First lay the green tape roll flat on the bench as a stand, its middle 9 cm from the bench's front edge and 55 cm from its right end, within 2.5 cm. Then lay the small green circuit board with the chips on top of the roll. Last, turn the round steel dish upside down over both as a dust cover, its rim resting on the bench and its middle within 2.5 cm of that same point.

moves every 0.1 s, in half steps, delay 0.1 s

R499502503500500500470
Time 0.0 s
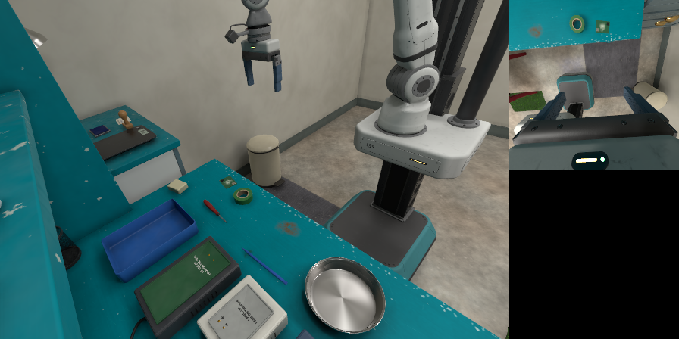C535 R506560437500600500434500575110e594477446

R496512495
R489526485
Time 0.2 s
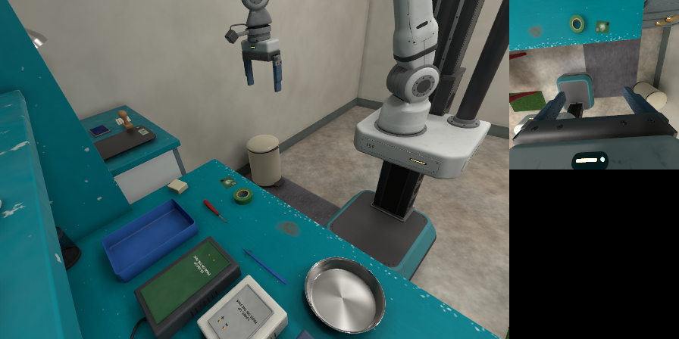C535 R506561437499600500434500575106e594477446

R479542472
R473554464
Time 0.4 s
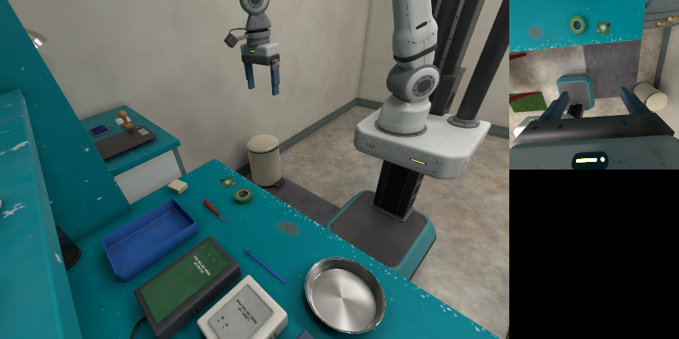C535 R504565434500600500434500575088e591478445

R470564457
R466574449
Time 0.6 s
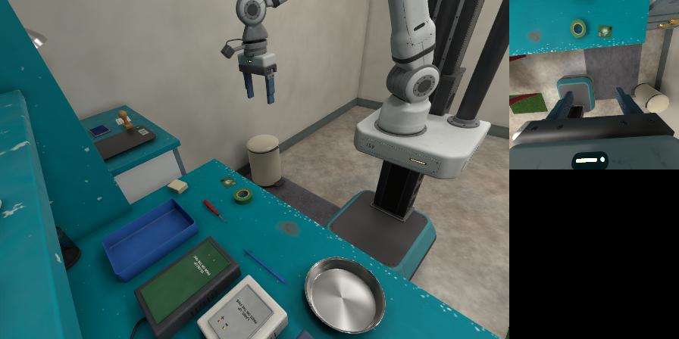C535 R501571430500600500434500575080e586479443

R463582446
R462584445
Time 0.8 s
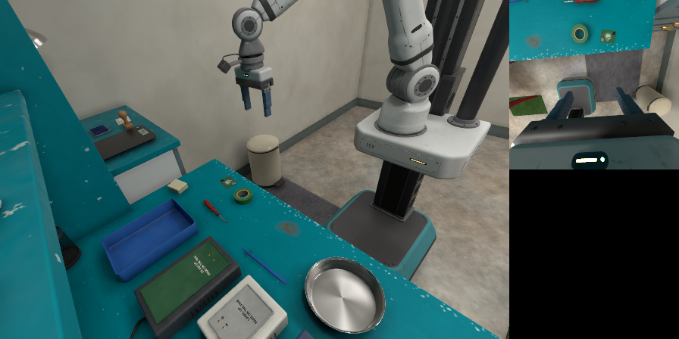C535 R497579424500600500434500575080e579483440

R461584443
R463584442
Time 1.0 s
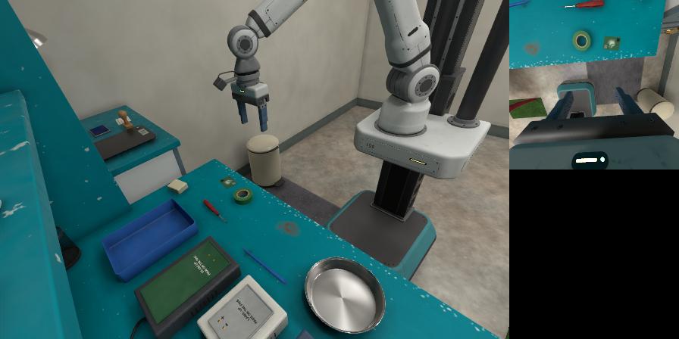C535 R494588418500600500434500575080e573486437

R464584444
R463584446
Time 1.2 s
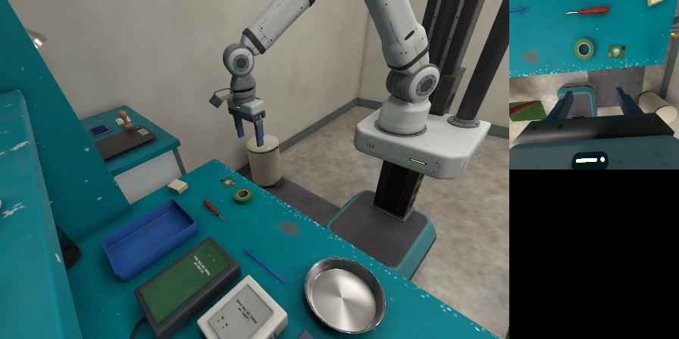C535 R490596412500600500434500575080e566491433

R464586448
R467588451
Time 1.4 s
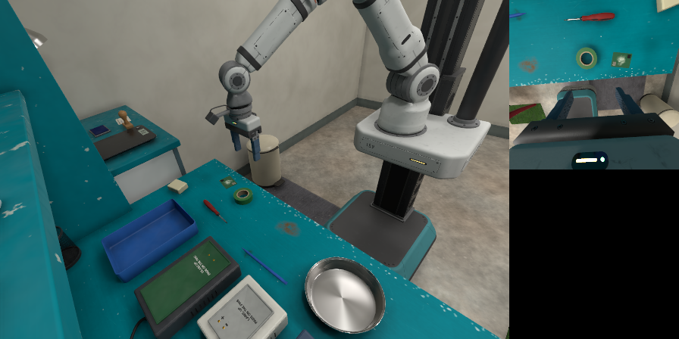C535 R486605406500600500434500575080e560497429

R472584458500498500500
R476576467
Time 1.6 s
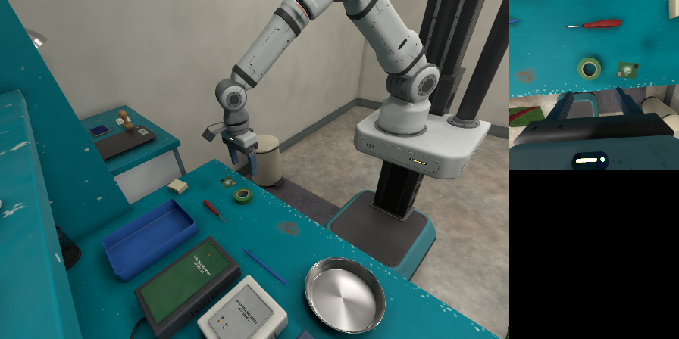C535 R483614401500600500434500575080e554503425

R482566475
R489554485498500501500
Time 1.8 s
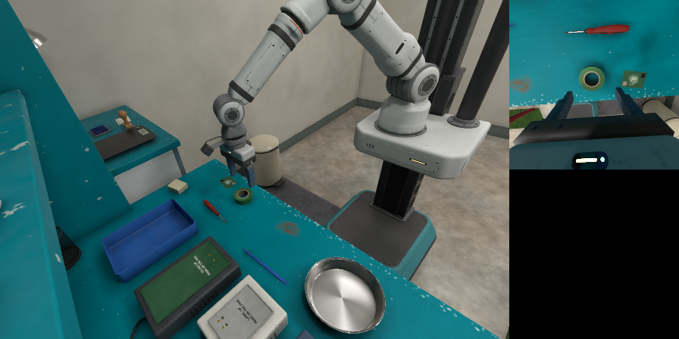C535 R481621398500600501434500575080e551508423

R495536494
R497518499
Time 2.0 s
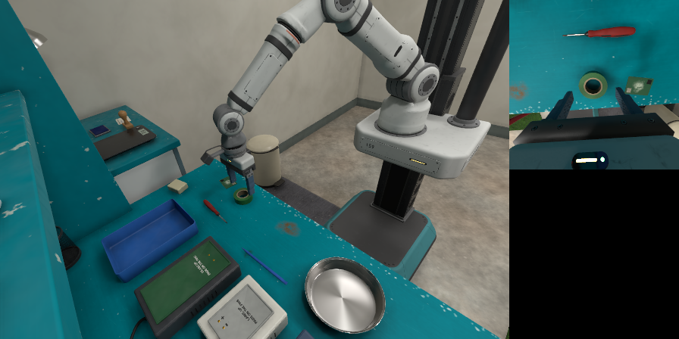C535 R481625397500600500434500575080e549510422

hold
hold
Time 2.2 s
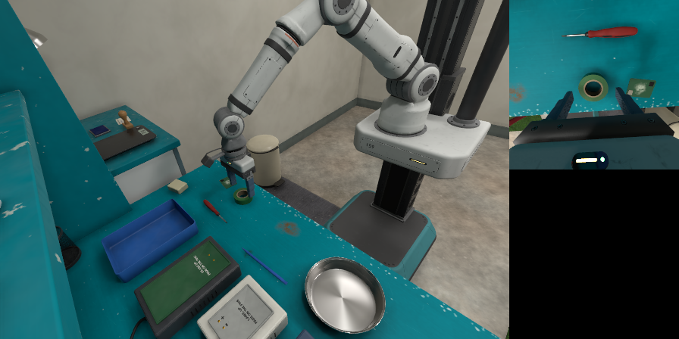C535 R480626397500600500434500575080e548510422

R498500501
hold
R498504501
R498518501
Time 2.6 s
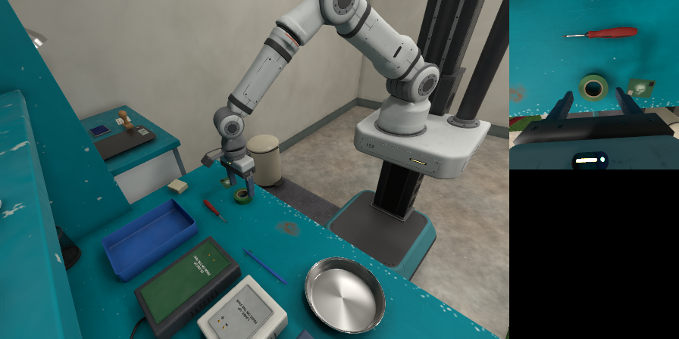C535 R480626397500600500434500575080e548510422

R498534501
R498542501
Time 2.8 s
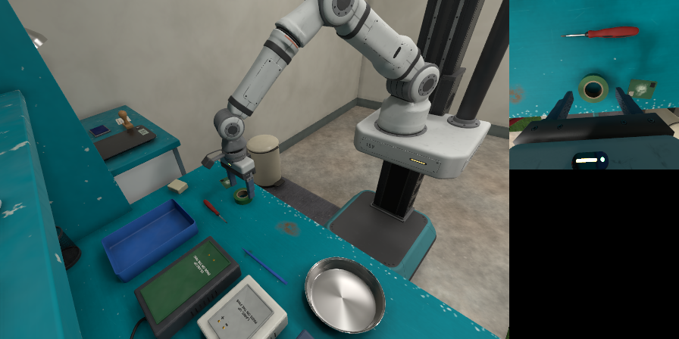C535 R480629397500600500434500575080e547512421

R500540500
R500532500
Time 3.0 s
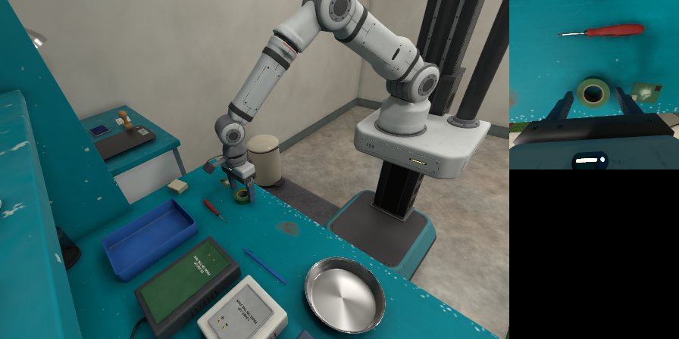C535 R480633397500600500434500575080e546514421

R498522501
R499512503
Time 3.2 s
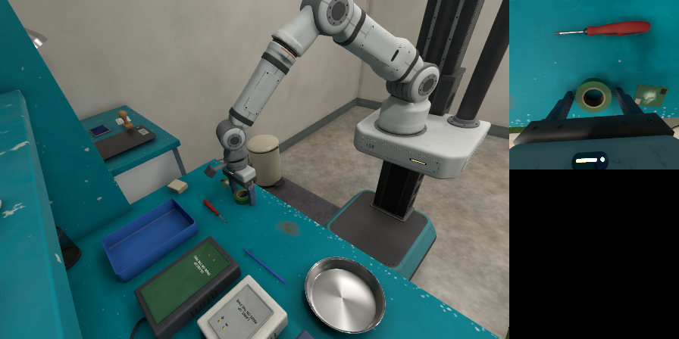C535 R480634397500600500434500575080e545515421

hold
hold
R499512503500500500460
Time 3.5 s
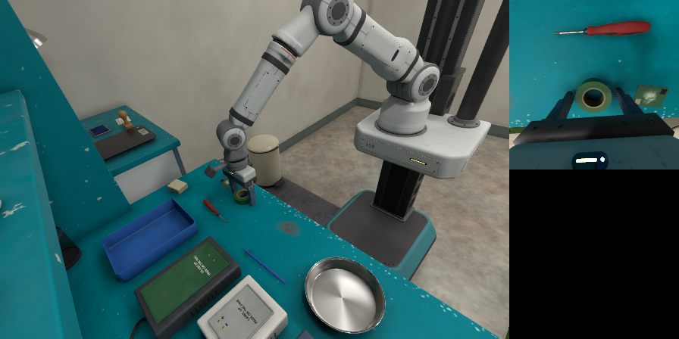C535 R480634397500600500434500575080e545515421

R499512503500500500460
R499512503500500500460
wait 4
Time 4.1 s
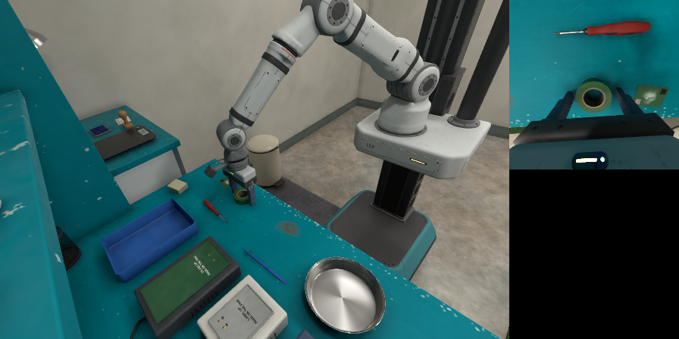C535 R480634397500600500434500575079e545515421

R499512503500500500460
R500512500500500500460
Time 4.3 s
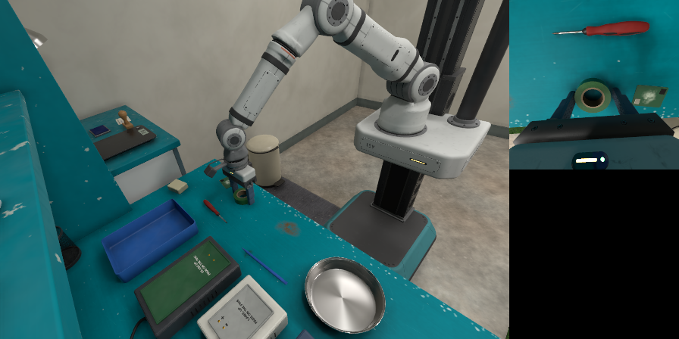C535 R480634397500600500434500575061e545515421

R498512501500500500490
R498508501500500500490
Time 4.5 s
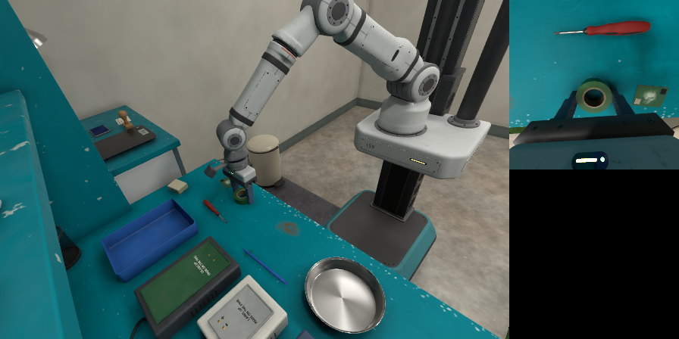C535 R480634397500600500434500575061e545515421

R500488500500500500490
R503466497
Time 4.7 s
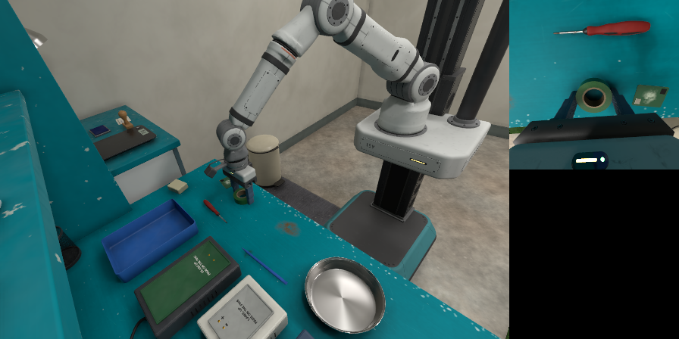C535 R480634397500600500434500575061e546515421

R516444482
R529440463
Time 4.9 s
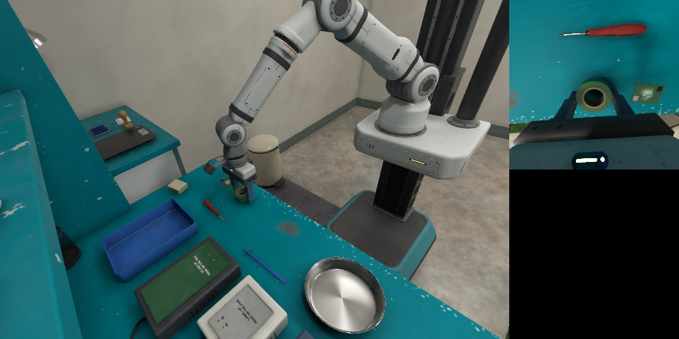C535 R482628395500600500434500575061e548511421

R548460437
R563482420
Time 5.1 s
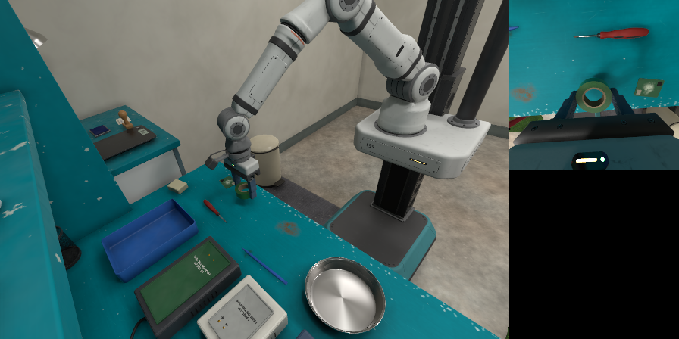C535 R486623389499600500434500575059e553507418

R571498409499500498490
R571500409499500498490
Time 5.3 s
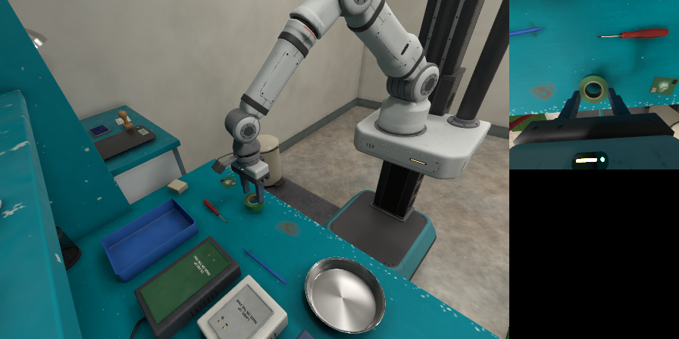C535 R494622379500600500434500575051e557505413

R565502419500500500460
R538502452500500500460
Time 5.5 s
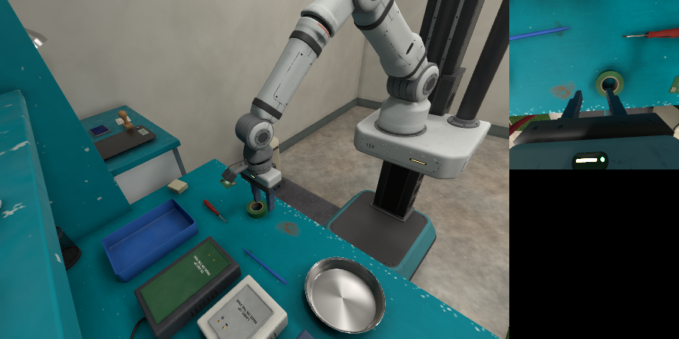C535 R501622370500600500434500575036e560504409

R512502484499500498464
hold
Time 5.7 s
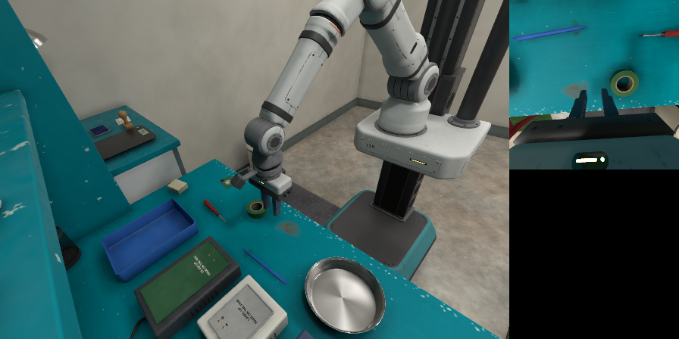C535 R503622368500600500434500575018e561504408

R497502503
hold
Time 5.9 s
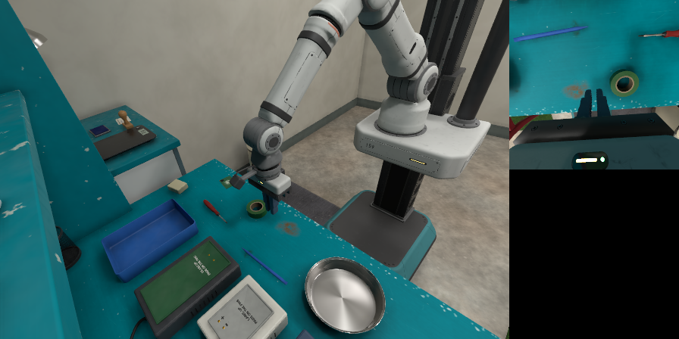C535 R503622368500600500434500575000e561504408

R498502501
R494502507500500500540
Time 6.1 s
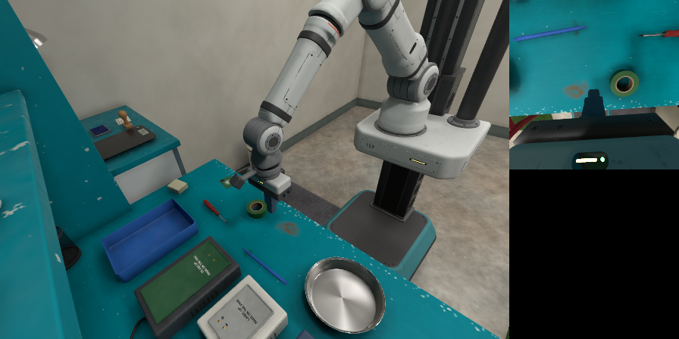C535 R503622368500600500434500575000e561504408

R483506521500500500540
R469510538500500500540
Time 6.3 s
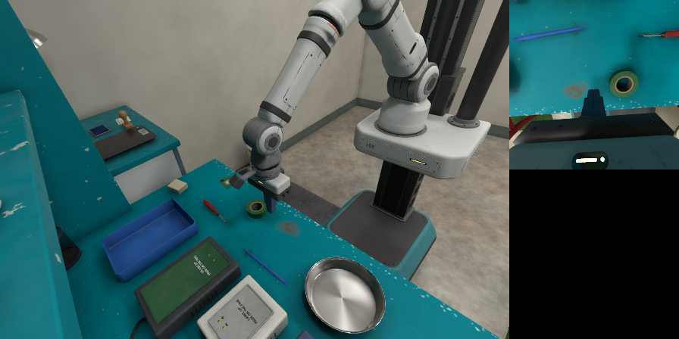C535 R501623370500600500434500575008e560505408

R457512550500500500540
R457512550500500500540
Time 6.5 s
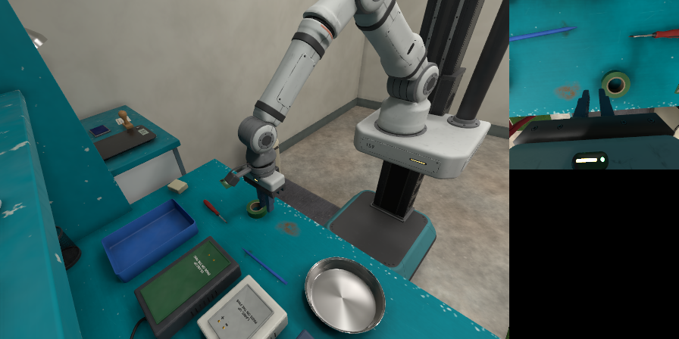C535 R497624375500600500434500575026e558506411

R463510545500500500540
R473508532500500500540
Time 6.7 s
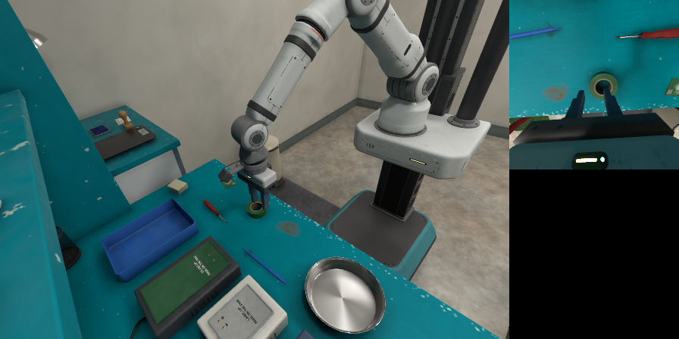C535 R493625379500600500434500575044e555507413

R486504517500500500536
hold
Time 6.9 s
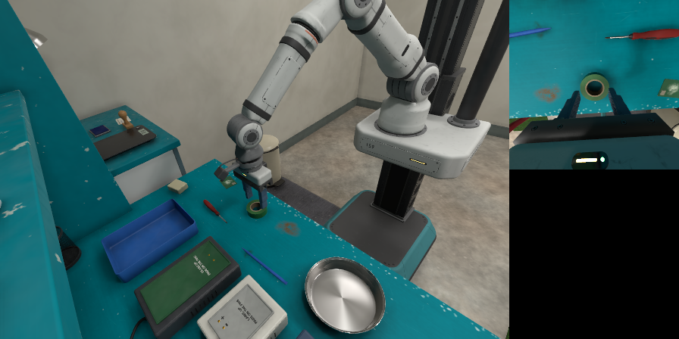C535 R491625381500600500434500575062e554508414

hold
R500502500
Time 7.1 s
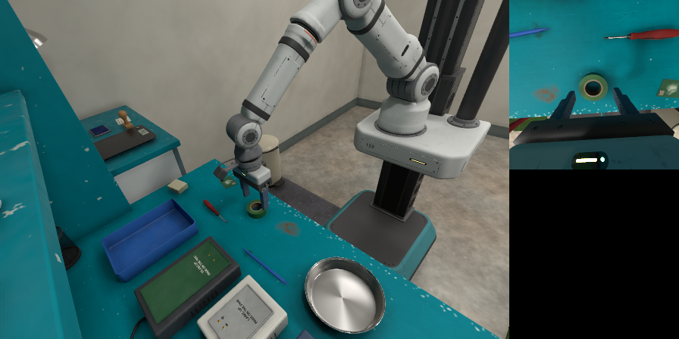C535 R491625381500600500434500575080e554508414

hold
hold
R499504503
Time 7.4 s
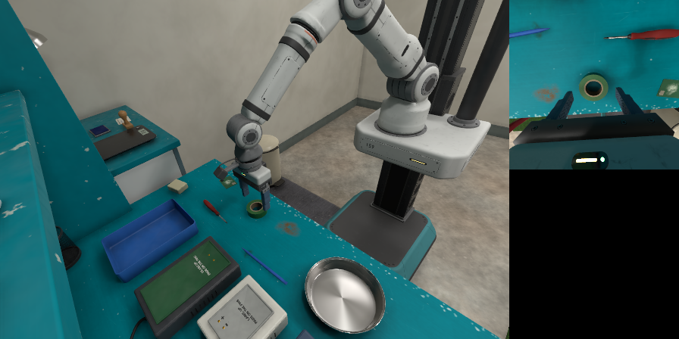C535 R491625381500600500434500575080e554508414

hold
hold
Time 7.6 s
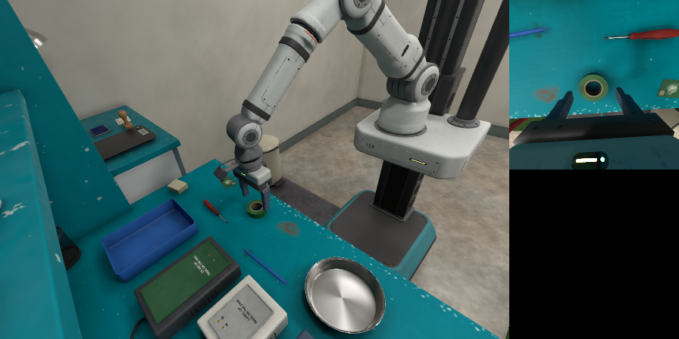C535 R491625381500600500434500575080e554508414

R500502500
hold
R498504501
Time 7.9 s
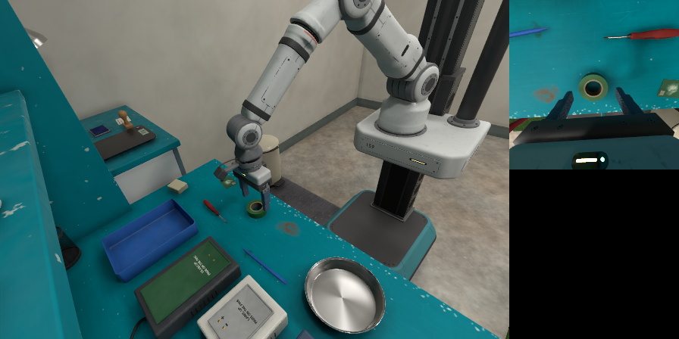C535 R491625381500600500434500575080e554508414

R498516501
R500530500
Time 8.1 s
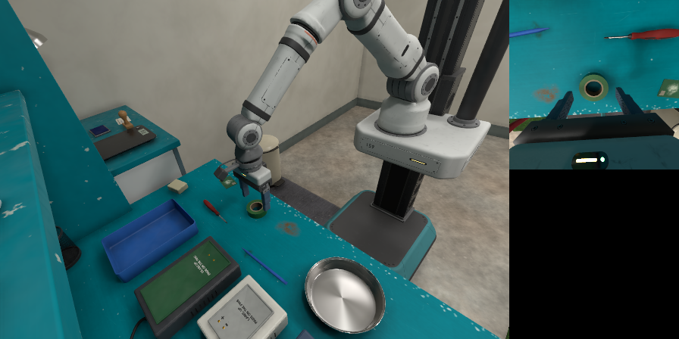C535 R491625381500600500434500575080e554508413

R502538499
R502538499
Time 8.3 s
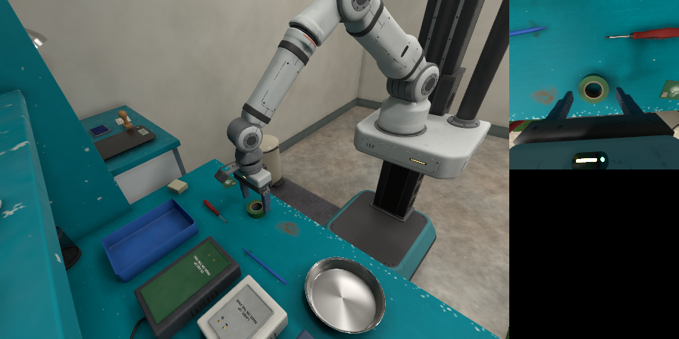C535 R491629381500600500434500575080e553510413

R501532502
R500524500
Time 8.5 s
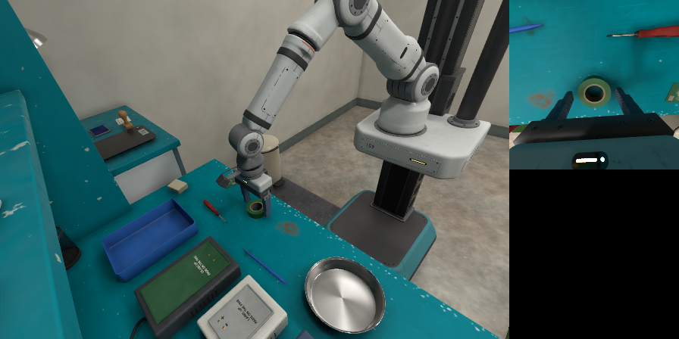C535 R492633381500600500434500575080e551512412

R501514502
hold
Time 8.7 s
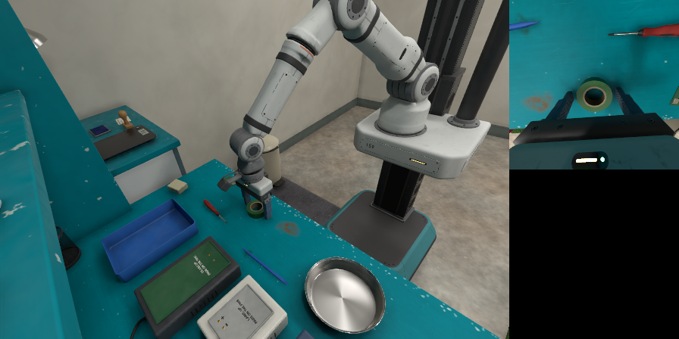C535 R492634381500600500434500575080e551512412

hold
R499506503500500500460
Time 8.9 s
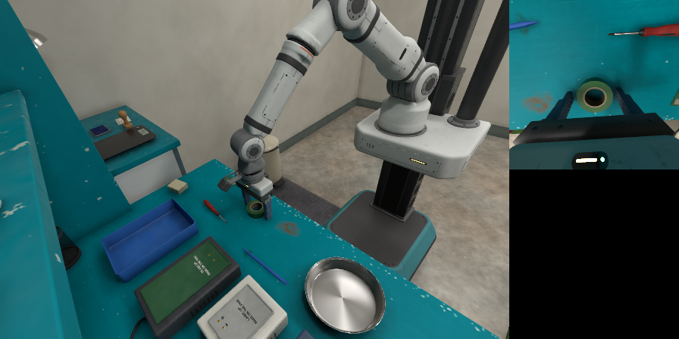C535 R492634381500600500434500575080e551512412

R499506503500500500460
R499506503500500500460
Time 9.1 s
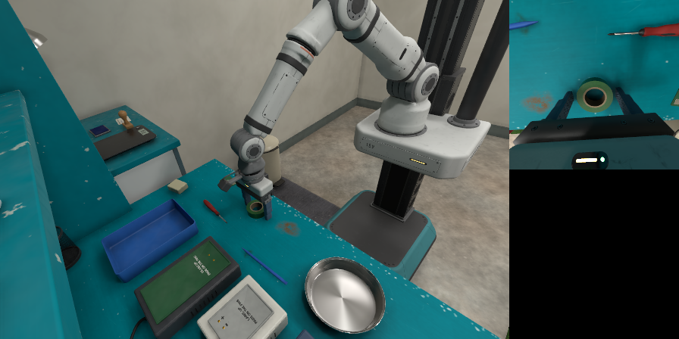C535 R492634381500600500434500575073e551512412

R499506503502500499460
R500506500502500499460
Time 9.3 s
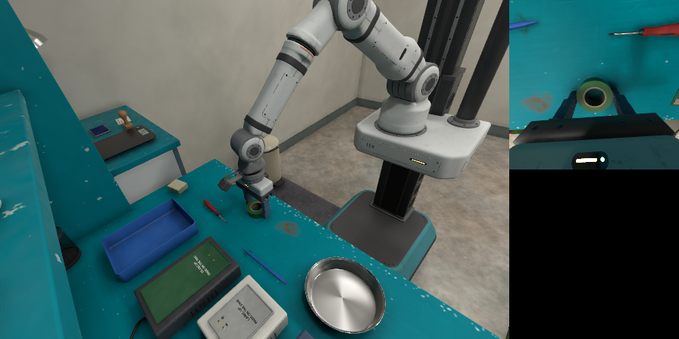C535 R492634381500600500434500575060e551512412

R500506500500500500490
R500498500499500498490
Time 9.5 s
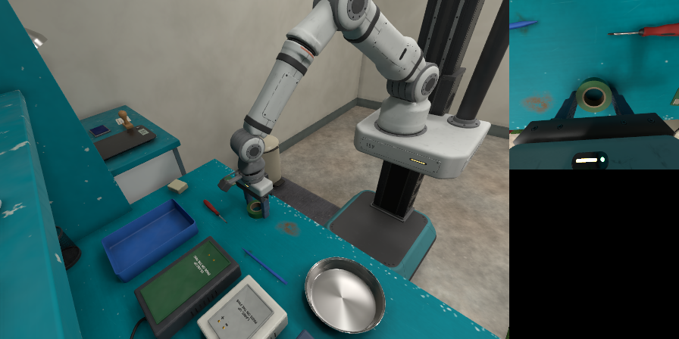C535 R492634381500600500434500575060e551512412

R500480500499500498490
R504458494500500500500
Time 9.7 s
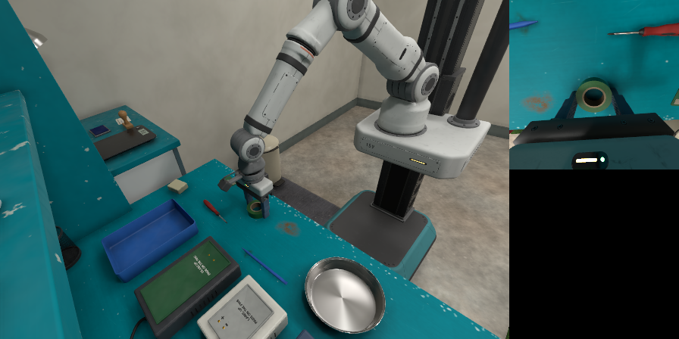C535 R492634381501600500434501575060e552512412

R516446482
R531452462
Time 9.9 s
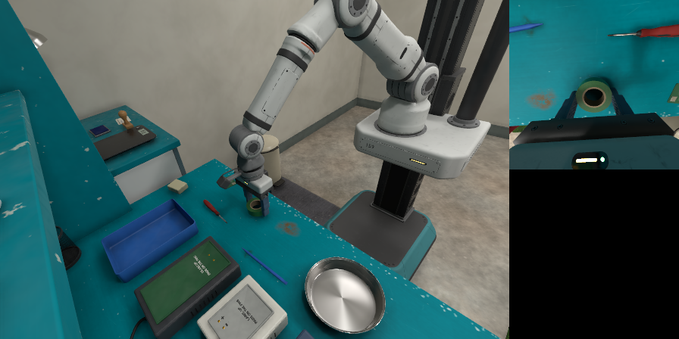C535 R493629380500600500434500575060e555508412

R547470439
R561486425
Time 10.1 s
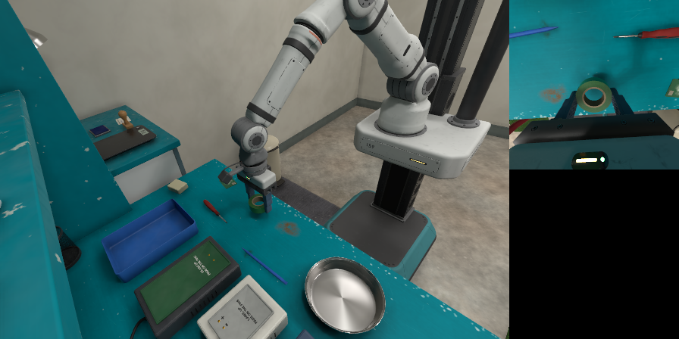C535 R497624375500600500434500575060e558506410

R566496418
R567500420
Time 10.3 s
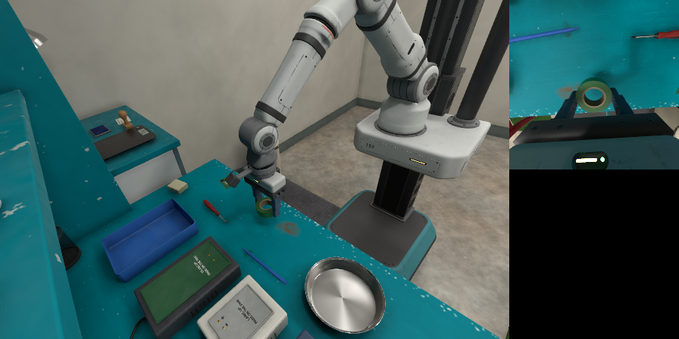C535 R503623367500600500434500575060e562505406

R566502418
R562508422
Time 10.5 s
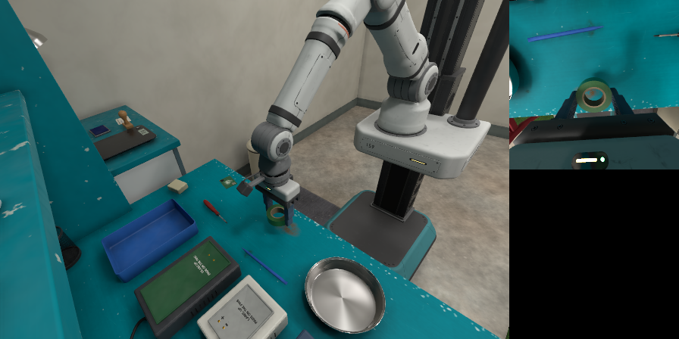C535 R510623358500600500434500575060e566504401

R555522432
R543538448
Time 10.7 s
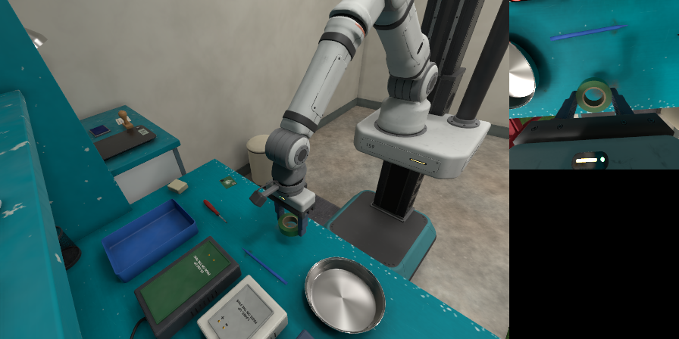C535 R517624350500600500434500575060e568505397

R526548469500500500500
R511548486
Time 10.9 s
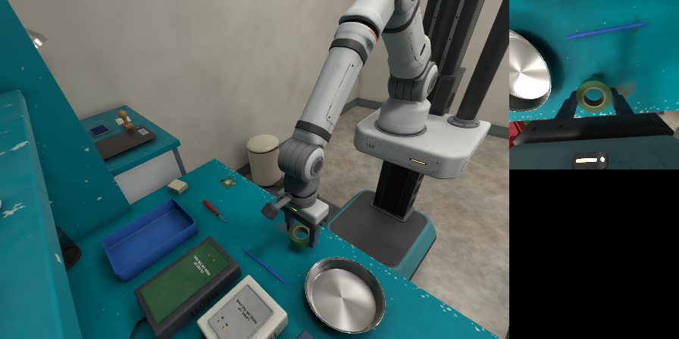C535 R521628345500600500434500575060e569508393

R504538498
R499524503
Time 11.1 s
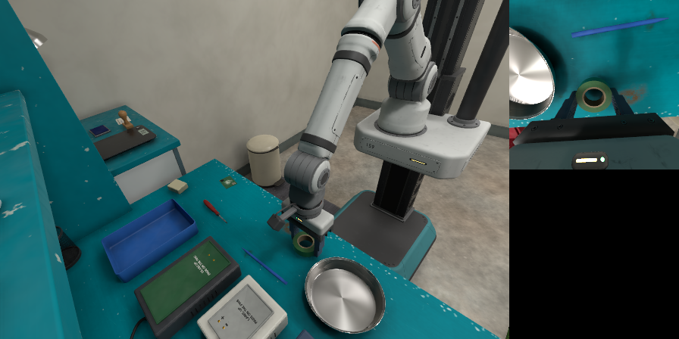C535 R522633343500600500434500575060e568510392

R499512503
hold
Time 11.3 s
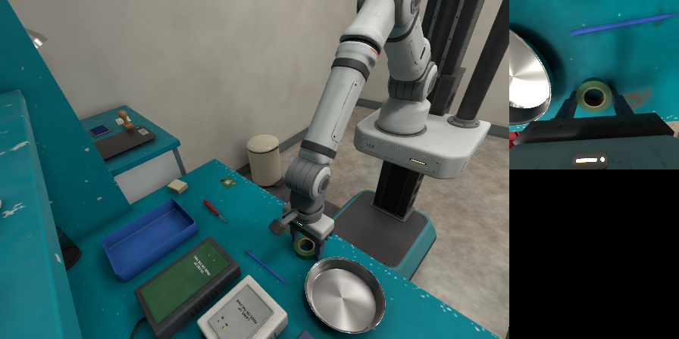C535 R522634344500600500434500575060e567511391

hold
R499504503500500500517
hold
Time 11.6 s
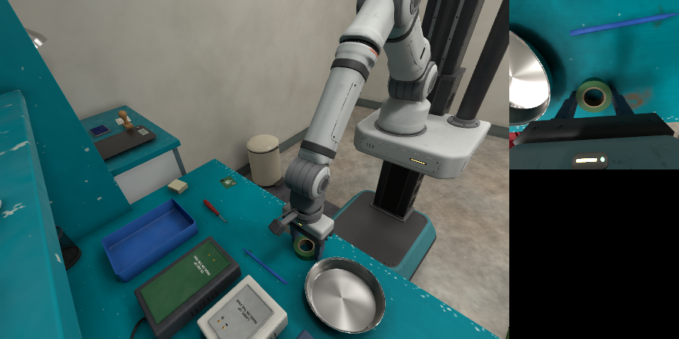C535 R522634344500600500434500575060e567511391

hold
hold
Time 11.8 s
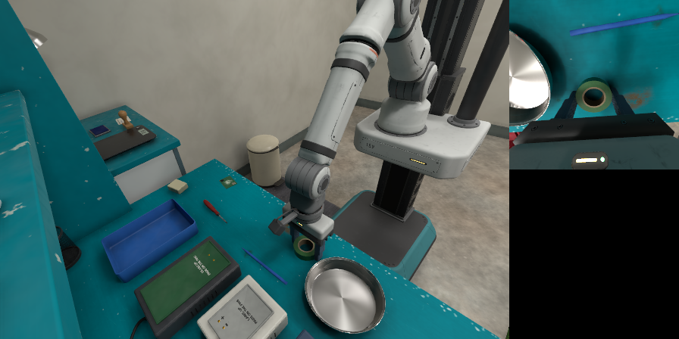C535 R522634344500600500434500575069e567511392

hold
hold
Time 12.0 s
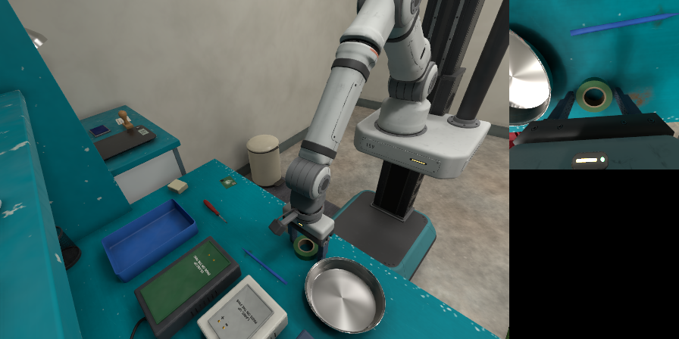C535 R522634344500600500434500575076e567511391

R497496503
R497476503
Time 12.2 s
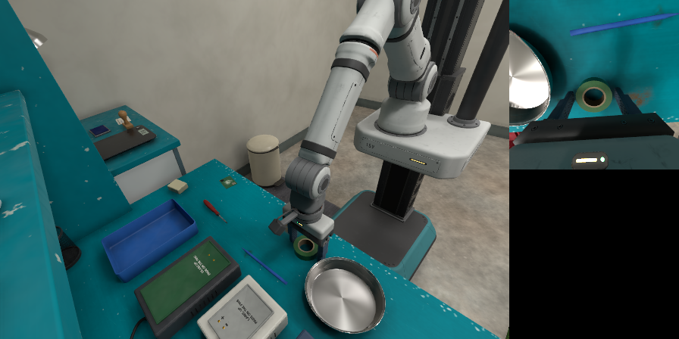C535 R522634344500600500434500575077e568511392

R492456508
R484442523
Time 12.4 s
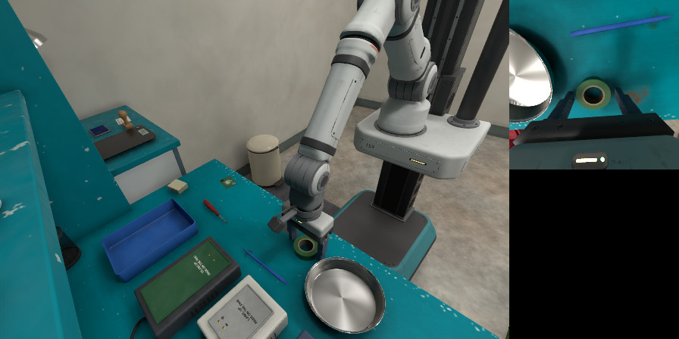C535 R522630344500600500434500575077e569508393

R467448543
R450466566500502500500
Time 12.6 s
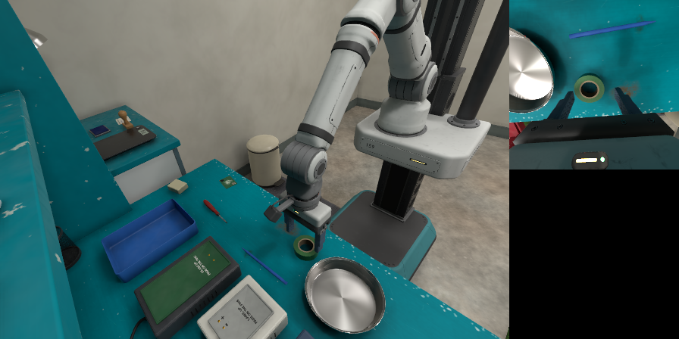C535 R519624348500600500434500575077e569505397

R438486582500506500500
R432496589500508500500
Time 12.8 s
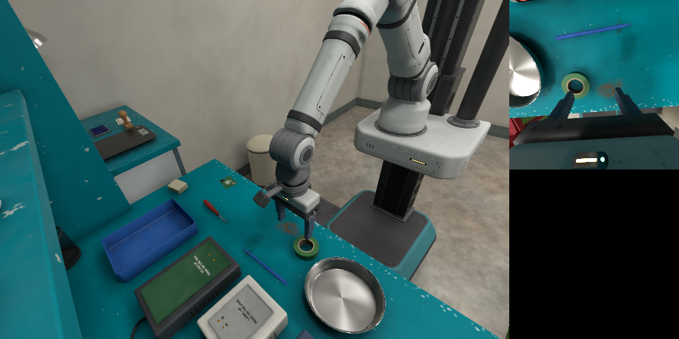C535 R512622356500600500435500576077e566503402

R433500591500508500500
R433502591502506499500
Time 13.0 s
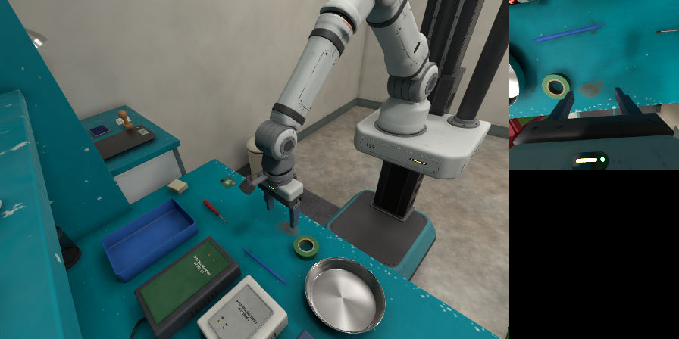C535 R505622366500600499438500578077e563503407

R432504589502506499500
R432504589500508500500
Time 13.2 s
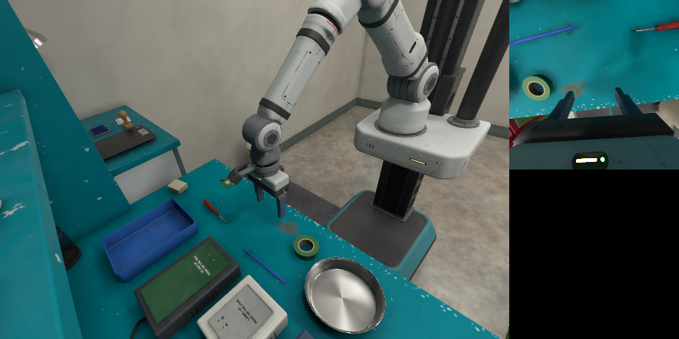C535 R498622375500600500439500579077e559504411

R433502591500508500500
R433502591500508500500
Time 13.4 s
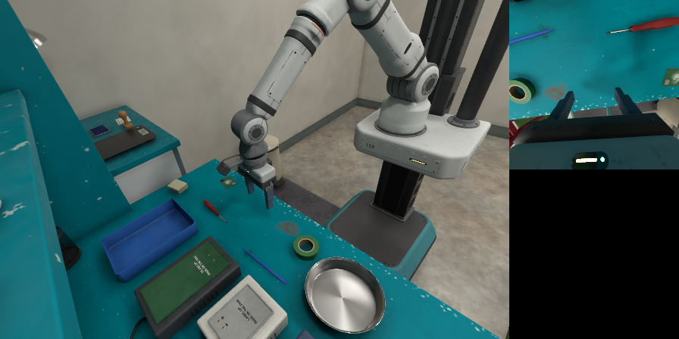C535 R492622384501600500442501581077e556505416

R432502589501508502500
R432502589501508502500
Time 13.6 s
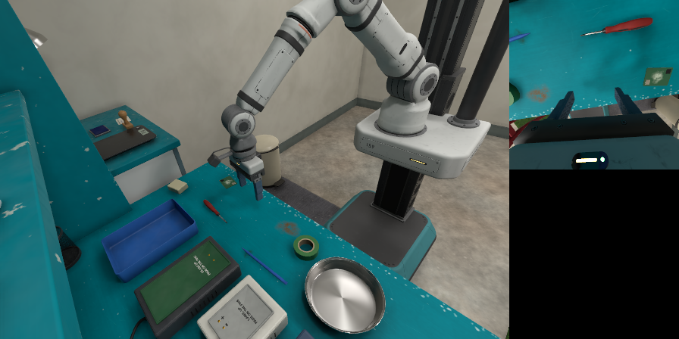C535 R485622394500600500444500583077e552507421

R434502588500506500500
R434504588500506500500
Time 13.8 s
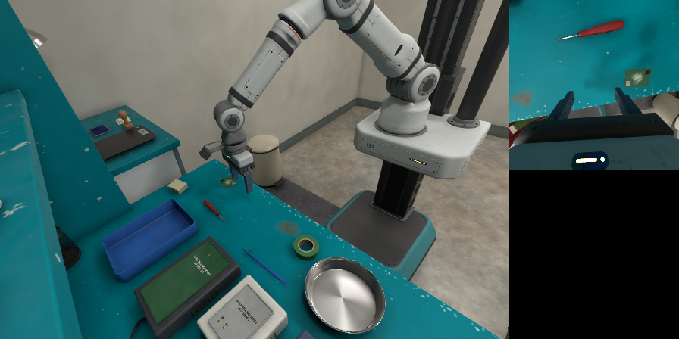C535 R478622403500600500446501584077e548509425

R438510582500506500500
R448522571
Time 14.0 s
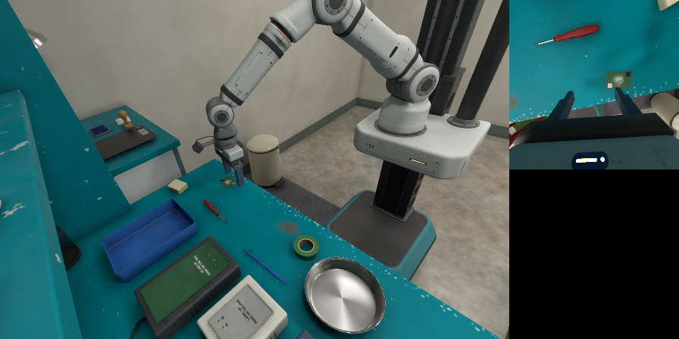C535 R471622412500600499448501585077e545512430

R462534552
R475540533
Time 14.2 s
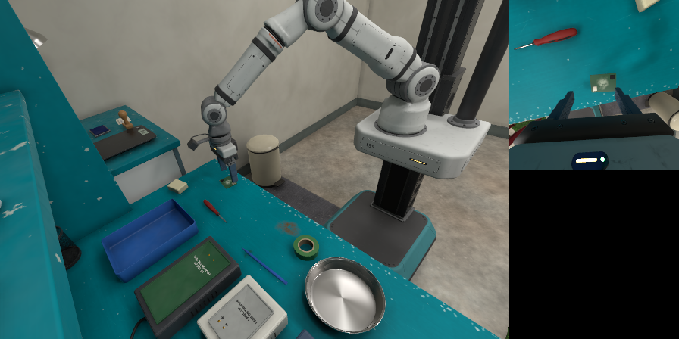C535 R467625417501600499448501586077e542516433

R486534517
R494520507
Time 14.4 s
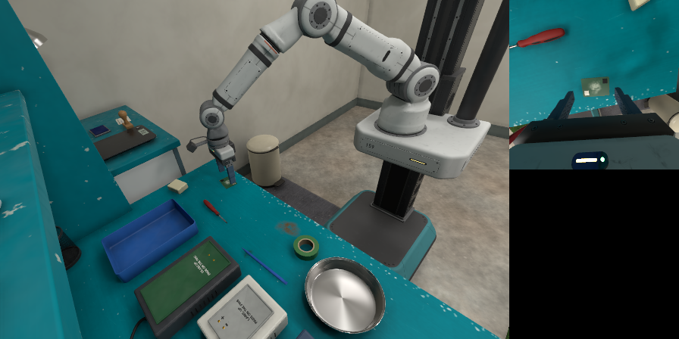C535 R466629419501600500448501586077e540518433

hold
hold
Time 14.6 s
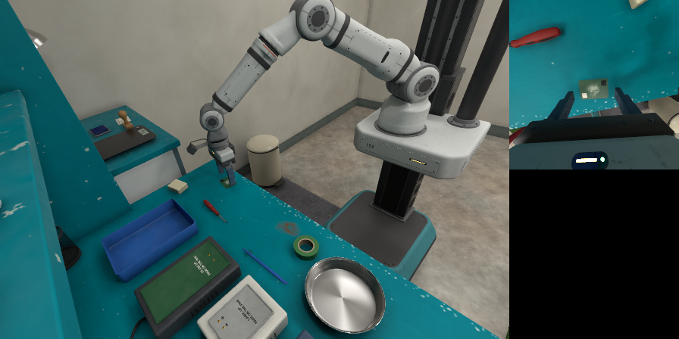C535 R466630420500600500448501586077e539519433

R499516503500500500497
R497530503
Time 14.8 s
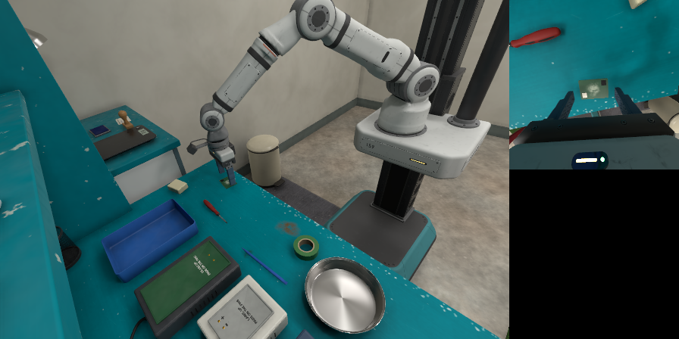C535 R466631420500600500448500586077e539519433

R497532503
R499524503
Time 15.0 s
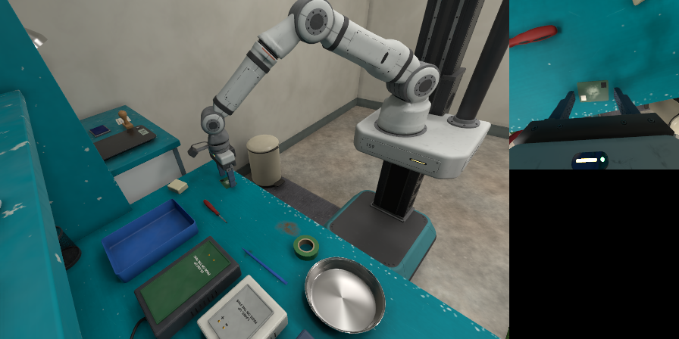C535 R465634420500600500448500586074e538521433

R499514503
R499512503500500500500
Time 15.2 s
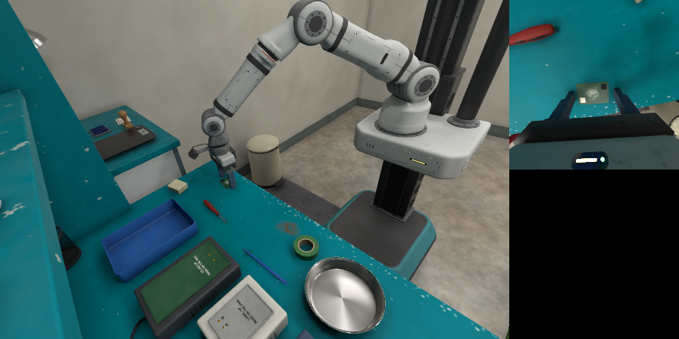C535 R465634420500600500448500586073e538521433

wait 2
R500512500500500500497
hold
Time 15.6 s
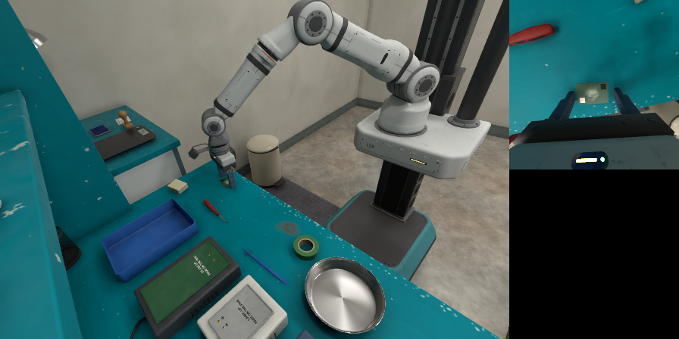C535 R465634420500600500448500586073e538521433

hold
R499512503502500499497
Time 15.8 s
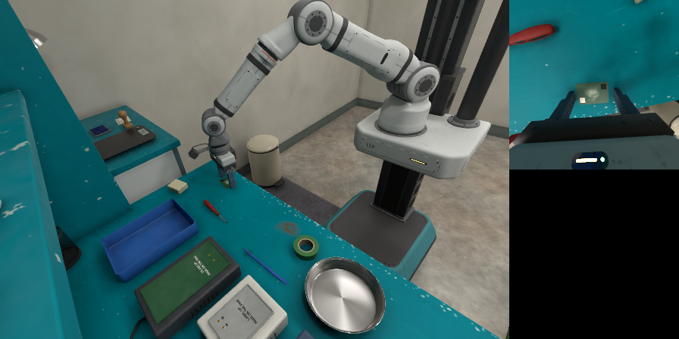C535 R465634420500600500448500586072e538521433

hold
R499512503500500500497
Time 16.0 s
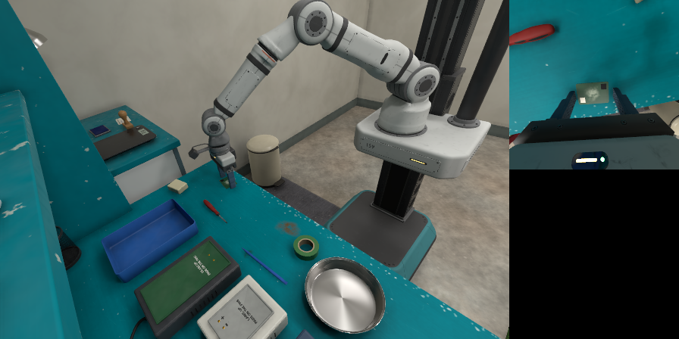C535 R465634420500600500448500586069e538521433

hold
R499512503500500500497
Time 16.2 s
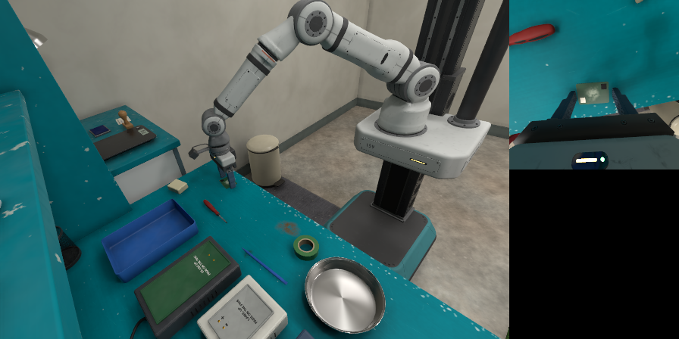C535 R465634420500600500448500585067e538521433

hold
R501512502502500499497
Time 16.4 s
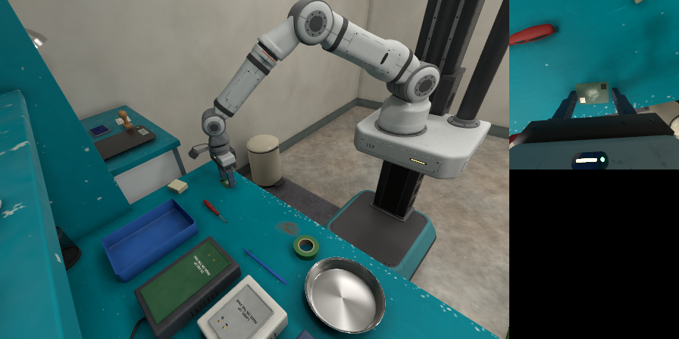C535 R465634420500600500448500585065e538521433

hold
R498512501500500500497
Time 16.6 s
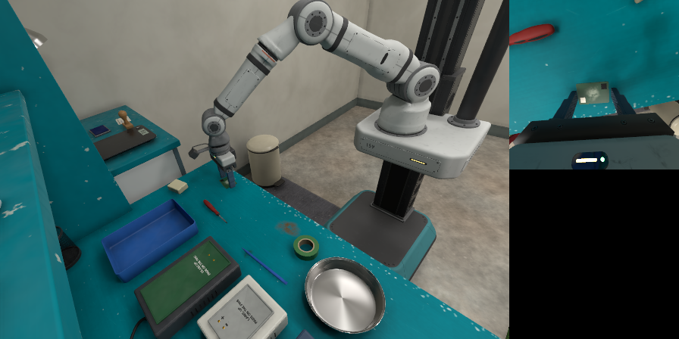C535 R465634420500600500448500585062e538521433

hold
R499512503500500500497
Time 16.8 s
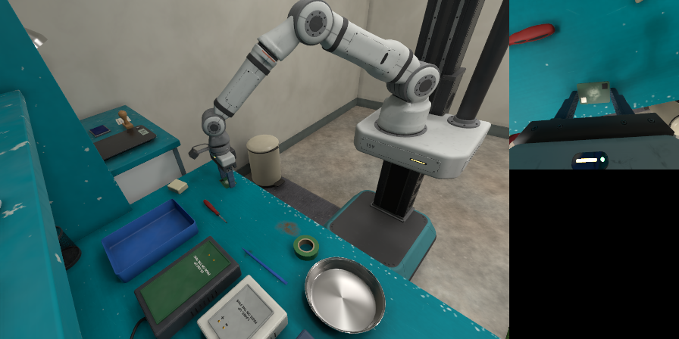C535 R465634420500600500448500585060e538521433

R501512502
hold
R501502502
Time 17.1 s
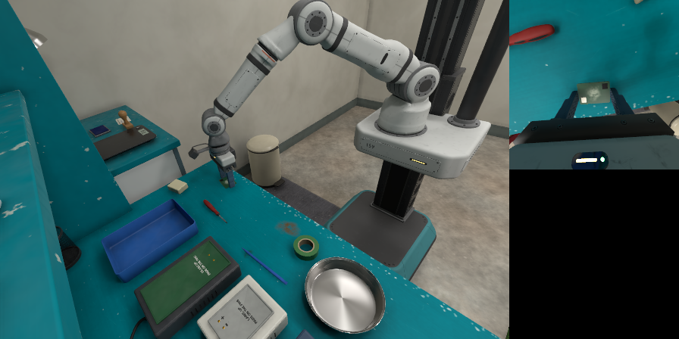C535 R465634420499600500448500585060e538521433

R500482500
R502458495
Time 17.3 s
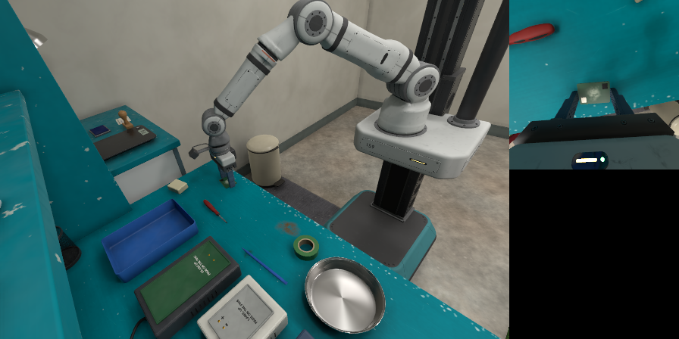C535 R465633420500600500448500585060e538520433

R511440486
R527446466
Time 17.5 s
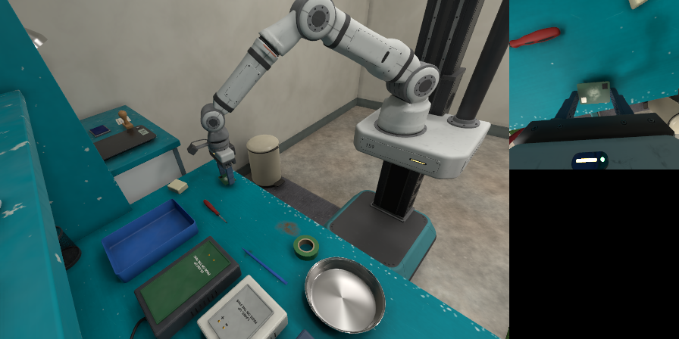C535 R466627419500600500448500586060e541516433

R543464439502498499500
R557484422501494497500
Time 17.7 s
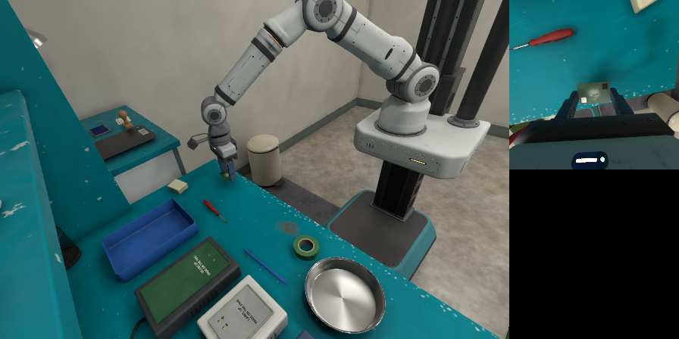C535 R471622413500600500448500585060e545512430

R563496415499492498500
R563500415498494501500
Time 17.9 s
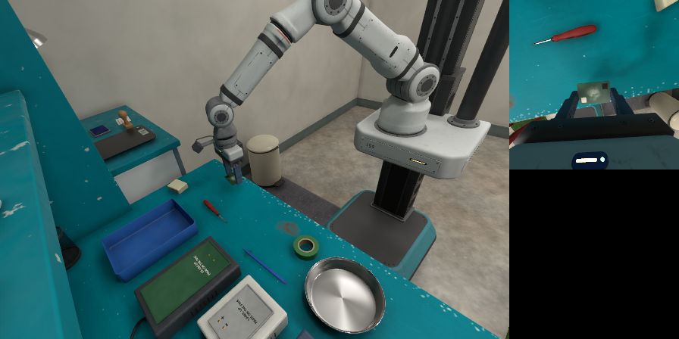C535 R477622404500600500445500584060e548509426

R565502414500494500500
R565502414500492500500
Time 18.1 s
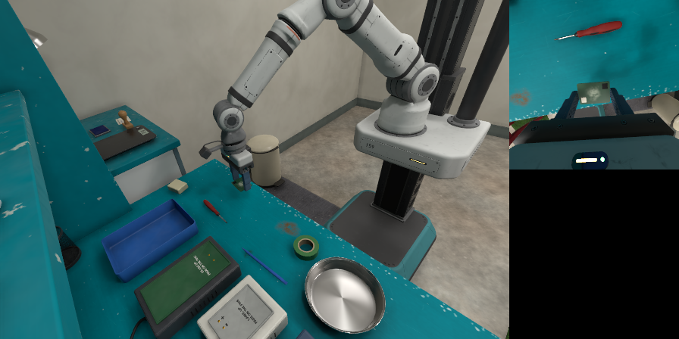C535 R484622395499600500444499583060e552507421

R563502415499492498500
R563500415499492498500
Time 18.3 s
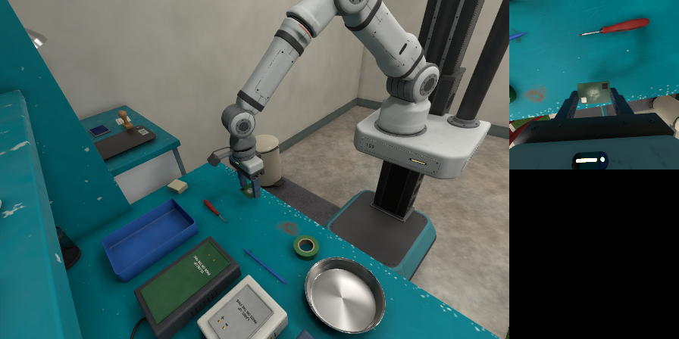C535 R491622386500600500441499581060e556505417

R563502415499492498500
R563502415500494500500
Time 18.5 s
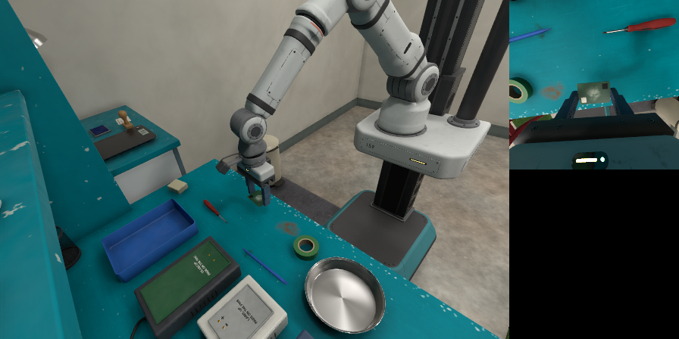C535 R498622377500600501439500579060e559504412

R563502415498494501500
R563500415497492499500
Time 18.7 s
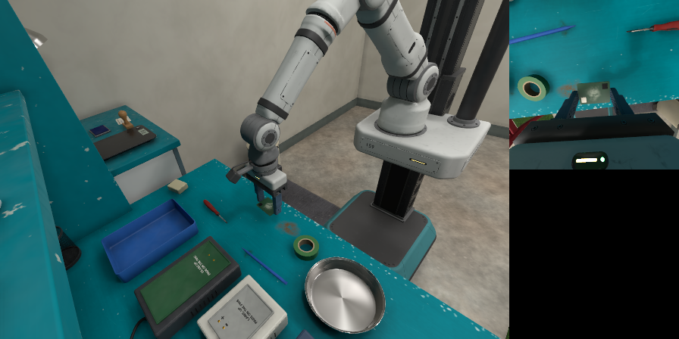C535 R504622367500600501437499578060e562503407

R563502415499492498500
R562504418500494500500
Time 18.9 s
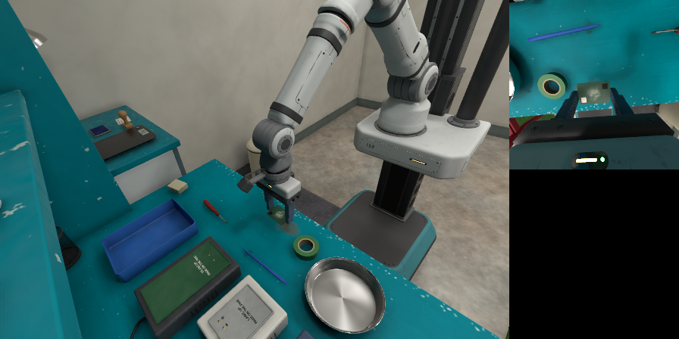C535 R511621358500600500435500576060e566503403

R558508424
R545518438
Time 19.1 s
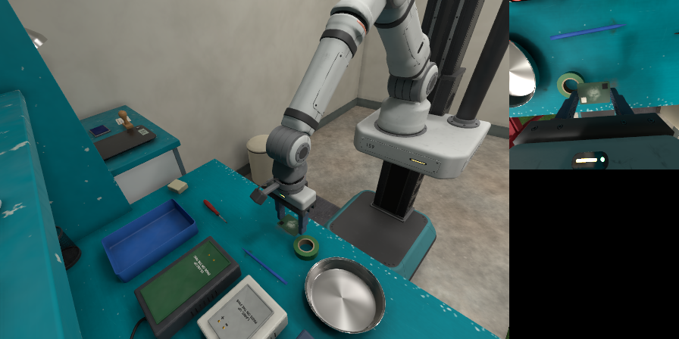C535 R517622350499600501434499575060e569504398

R530532458
R516538477
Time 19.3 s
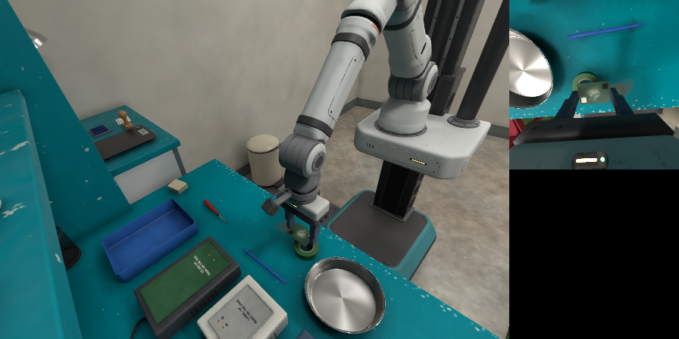C535 R521625345499600500434499575060e570506395

R508534492
R502522499
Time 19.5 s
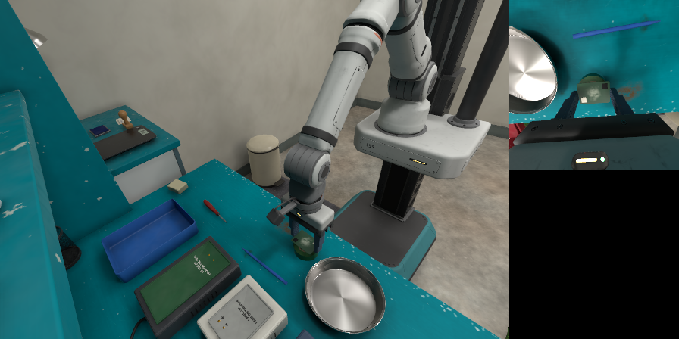C535 R522628344500600500434499575060e569508393

hold
hold
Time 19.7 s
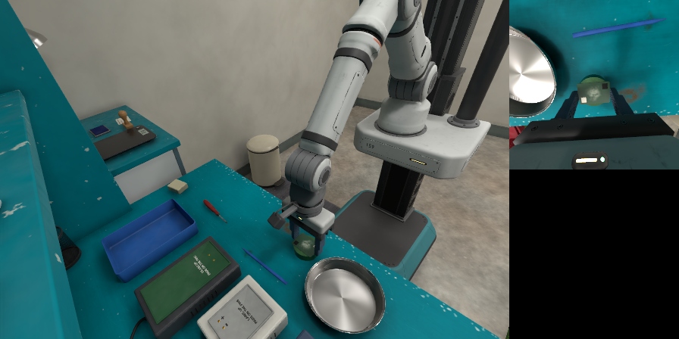C535 R522630344500600500434500575060e569508393

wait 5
R497502503
hold
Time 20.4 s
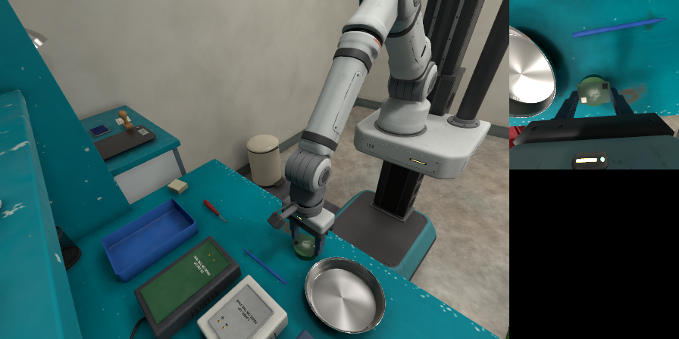C535 R522630344500600500434500575060e569508393

hold
hold
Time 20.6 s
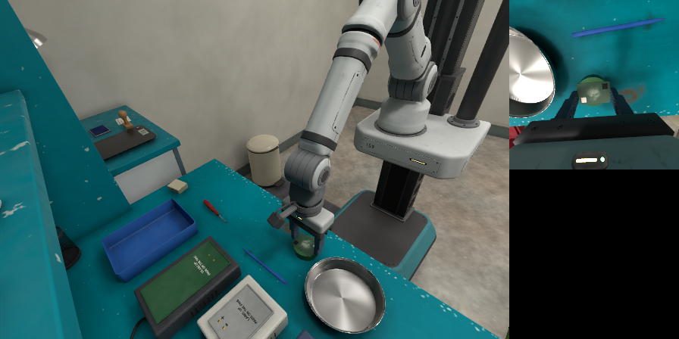C535 R522630344500600500434500575060e569508393

R500502500500500500513
hold
hold
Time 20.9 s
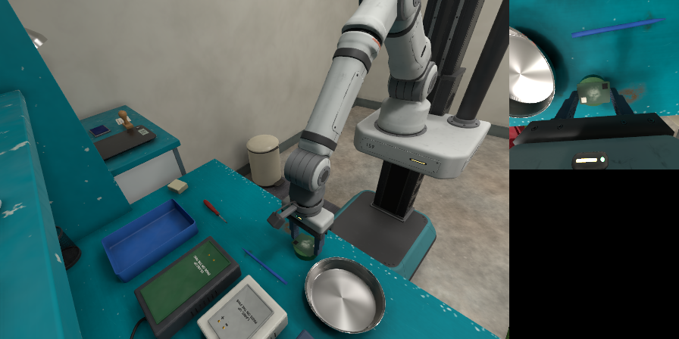C535 R522630344500600500434500575063e569508393

hold
R499498503
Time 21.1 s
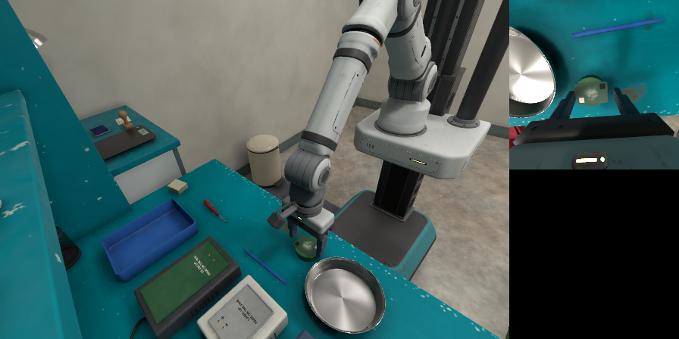C535 R522630344500600500434500575073e569508393

R498484501
R498470501499498498500
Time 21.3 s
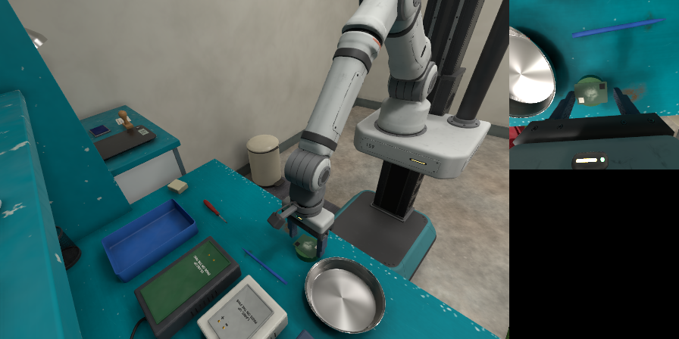C535 R522629344500600500434500575073e569508393

R499462494495494494500
R498462486490488487500
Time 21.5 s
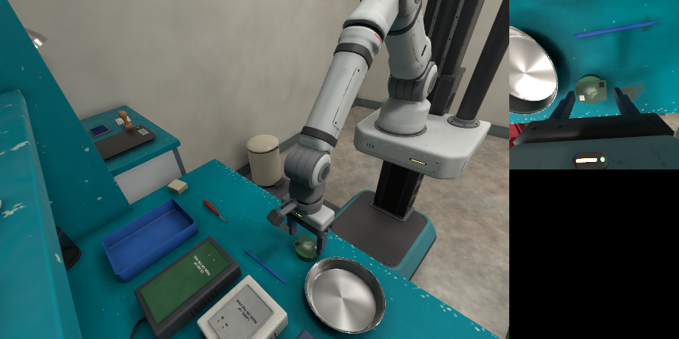C535 R522625344501600500433501574073e570506395

R494464472484484483500
R491470460483480481500
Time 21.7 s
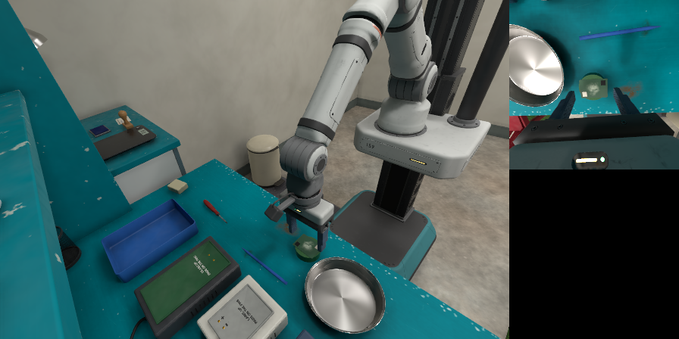C535 R522621342506600495430507571073e569506396

R489482450483480481500
R487494447485480481500
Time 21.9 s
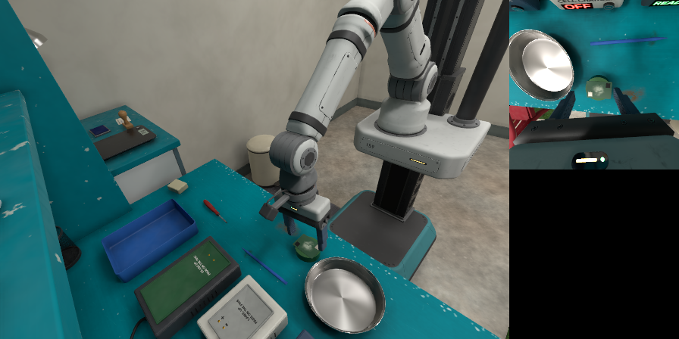C535 R521618337513599490426516565073e567508395

R488502453486484482500
R490504458487486486500
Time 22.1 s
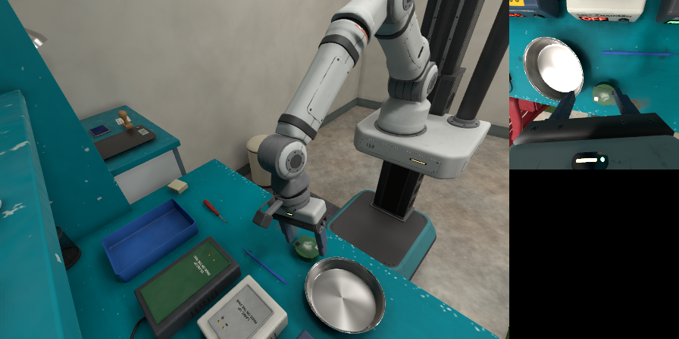C535 R519617331521597486423525558073e564513393

R491502465491490491500
R491502469496496495500
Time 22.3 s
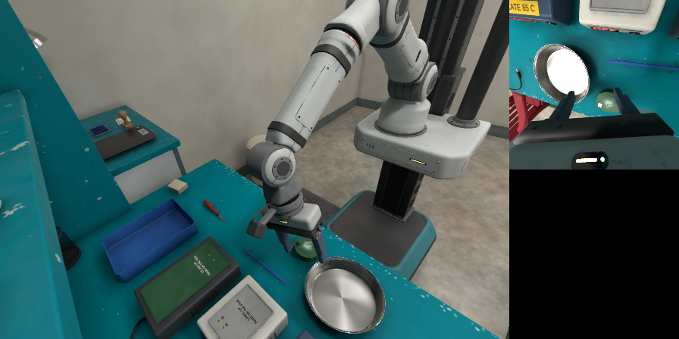C535 R519618327526595483421531553073e562517392

R494504481
hold
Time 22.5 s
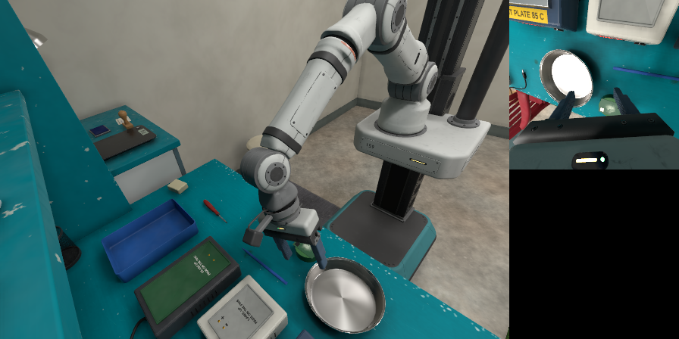C535 R518618324527595483421532553073e561519390

hold
R499500503
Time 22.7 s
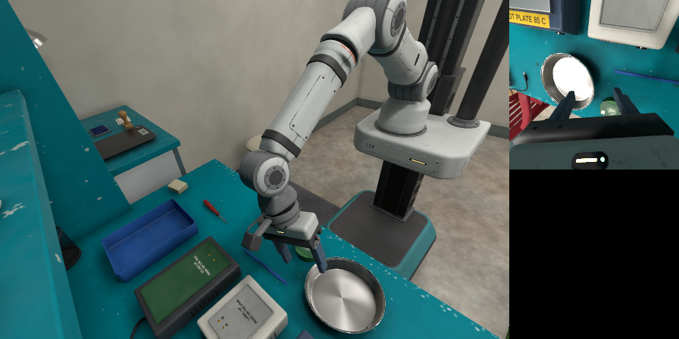C535 R518618323527595482421532553073e561519390

R499504503500500500461
R504518498
R508534494
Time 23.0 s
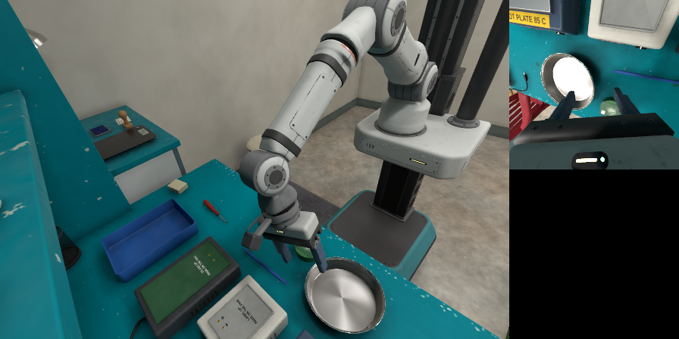C535 R518618324527595482421532553073e561519390

R513548490
R514550492
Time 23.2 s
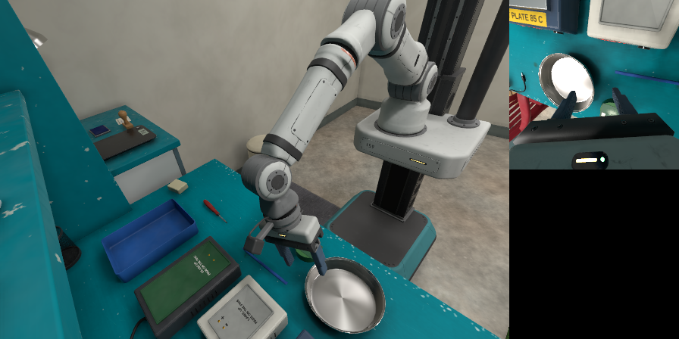C535 R519622322527595483421532553059e560521388

R511544495
R507532497
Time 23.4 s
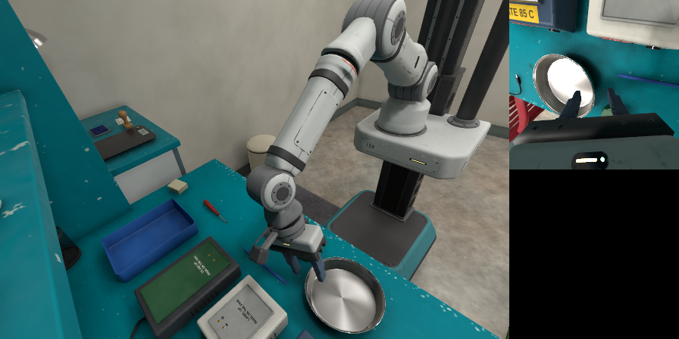C535 R520628321527595483421532553041e560523387

R504518498
hold
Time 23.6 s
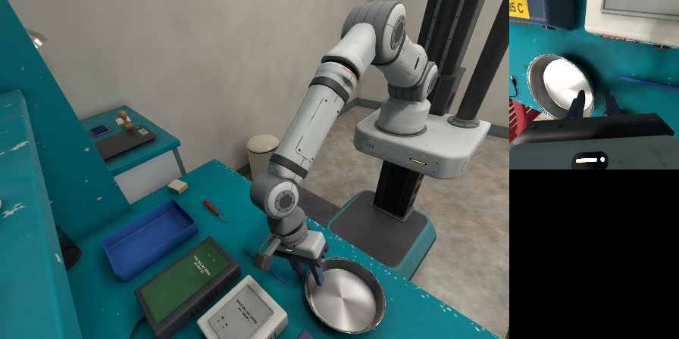C535 R521631321527595483421532553034e560525386

hold
hold
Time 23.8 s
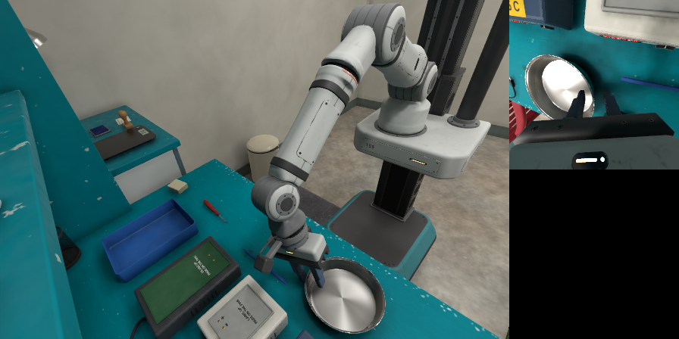C535 R521631321527595482421532553034e560524386

R498502501497500499466
hold
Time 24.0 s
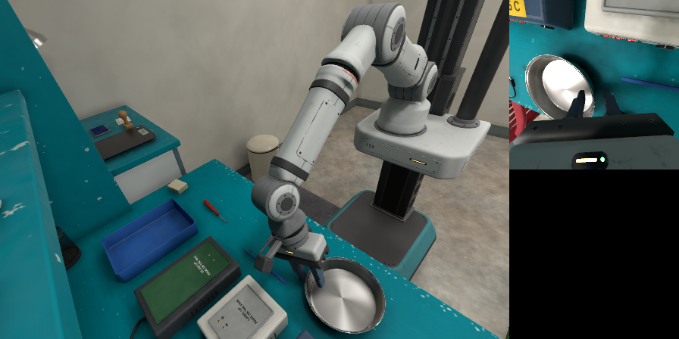C535 R521631321527595482421533552034e560524386

R499500503500500500500
R501500502
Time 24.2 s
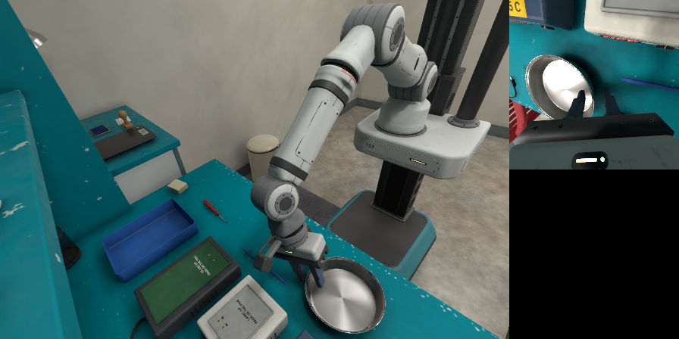C535 R521631321527594482421533552024e560524386

hold
hold
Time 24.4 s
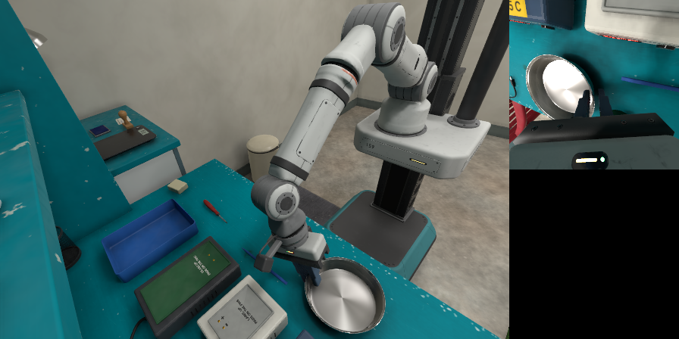C535 R521630321527595482421533552007e560524386

hold
hold
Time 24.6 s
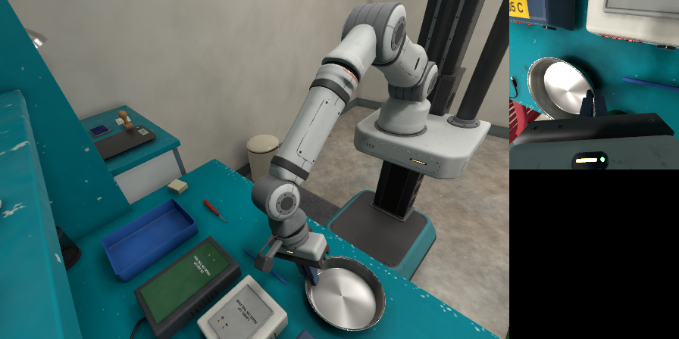C535 R521630321527594482422533553003e560524386

hold
hold
R497482503498498505500
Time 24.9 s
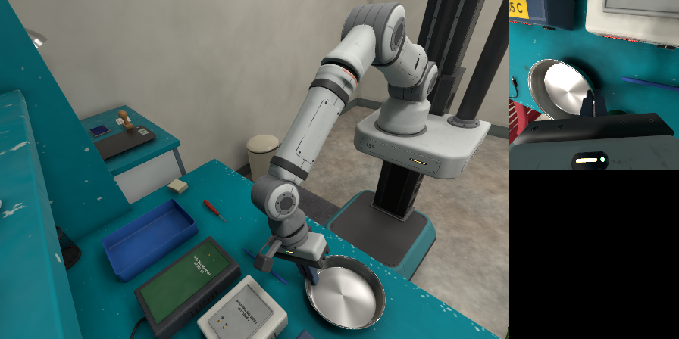C535 R521630321528594482422533553003e560524386

R495458504495496509500
R491440504489496516500
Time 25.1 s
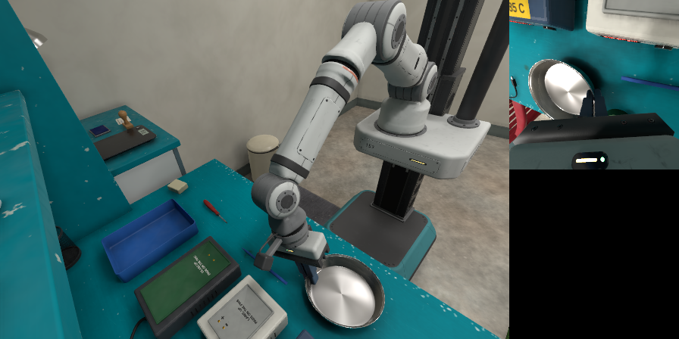C535 R521627321524595481420531551003e562521388

R487438506486496522500
R483446505483494530500
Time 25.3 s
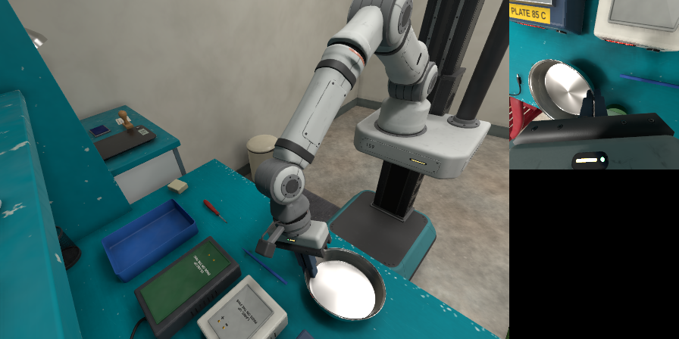C535 R519621321517596477417526549003e565514391

R483454505484490533500
R484462507484490533500
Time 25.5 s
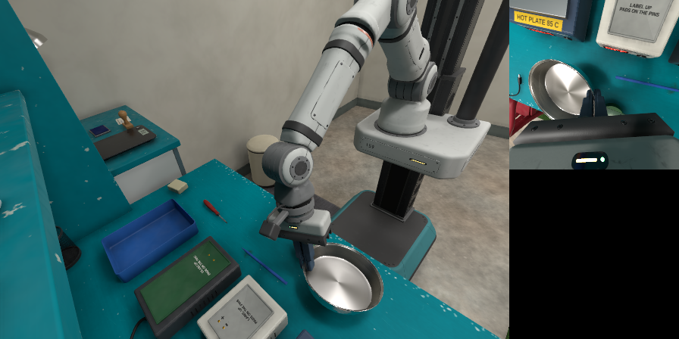C535 R518616322505596472413518545003e568508394

R484466509485490535500
R485468511487490534500
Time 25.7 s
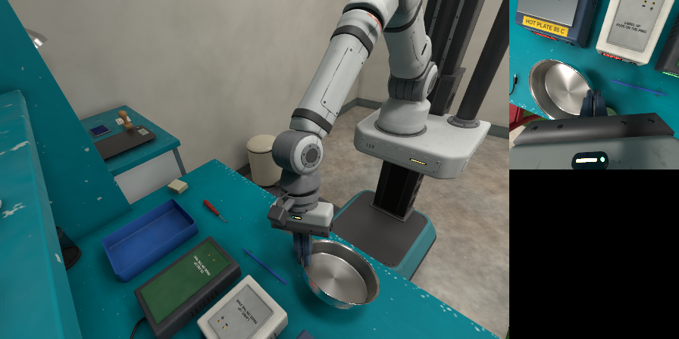C535 R516612323494594467409509541003e572503397

R486468508489488535500
R486468508489488535500
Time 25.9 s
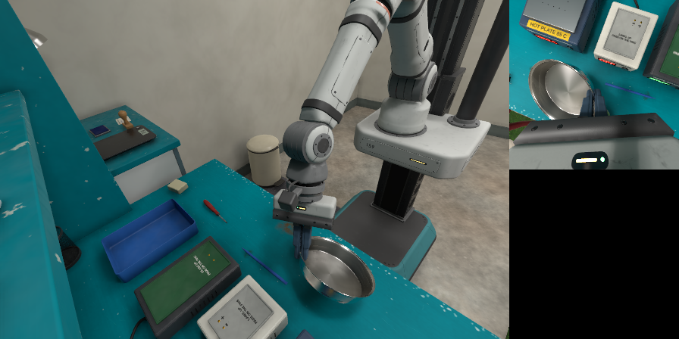C535 R515609323483591463407498537003e575499399

R489468509489490535500
R491470510489490535500
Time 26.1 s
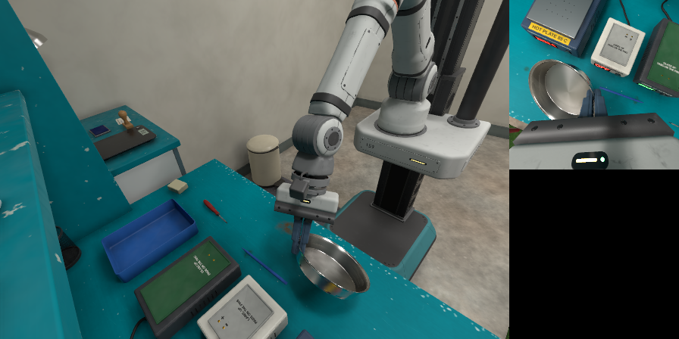C535 R513606324473587459407487534003e578496401

R491472510489488535500
R493474510492488536500
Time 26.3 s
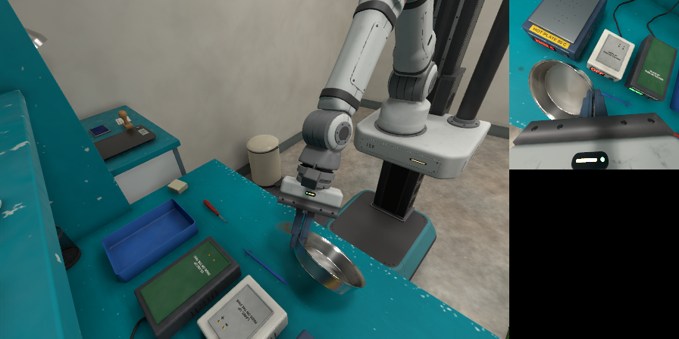C535 R513603325463581455408475531003e581493403

R494476511494488536500
R497478512495488537500
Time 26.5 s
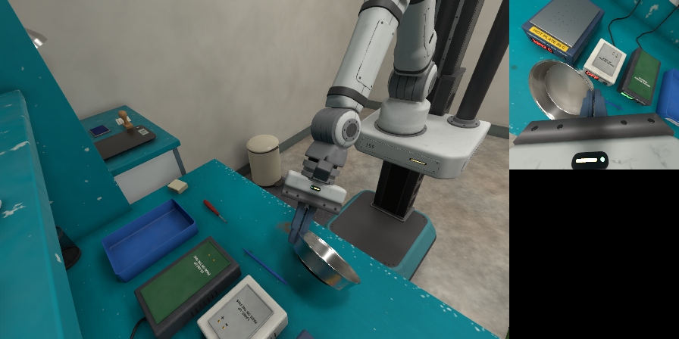C535 R512600325454575452411463528003e583492404

R496480515495488537500
R498482514495488537500
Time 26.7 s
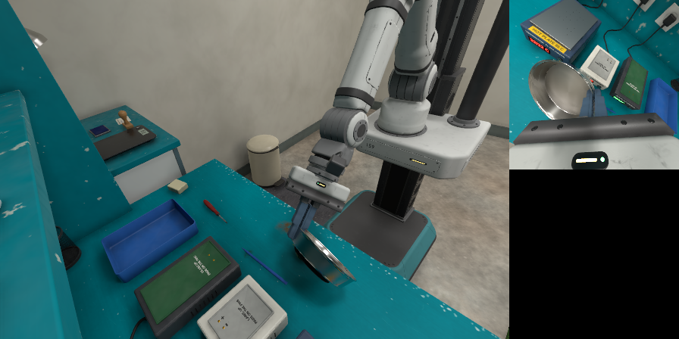C535 R512598327447567448416452524003e584491405

R499482513497488537500
R499482513497490537500
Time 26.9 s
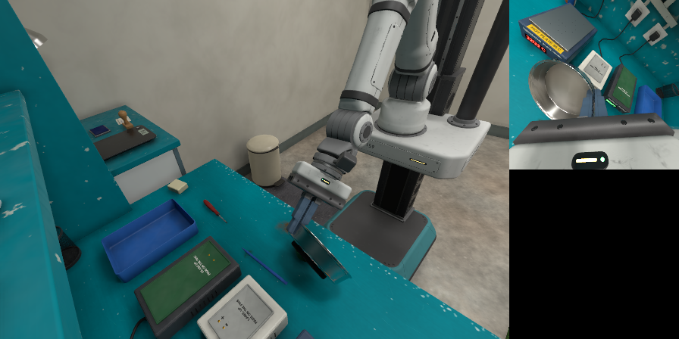C535 R512596328440559445422441521003e585490405

R501482513497490538500
R504482514497490538500
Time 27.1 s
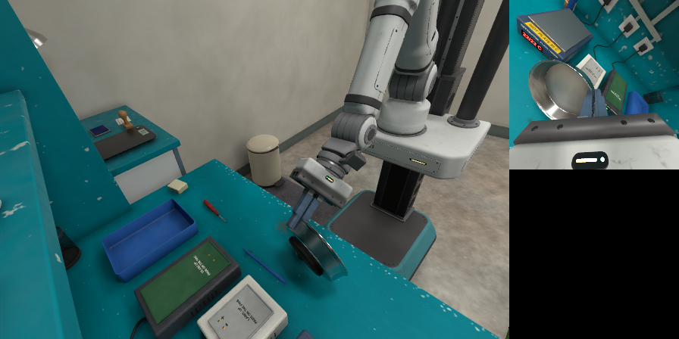C535 R512594329435549443431431519003e585490405

R504484514497490538500
R505484515497492538500
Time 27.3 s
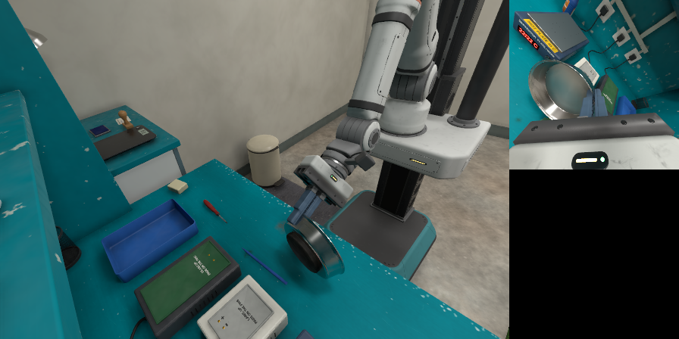C535 R513592330431540440440422517003e585491404

R507488515497492538500
R507490515500494539500
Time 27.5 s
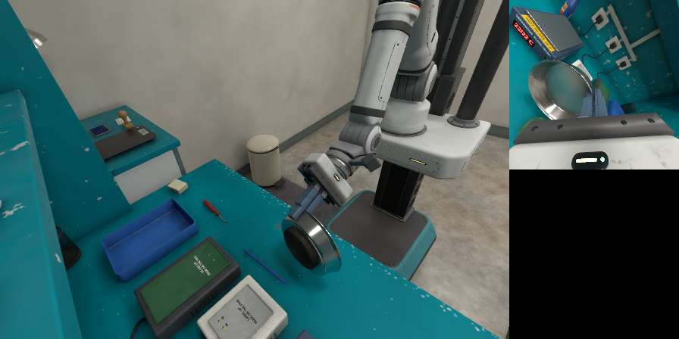C535 R513591332427529438451414516003e584492403

R507492516500494539500
R507494516498496540500
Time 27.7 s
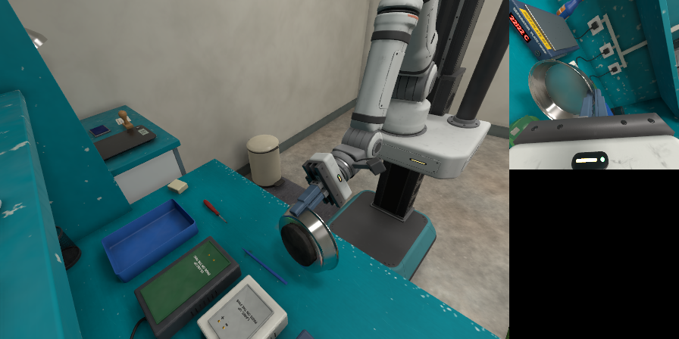C535 R514590333425519437464408515003e582494400

R508498518498496540500
R510502517498496540500
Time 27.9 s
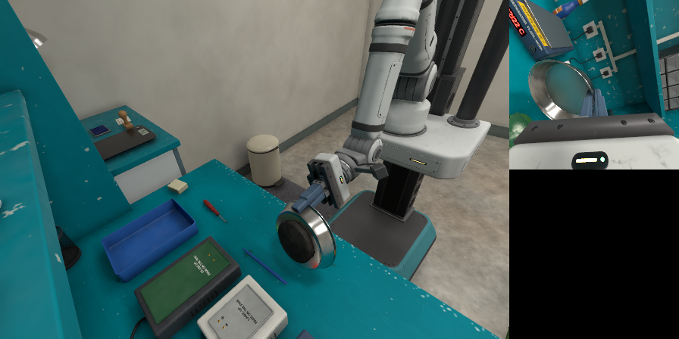C535 R515589335424508435478404515003e579498397

R510506517500498539500
R507514516499500538500
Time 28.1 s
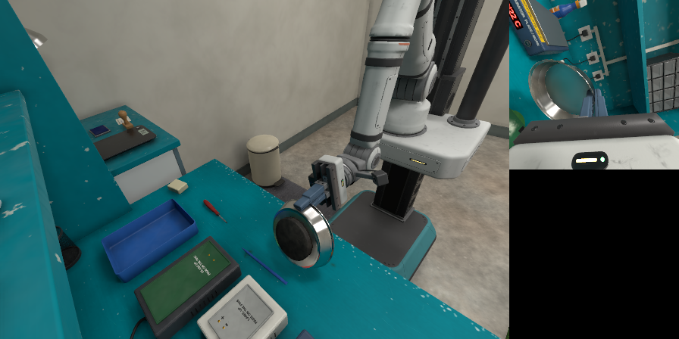C535 R516590337424497435491401514003e576502394

R507524516498500536500
R507536515498500529500
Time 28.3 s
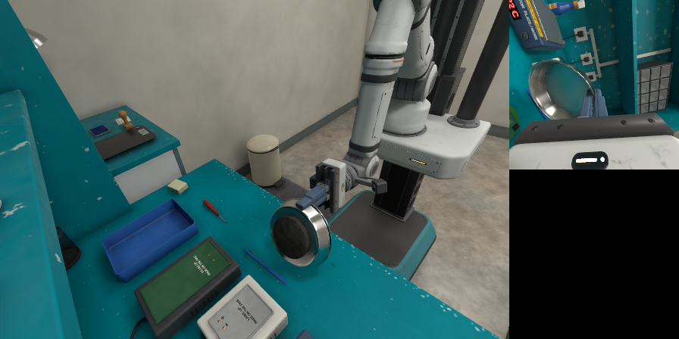C535 R517592338425488435504401514003e572509390

R505544511501502522500
R502540505
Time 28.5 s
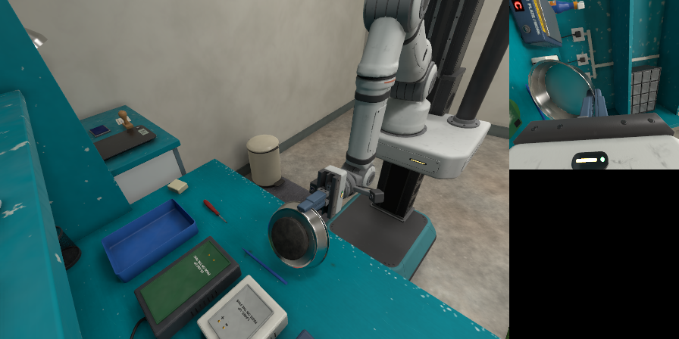C535 R518597339426482435512402514003e568516386

R499532503502500504500
R498518501
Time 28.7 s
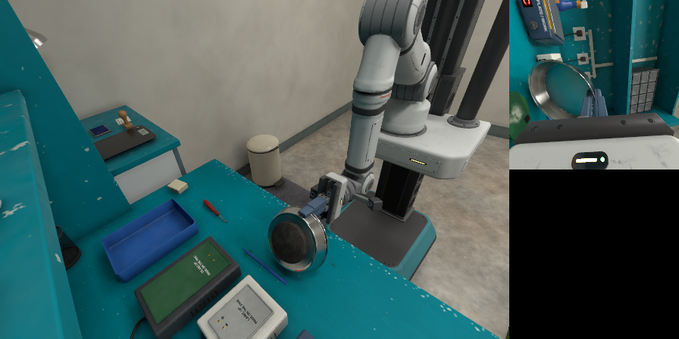C535 R518600339426481435514402513003e566519384

hold
hold
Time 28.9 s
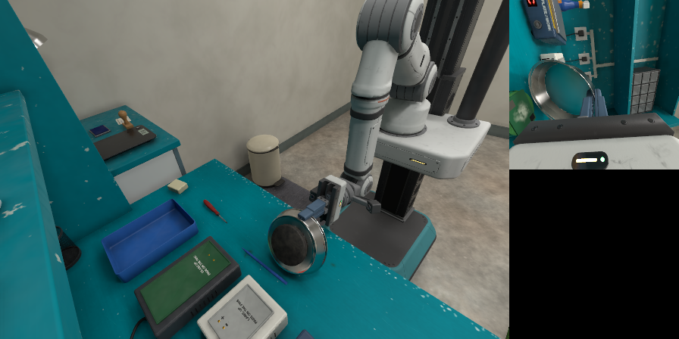C535 R518601339426481435514402513003e566520384

hold
R499500503501500502540
R499500503501500502540
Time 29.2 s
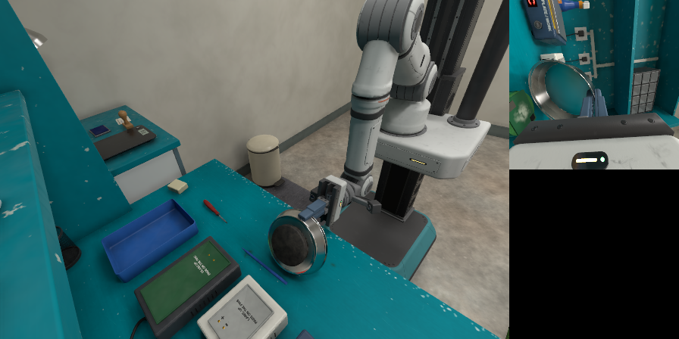C535 R518601339426482435514402512003e566520384

R499500503498500501540
R499502503498500501540
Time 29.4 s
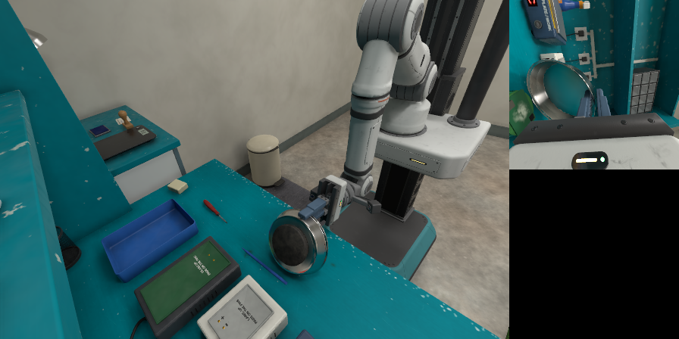C535 R518601339426481435514402512018e566520384

R498502501500500500540
R498502501500500500540
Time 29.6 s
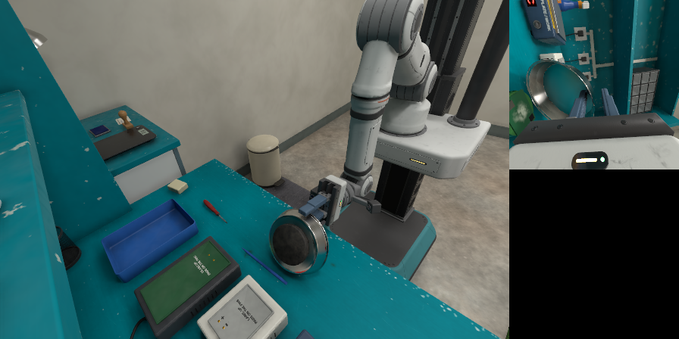C535 R518601339426481435515402513036e566520384

R498502501500500500535
hold
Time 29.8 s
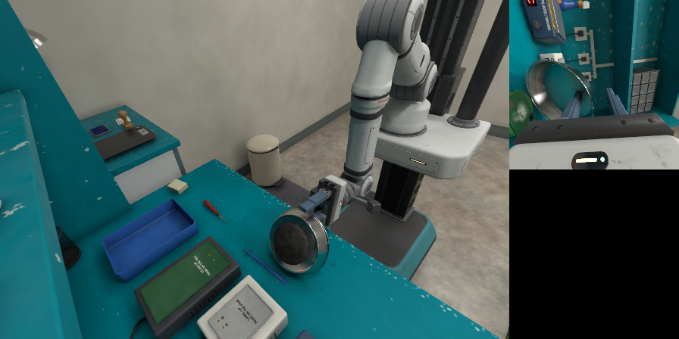C535 R518601339426481435515402513054e566520384

hold
hold
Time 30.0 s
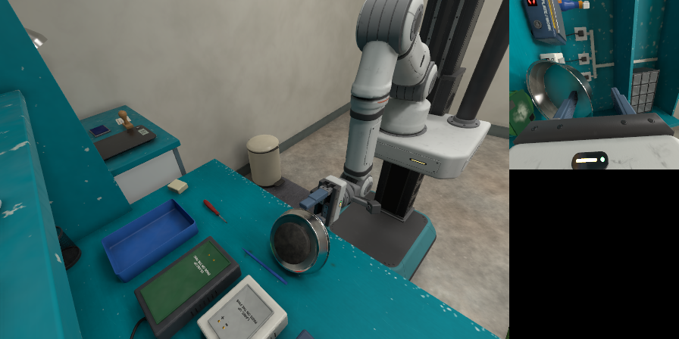C535 R518601339426481435515402512072e566520384

R499502503501500497500
R499502503507500490500
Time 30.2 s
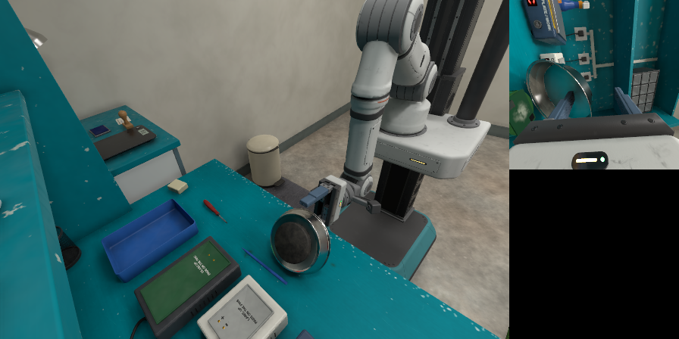C535 R518601339426481435514402512076e566520384

R498502501513500485500
R497502499519500478500
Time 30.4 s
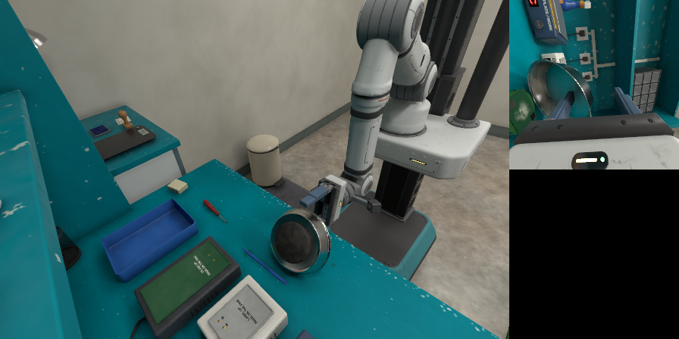C535 R518602339426486434510401509076e567516386

R497506499522500475500
R498506501523500472500
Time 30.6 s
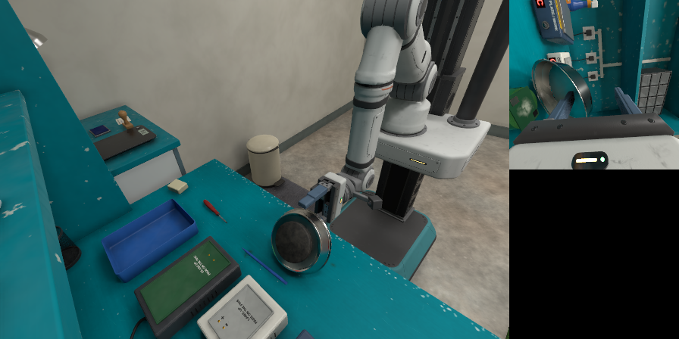C535 R517602339425497434502400502076e570510389

R498510501525500472500
R499516503525500472500
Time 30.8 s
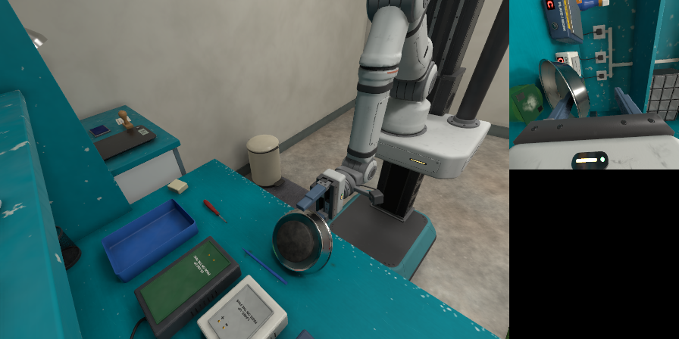C535 R517603339425510434492401493076e574504393

R502522505525500472500
R503530507525500472500
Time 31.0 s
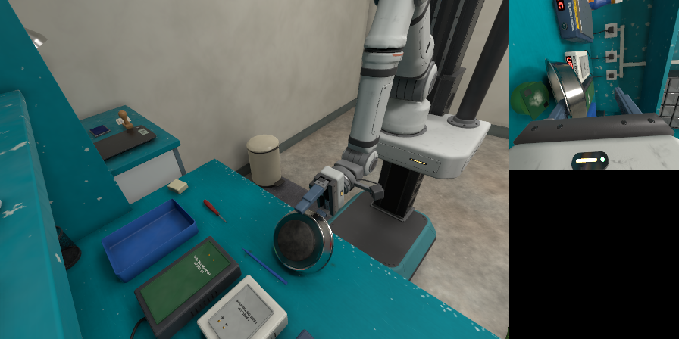C535 R518605339427524436482403484076e576500396

R507534510525500473500
R509536511525500473500
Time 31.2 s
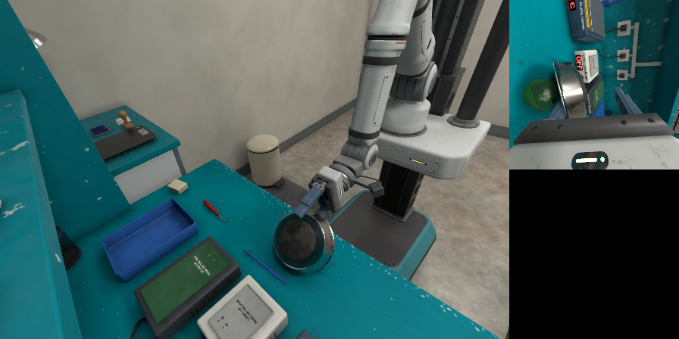C535 R518608340430537438472407476076e578498398

R513536514522500475500
R519532518517500479500
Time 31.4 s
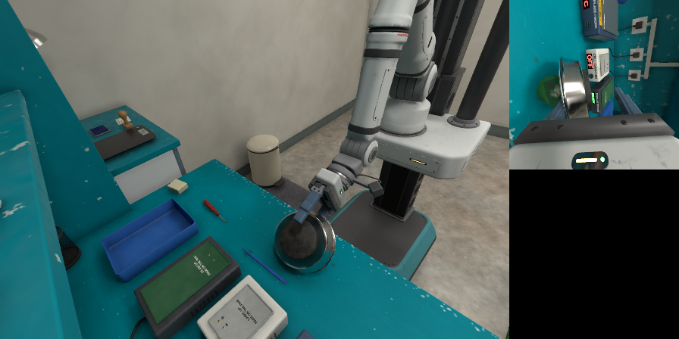C535 R519611341434548442464412468076e579496400

R523530523513500485500
R524528524509500490500
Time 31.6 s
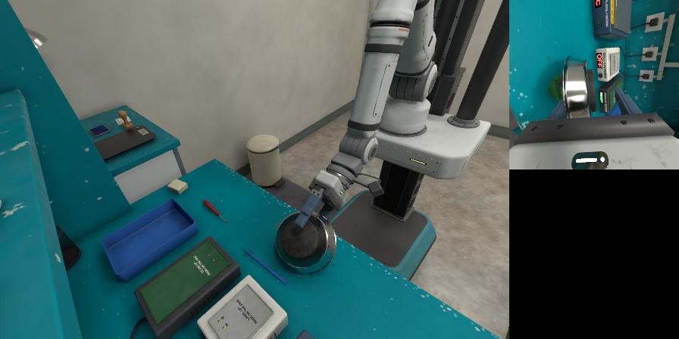C535 R522615343438556445458417463076e580495400

R523528523506500493500
R520532520
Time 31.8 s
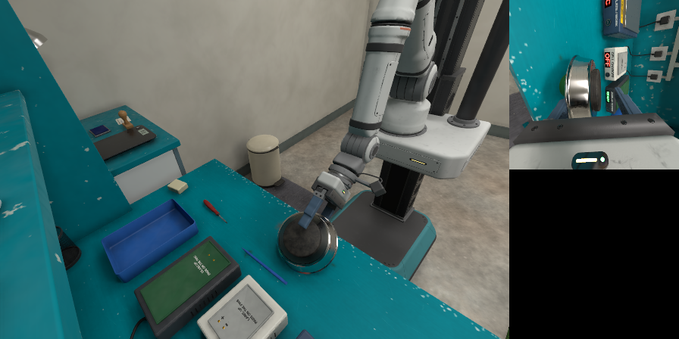C535 R524617345440559447456419461076e580496400

R516534517503500497500
R514530516503500497500
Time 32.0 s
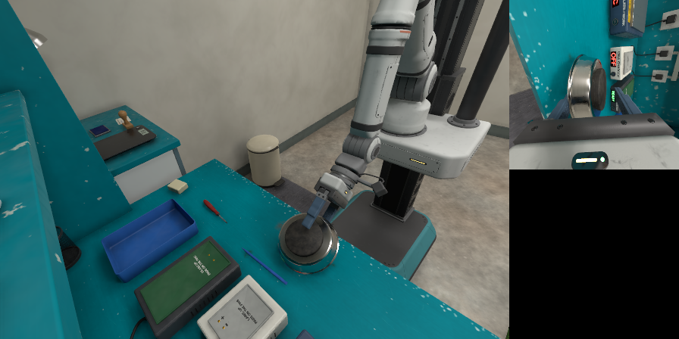C535 R526621347440560447455420460076e579497398

R517522519503500497500
R520514520
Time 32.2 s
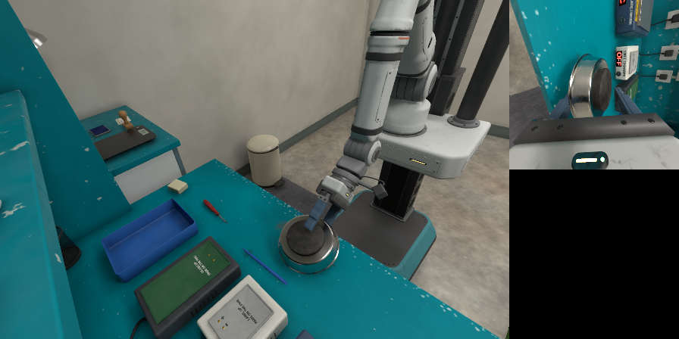C535 R528624348441562448454421459076e578498398

R521508522503500497500
R521504523
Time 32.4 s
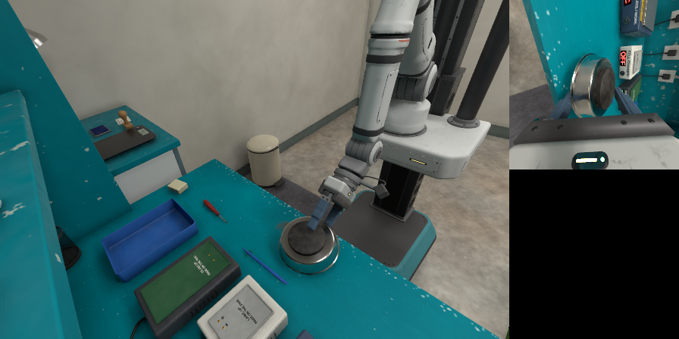C535 R530625350441562448453422459076e578498398

R521502522503500497500
R513502514
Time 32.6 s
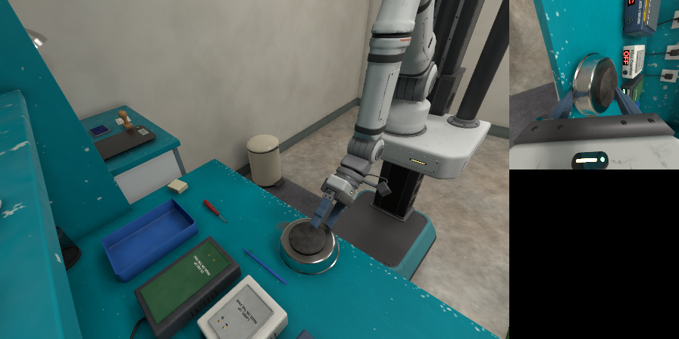C535 R532625352442564449452423458076e579497398

hold
hold
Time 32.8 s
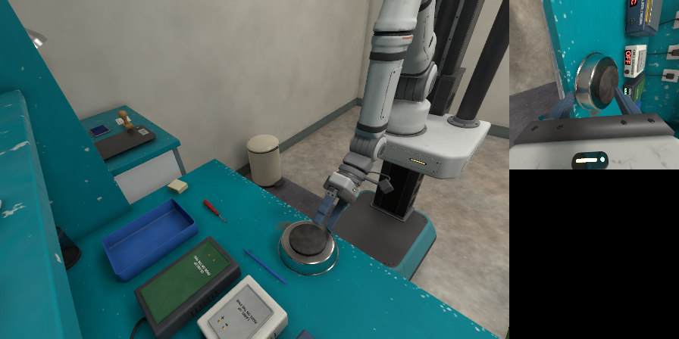C535 R534625353442564449452423457076e580497398

hold
R509484509500500500534
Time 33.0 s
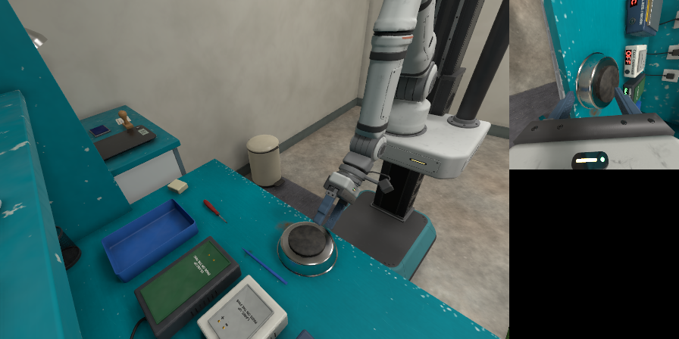C535 R534625353443564450452423457076e580497398

R516466517
R520444520
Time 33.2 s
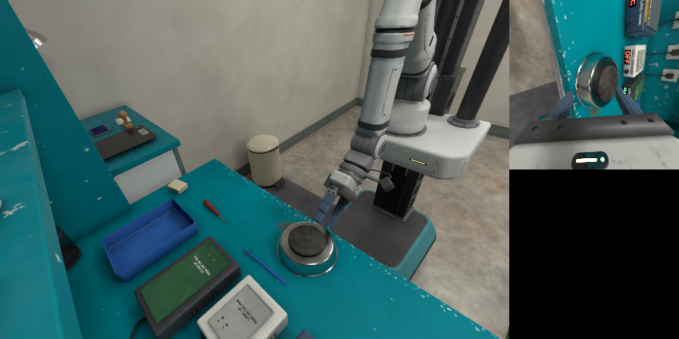C535 R535622355443564450452424457088e582494401

R516432517
R513426514
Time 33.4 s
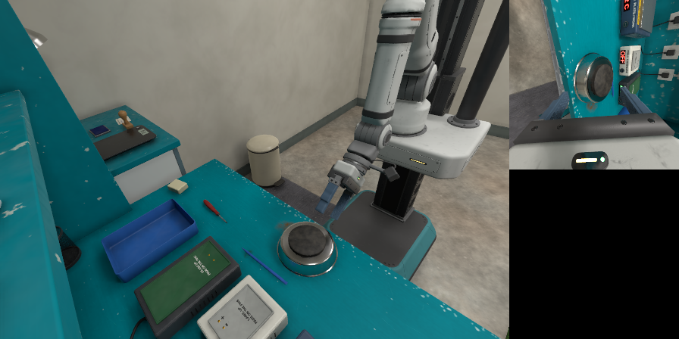C535 R537614357442564450452423457106e588488407

R509428511
R506440508
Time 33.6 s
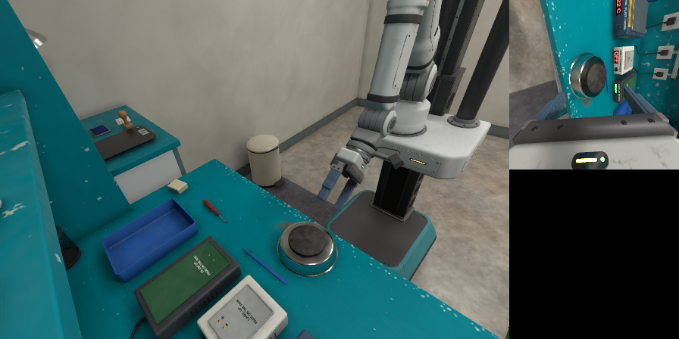C535 R539607358442564450452423457110e594483414

R502452505
R502474504
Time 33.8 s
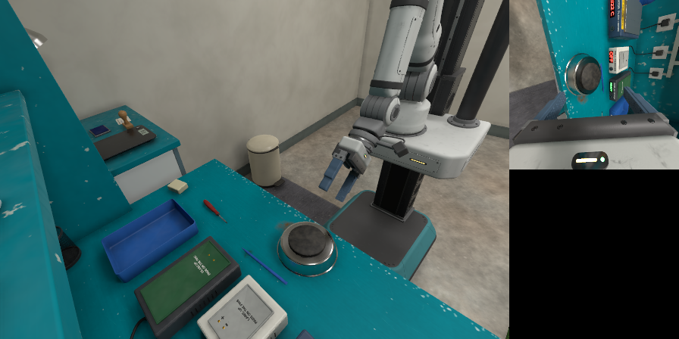C535 R539601358443564450452424457110e598480419

hold
hold
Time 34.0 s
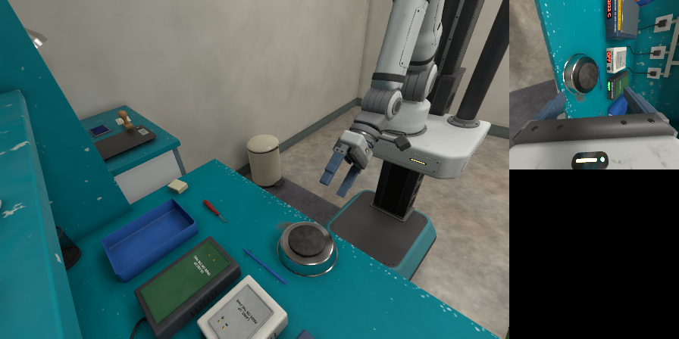C535 R540600358443564450452424457110e599479420

R496502502
hold
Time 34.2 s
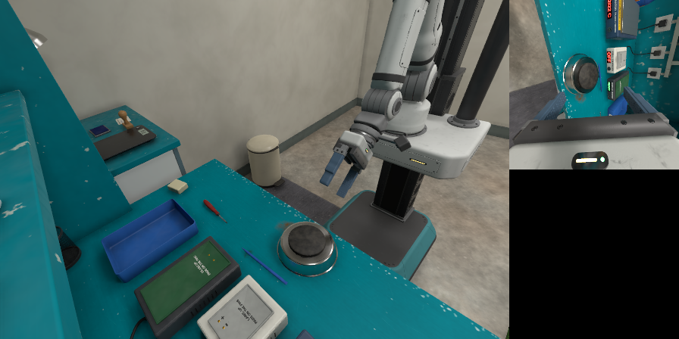C535 R539600358443564450452424457110e599479420

hold
hold
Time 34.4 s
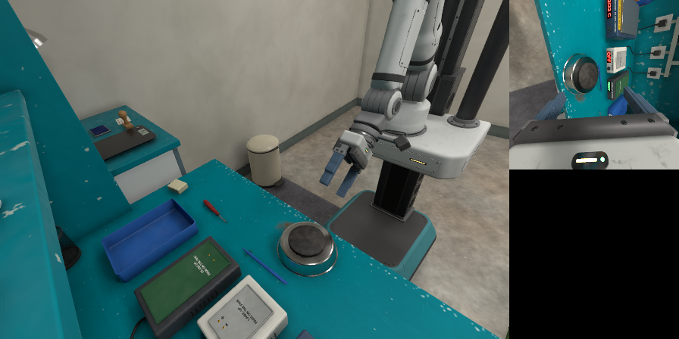C535 R539600358443564450452424457110e599479420

hold
hold
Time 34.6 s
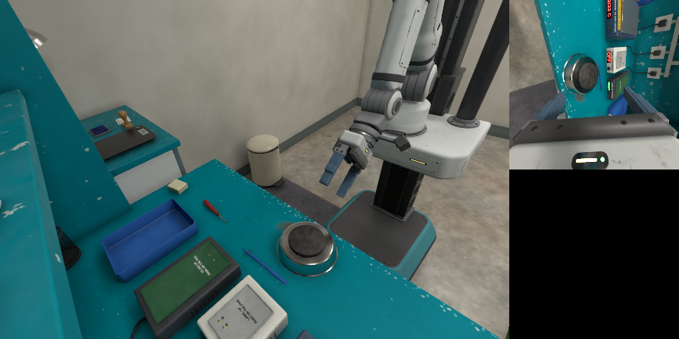C535 R539600358443564450452424457110e599479420

hold
hold
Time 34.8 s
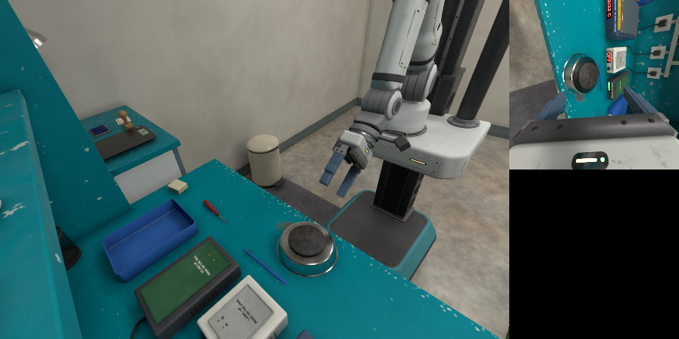C535 R539600358443564450452424457110e599479420

done
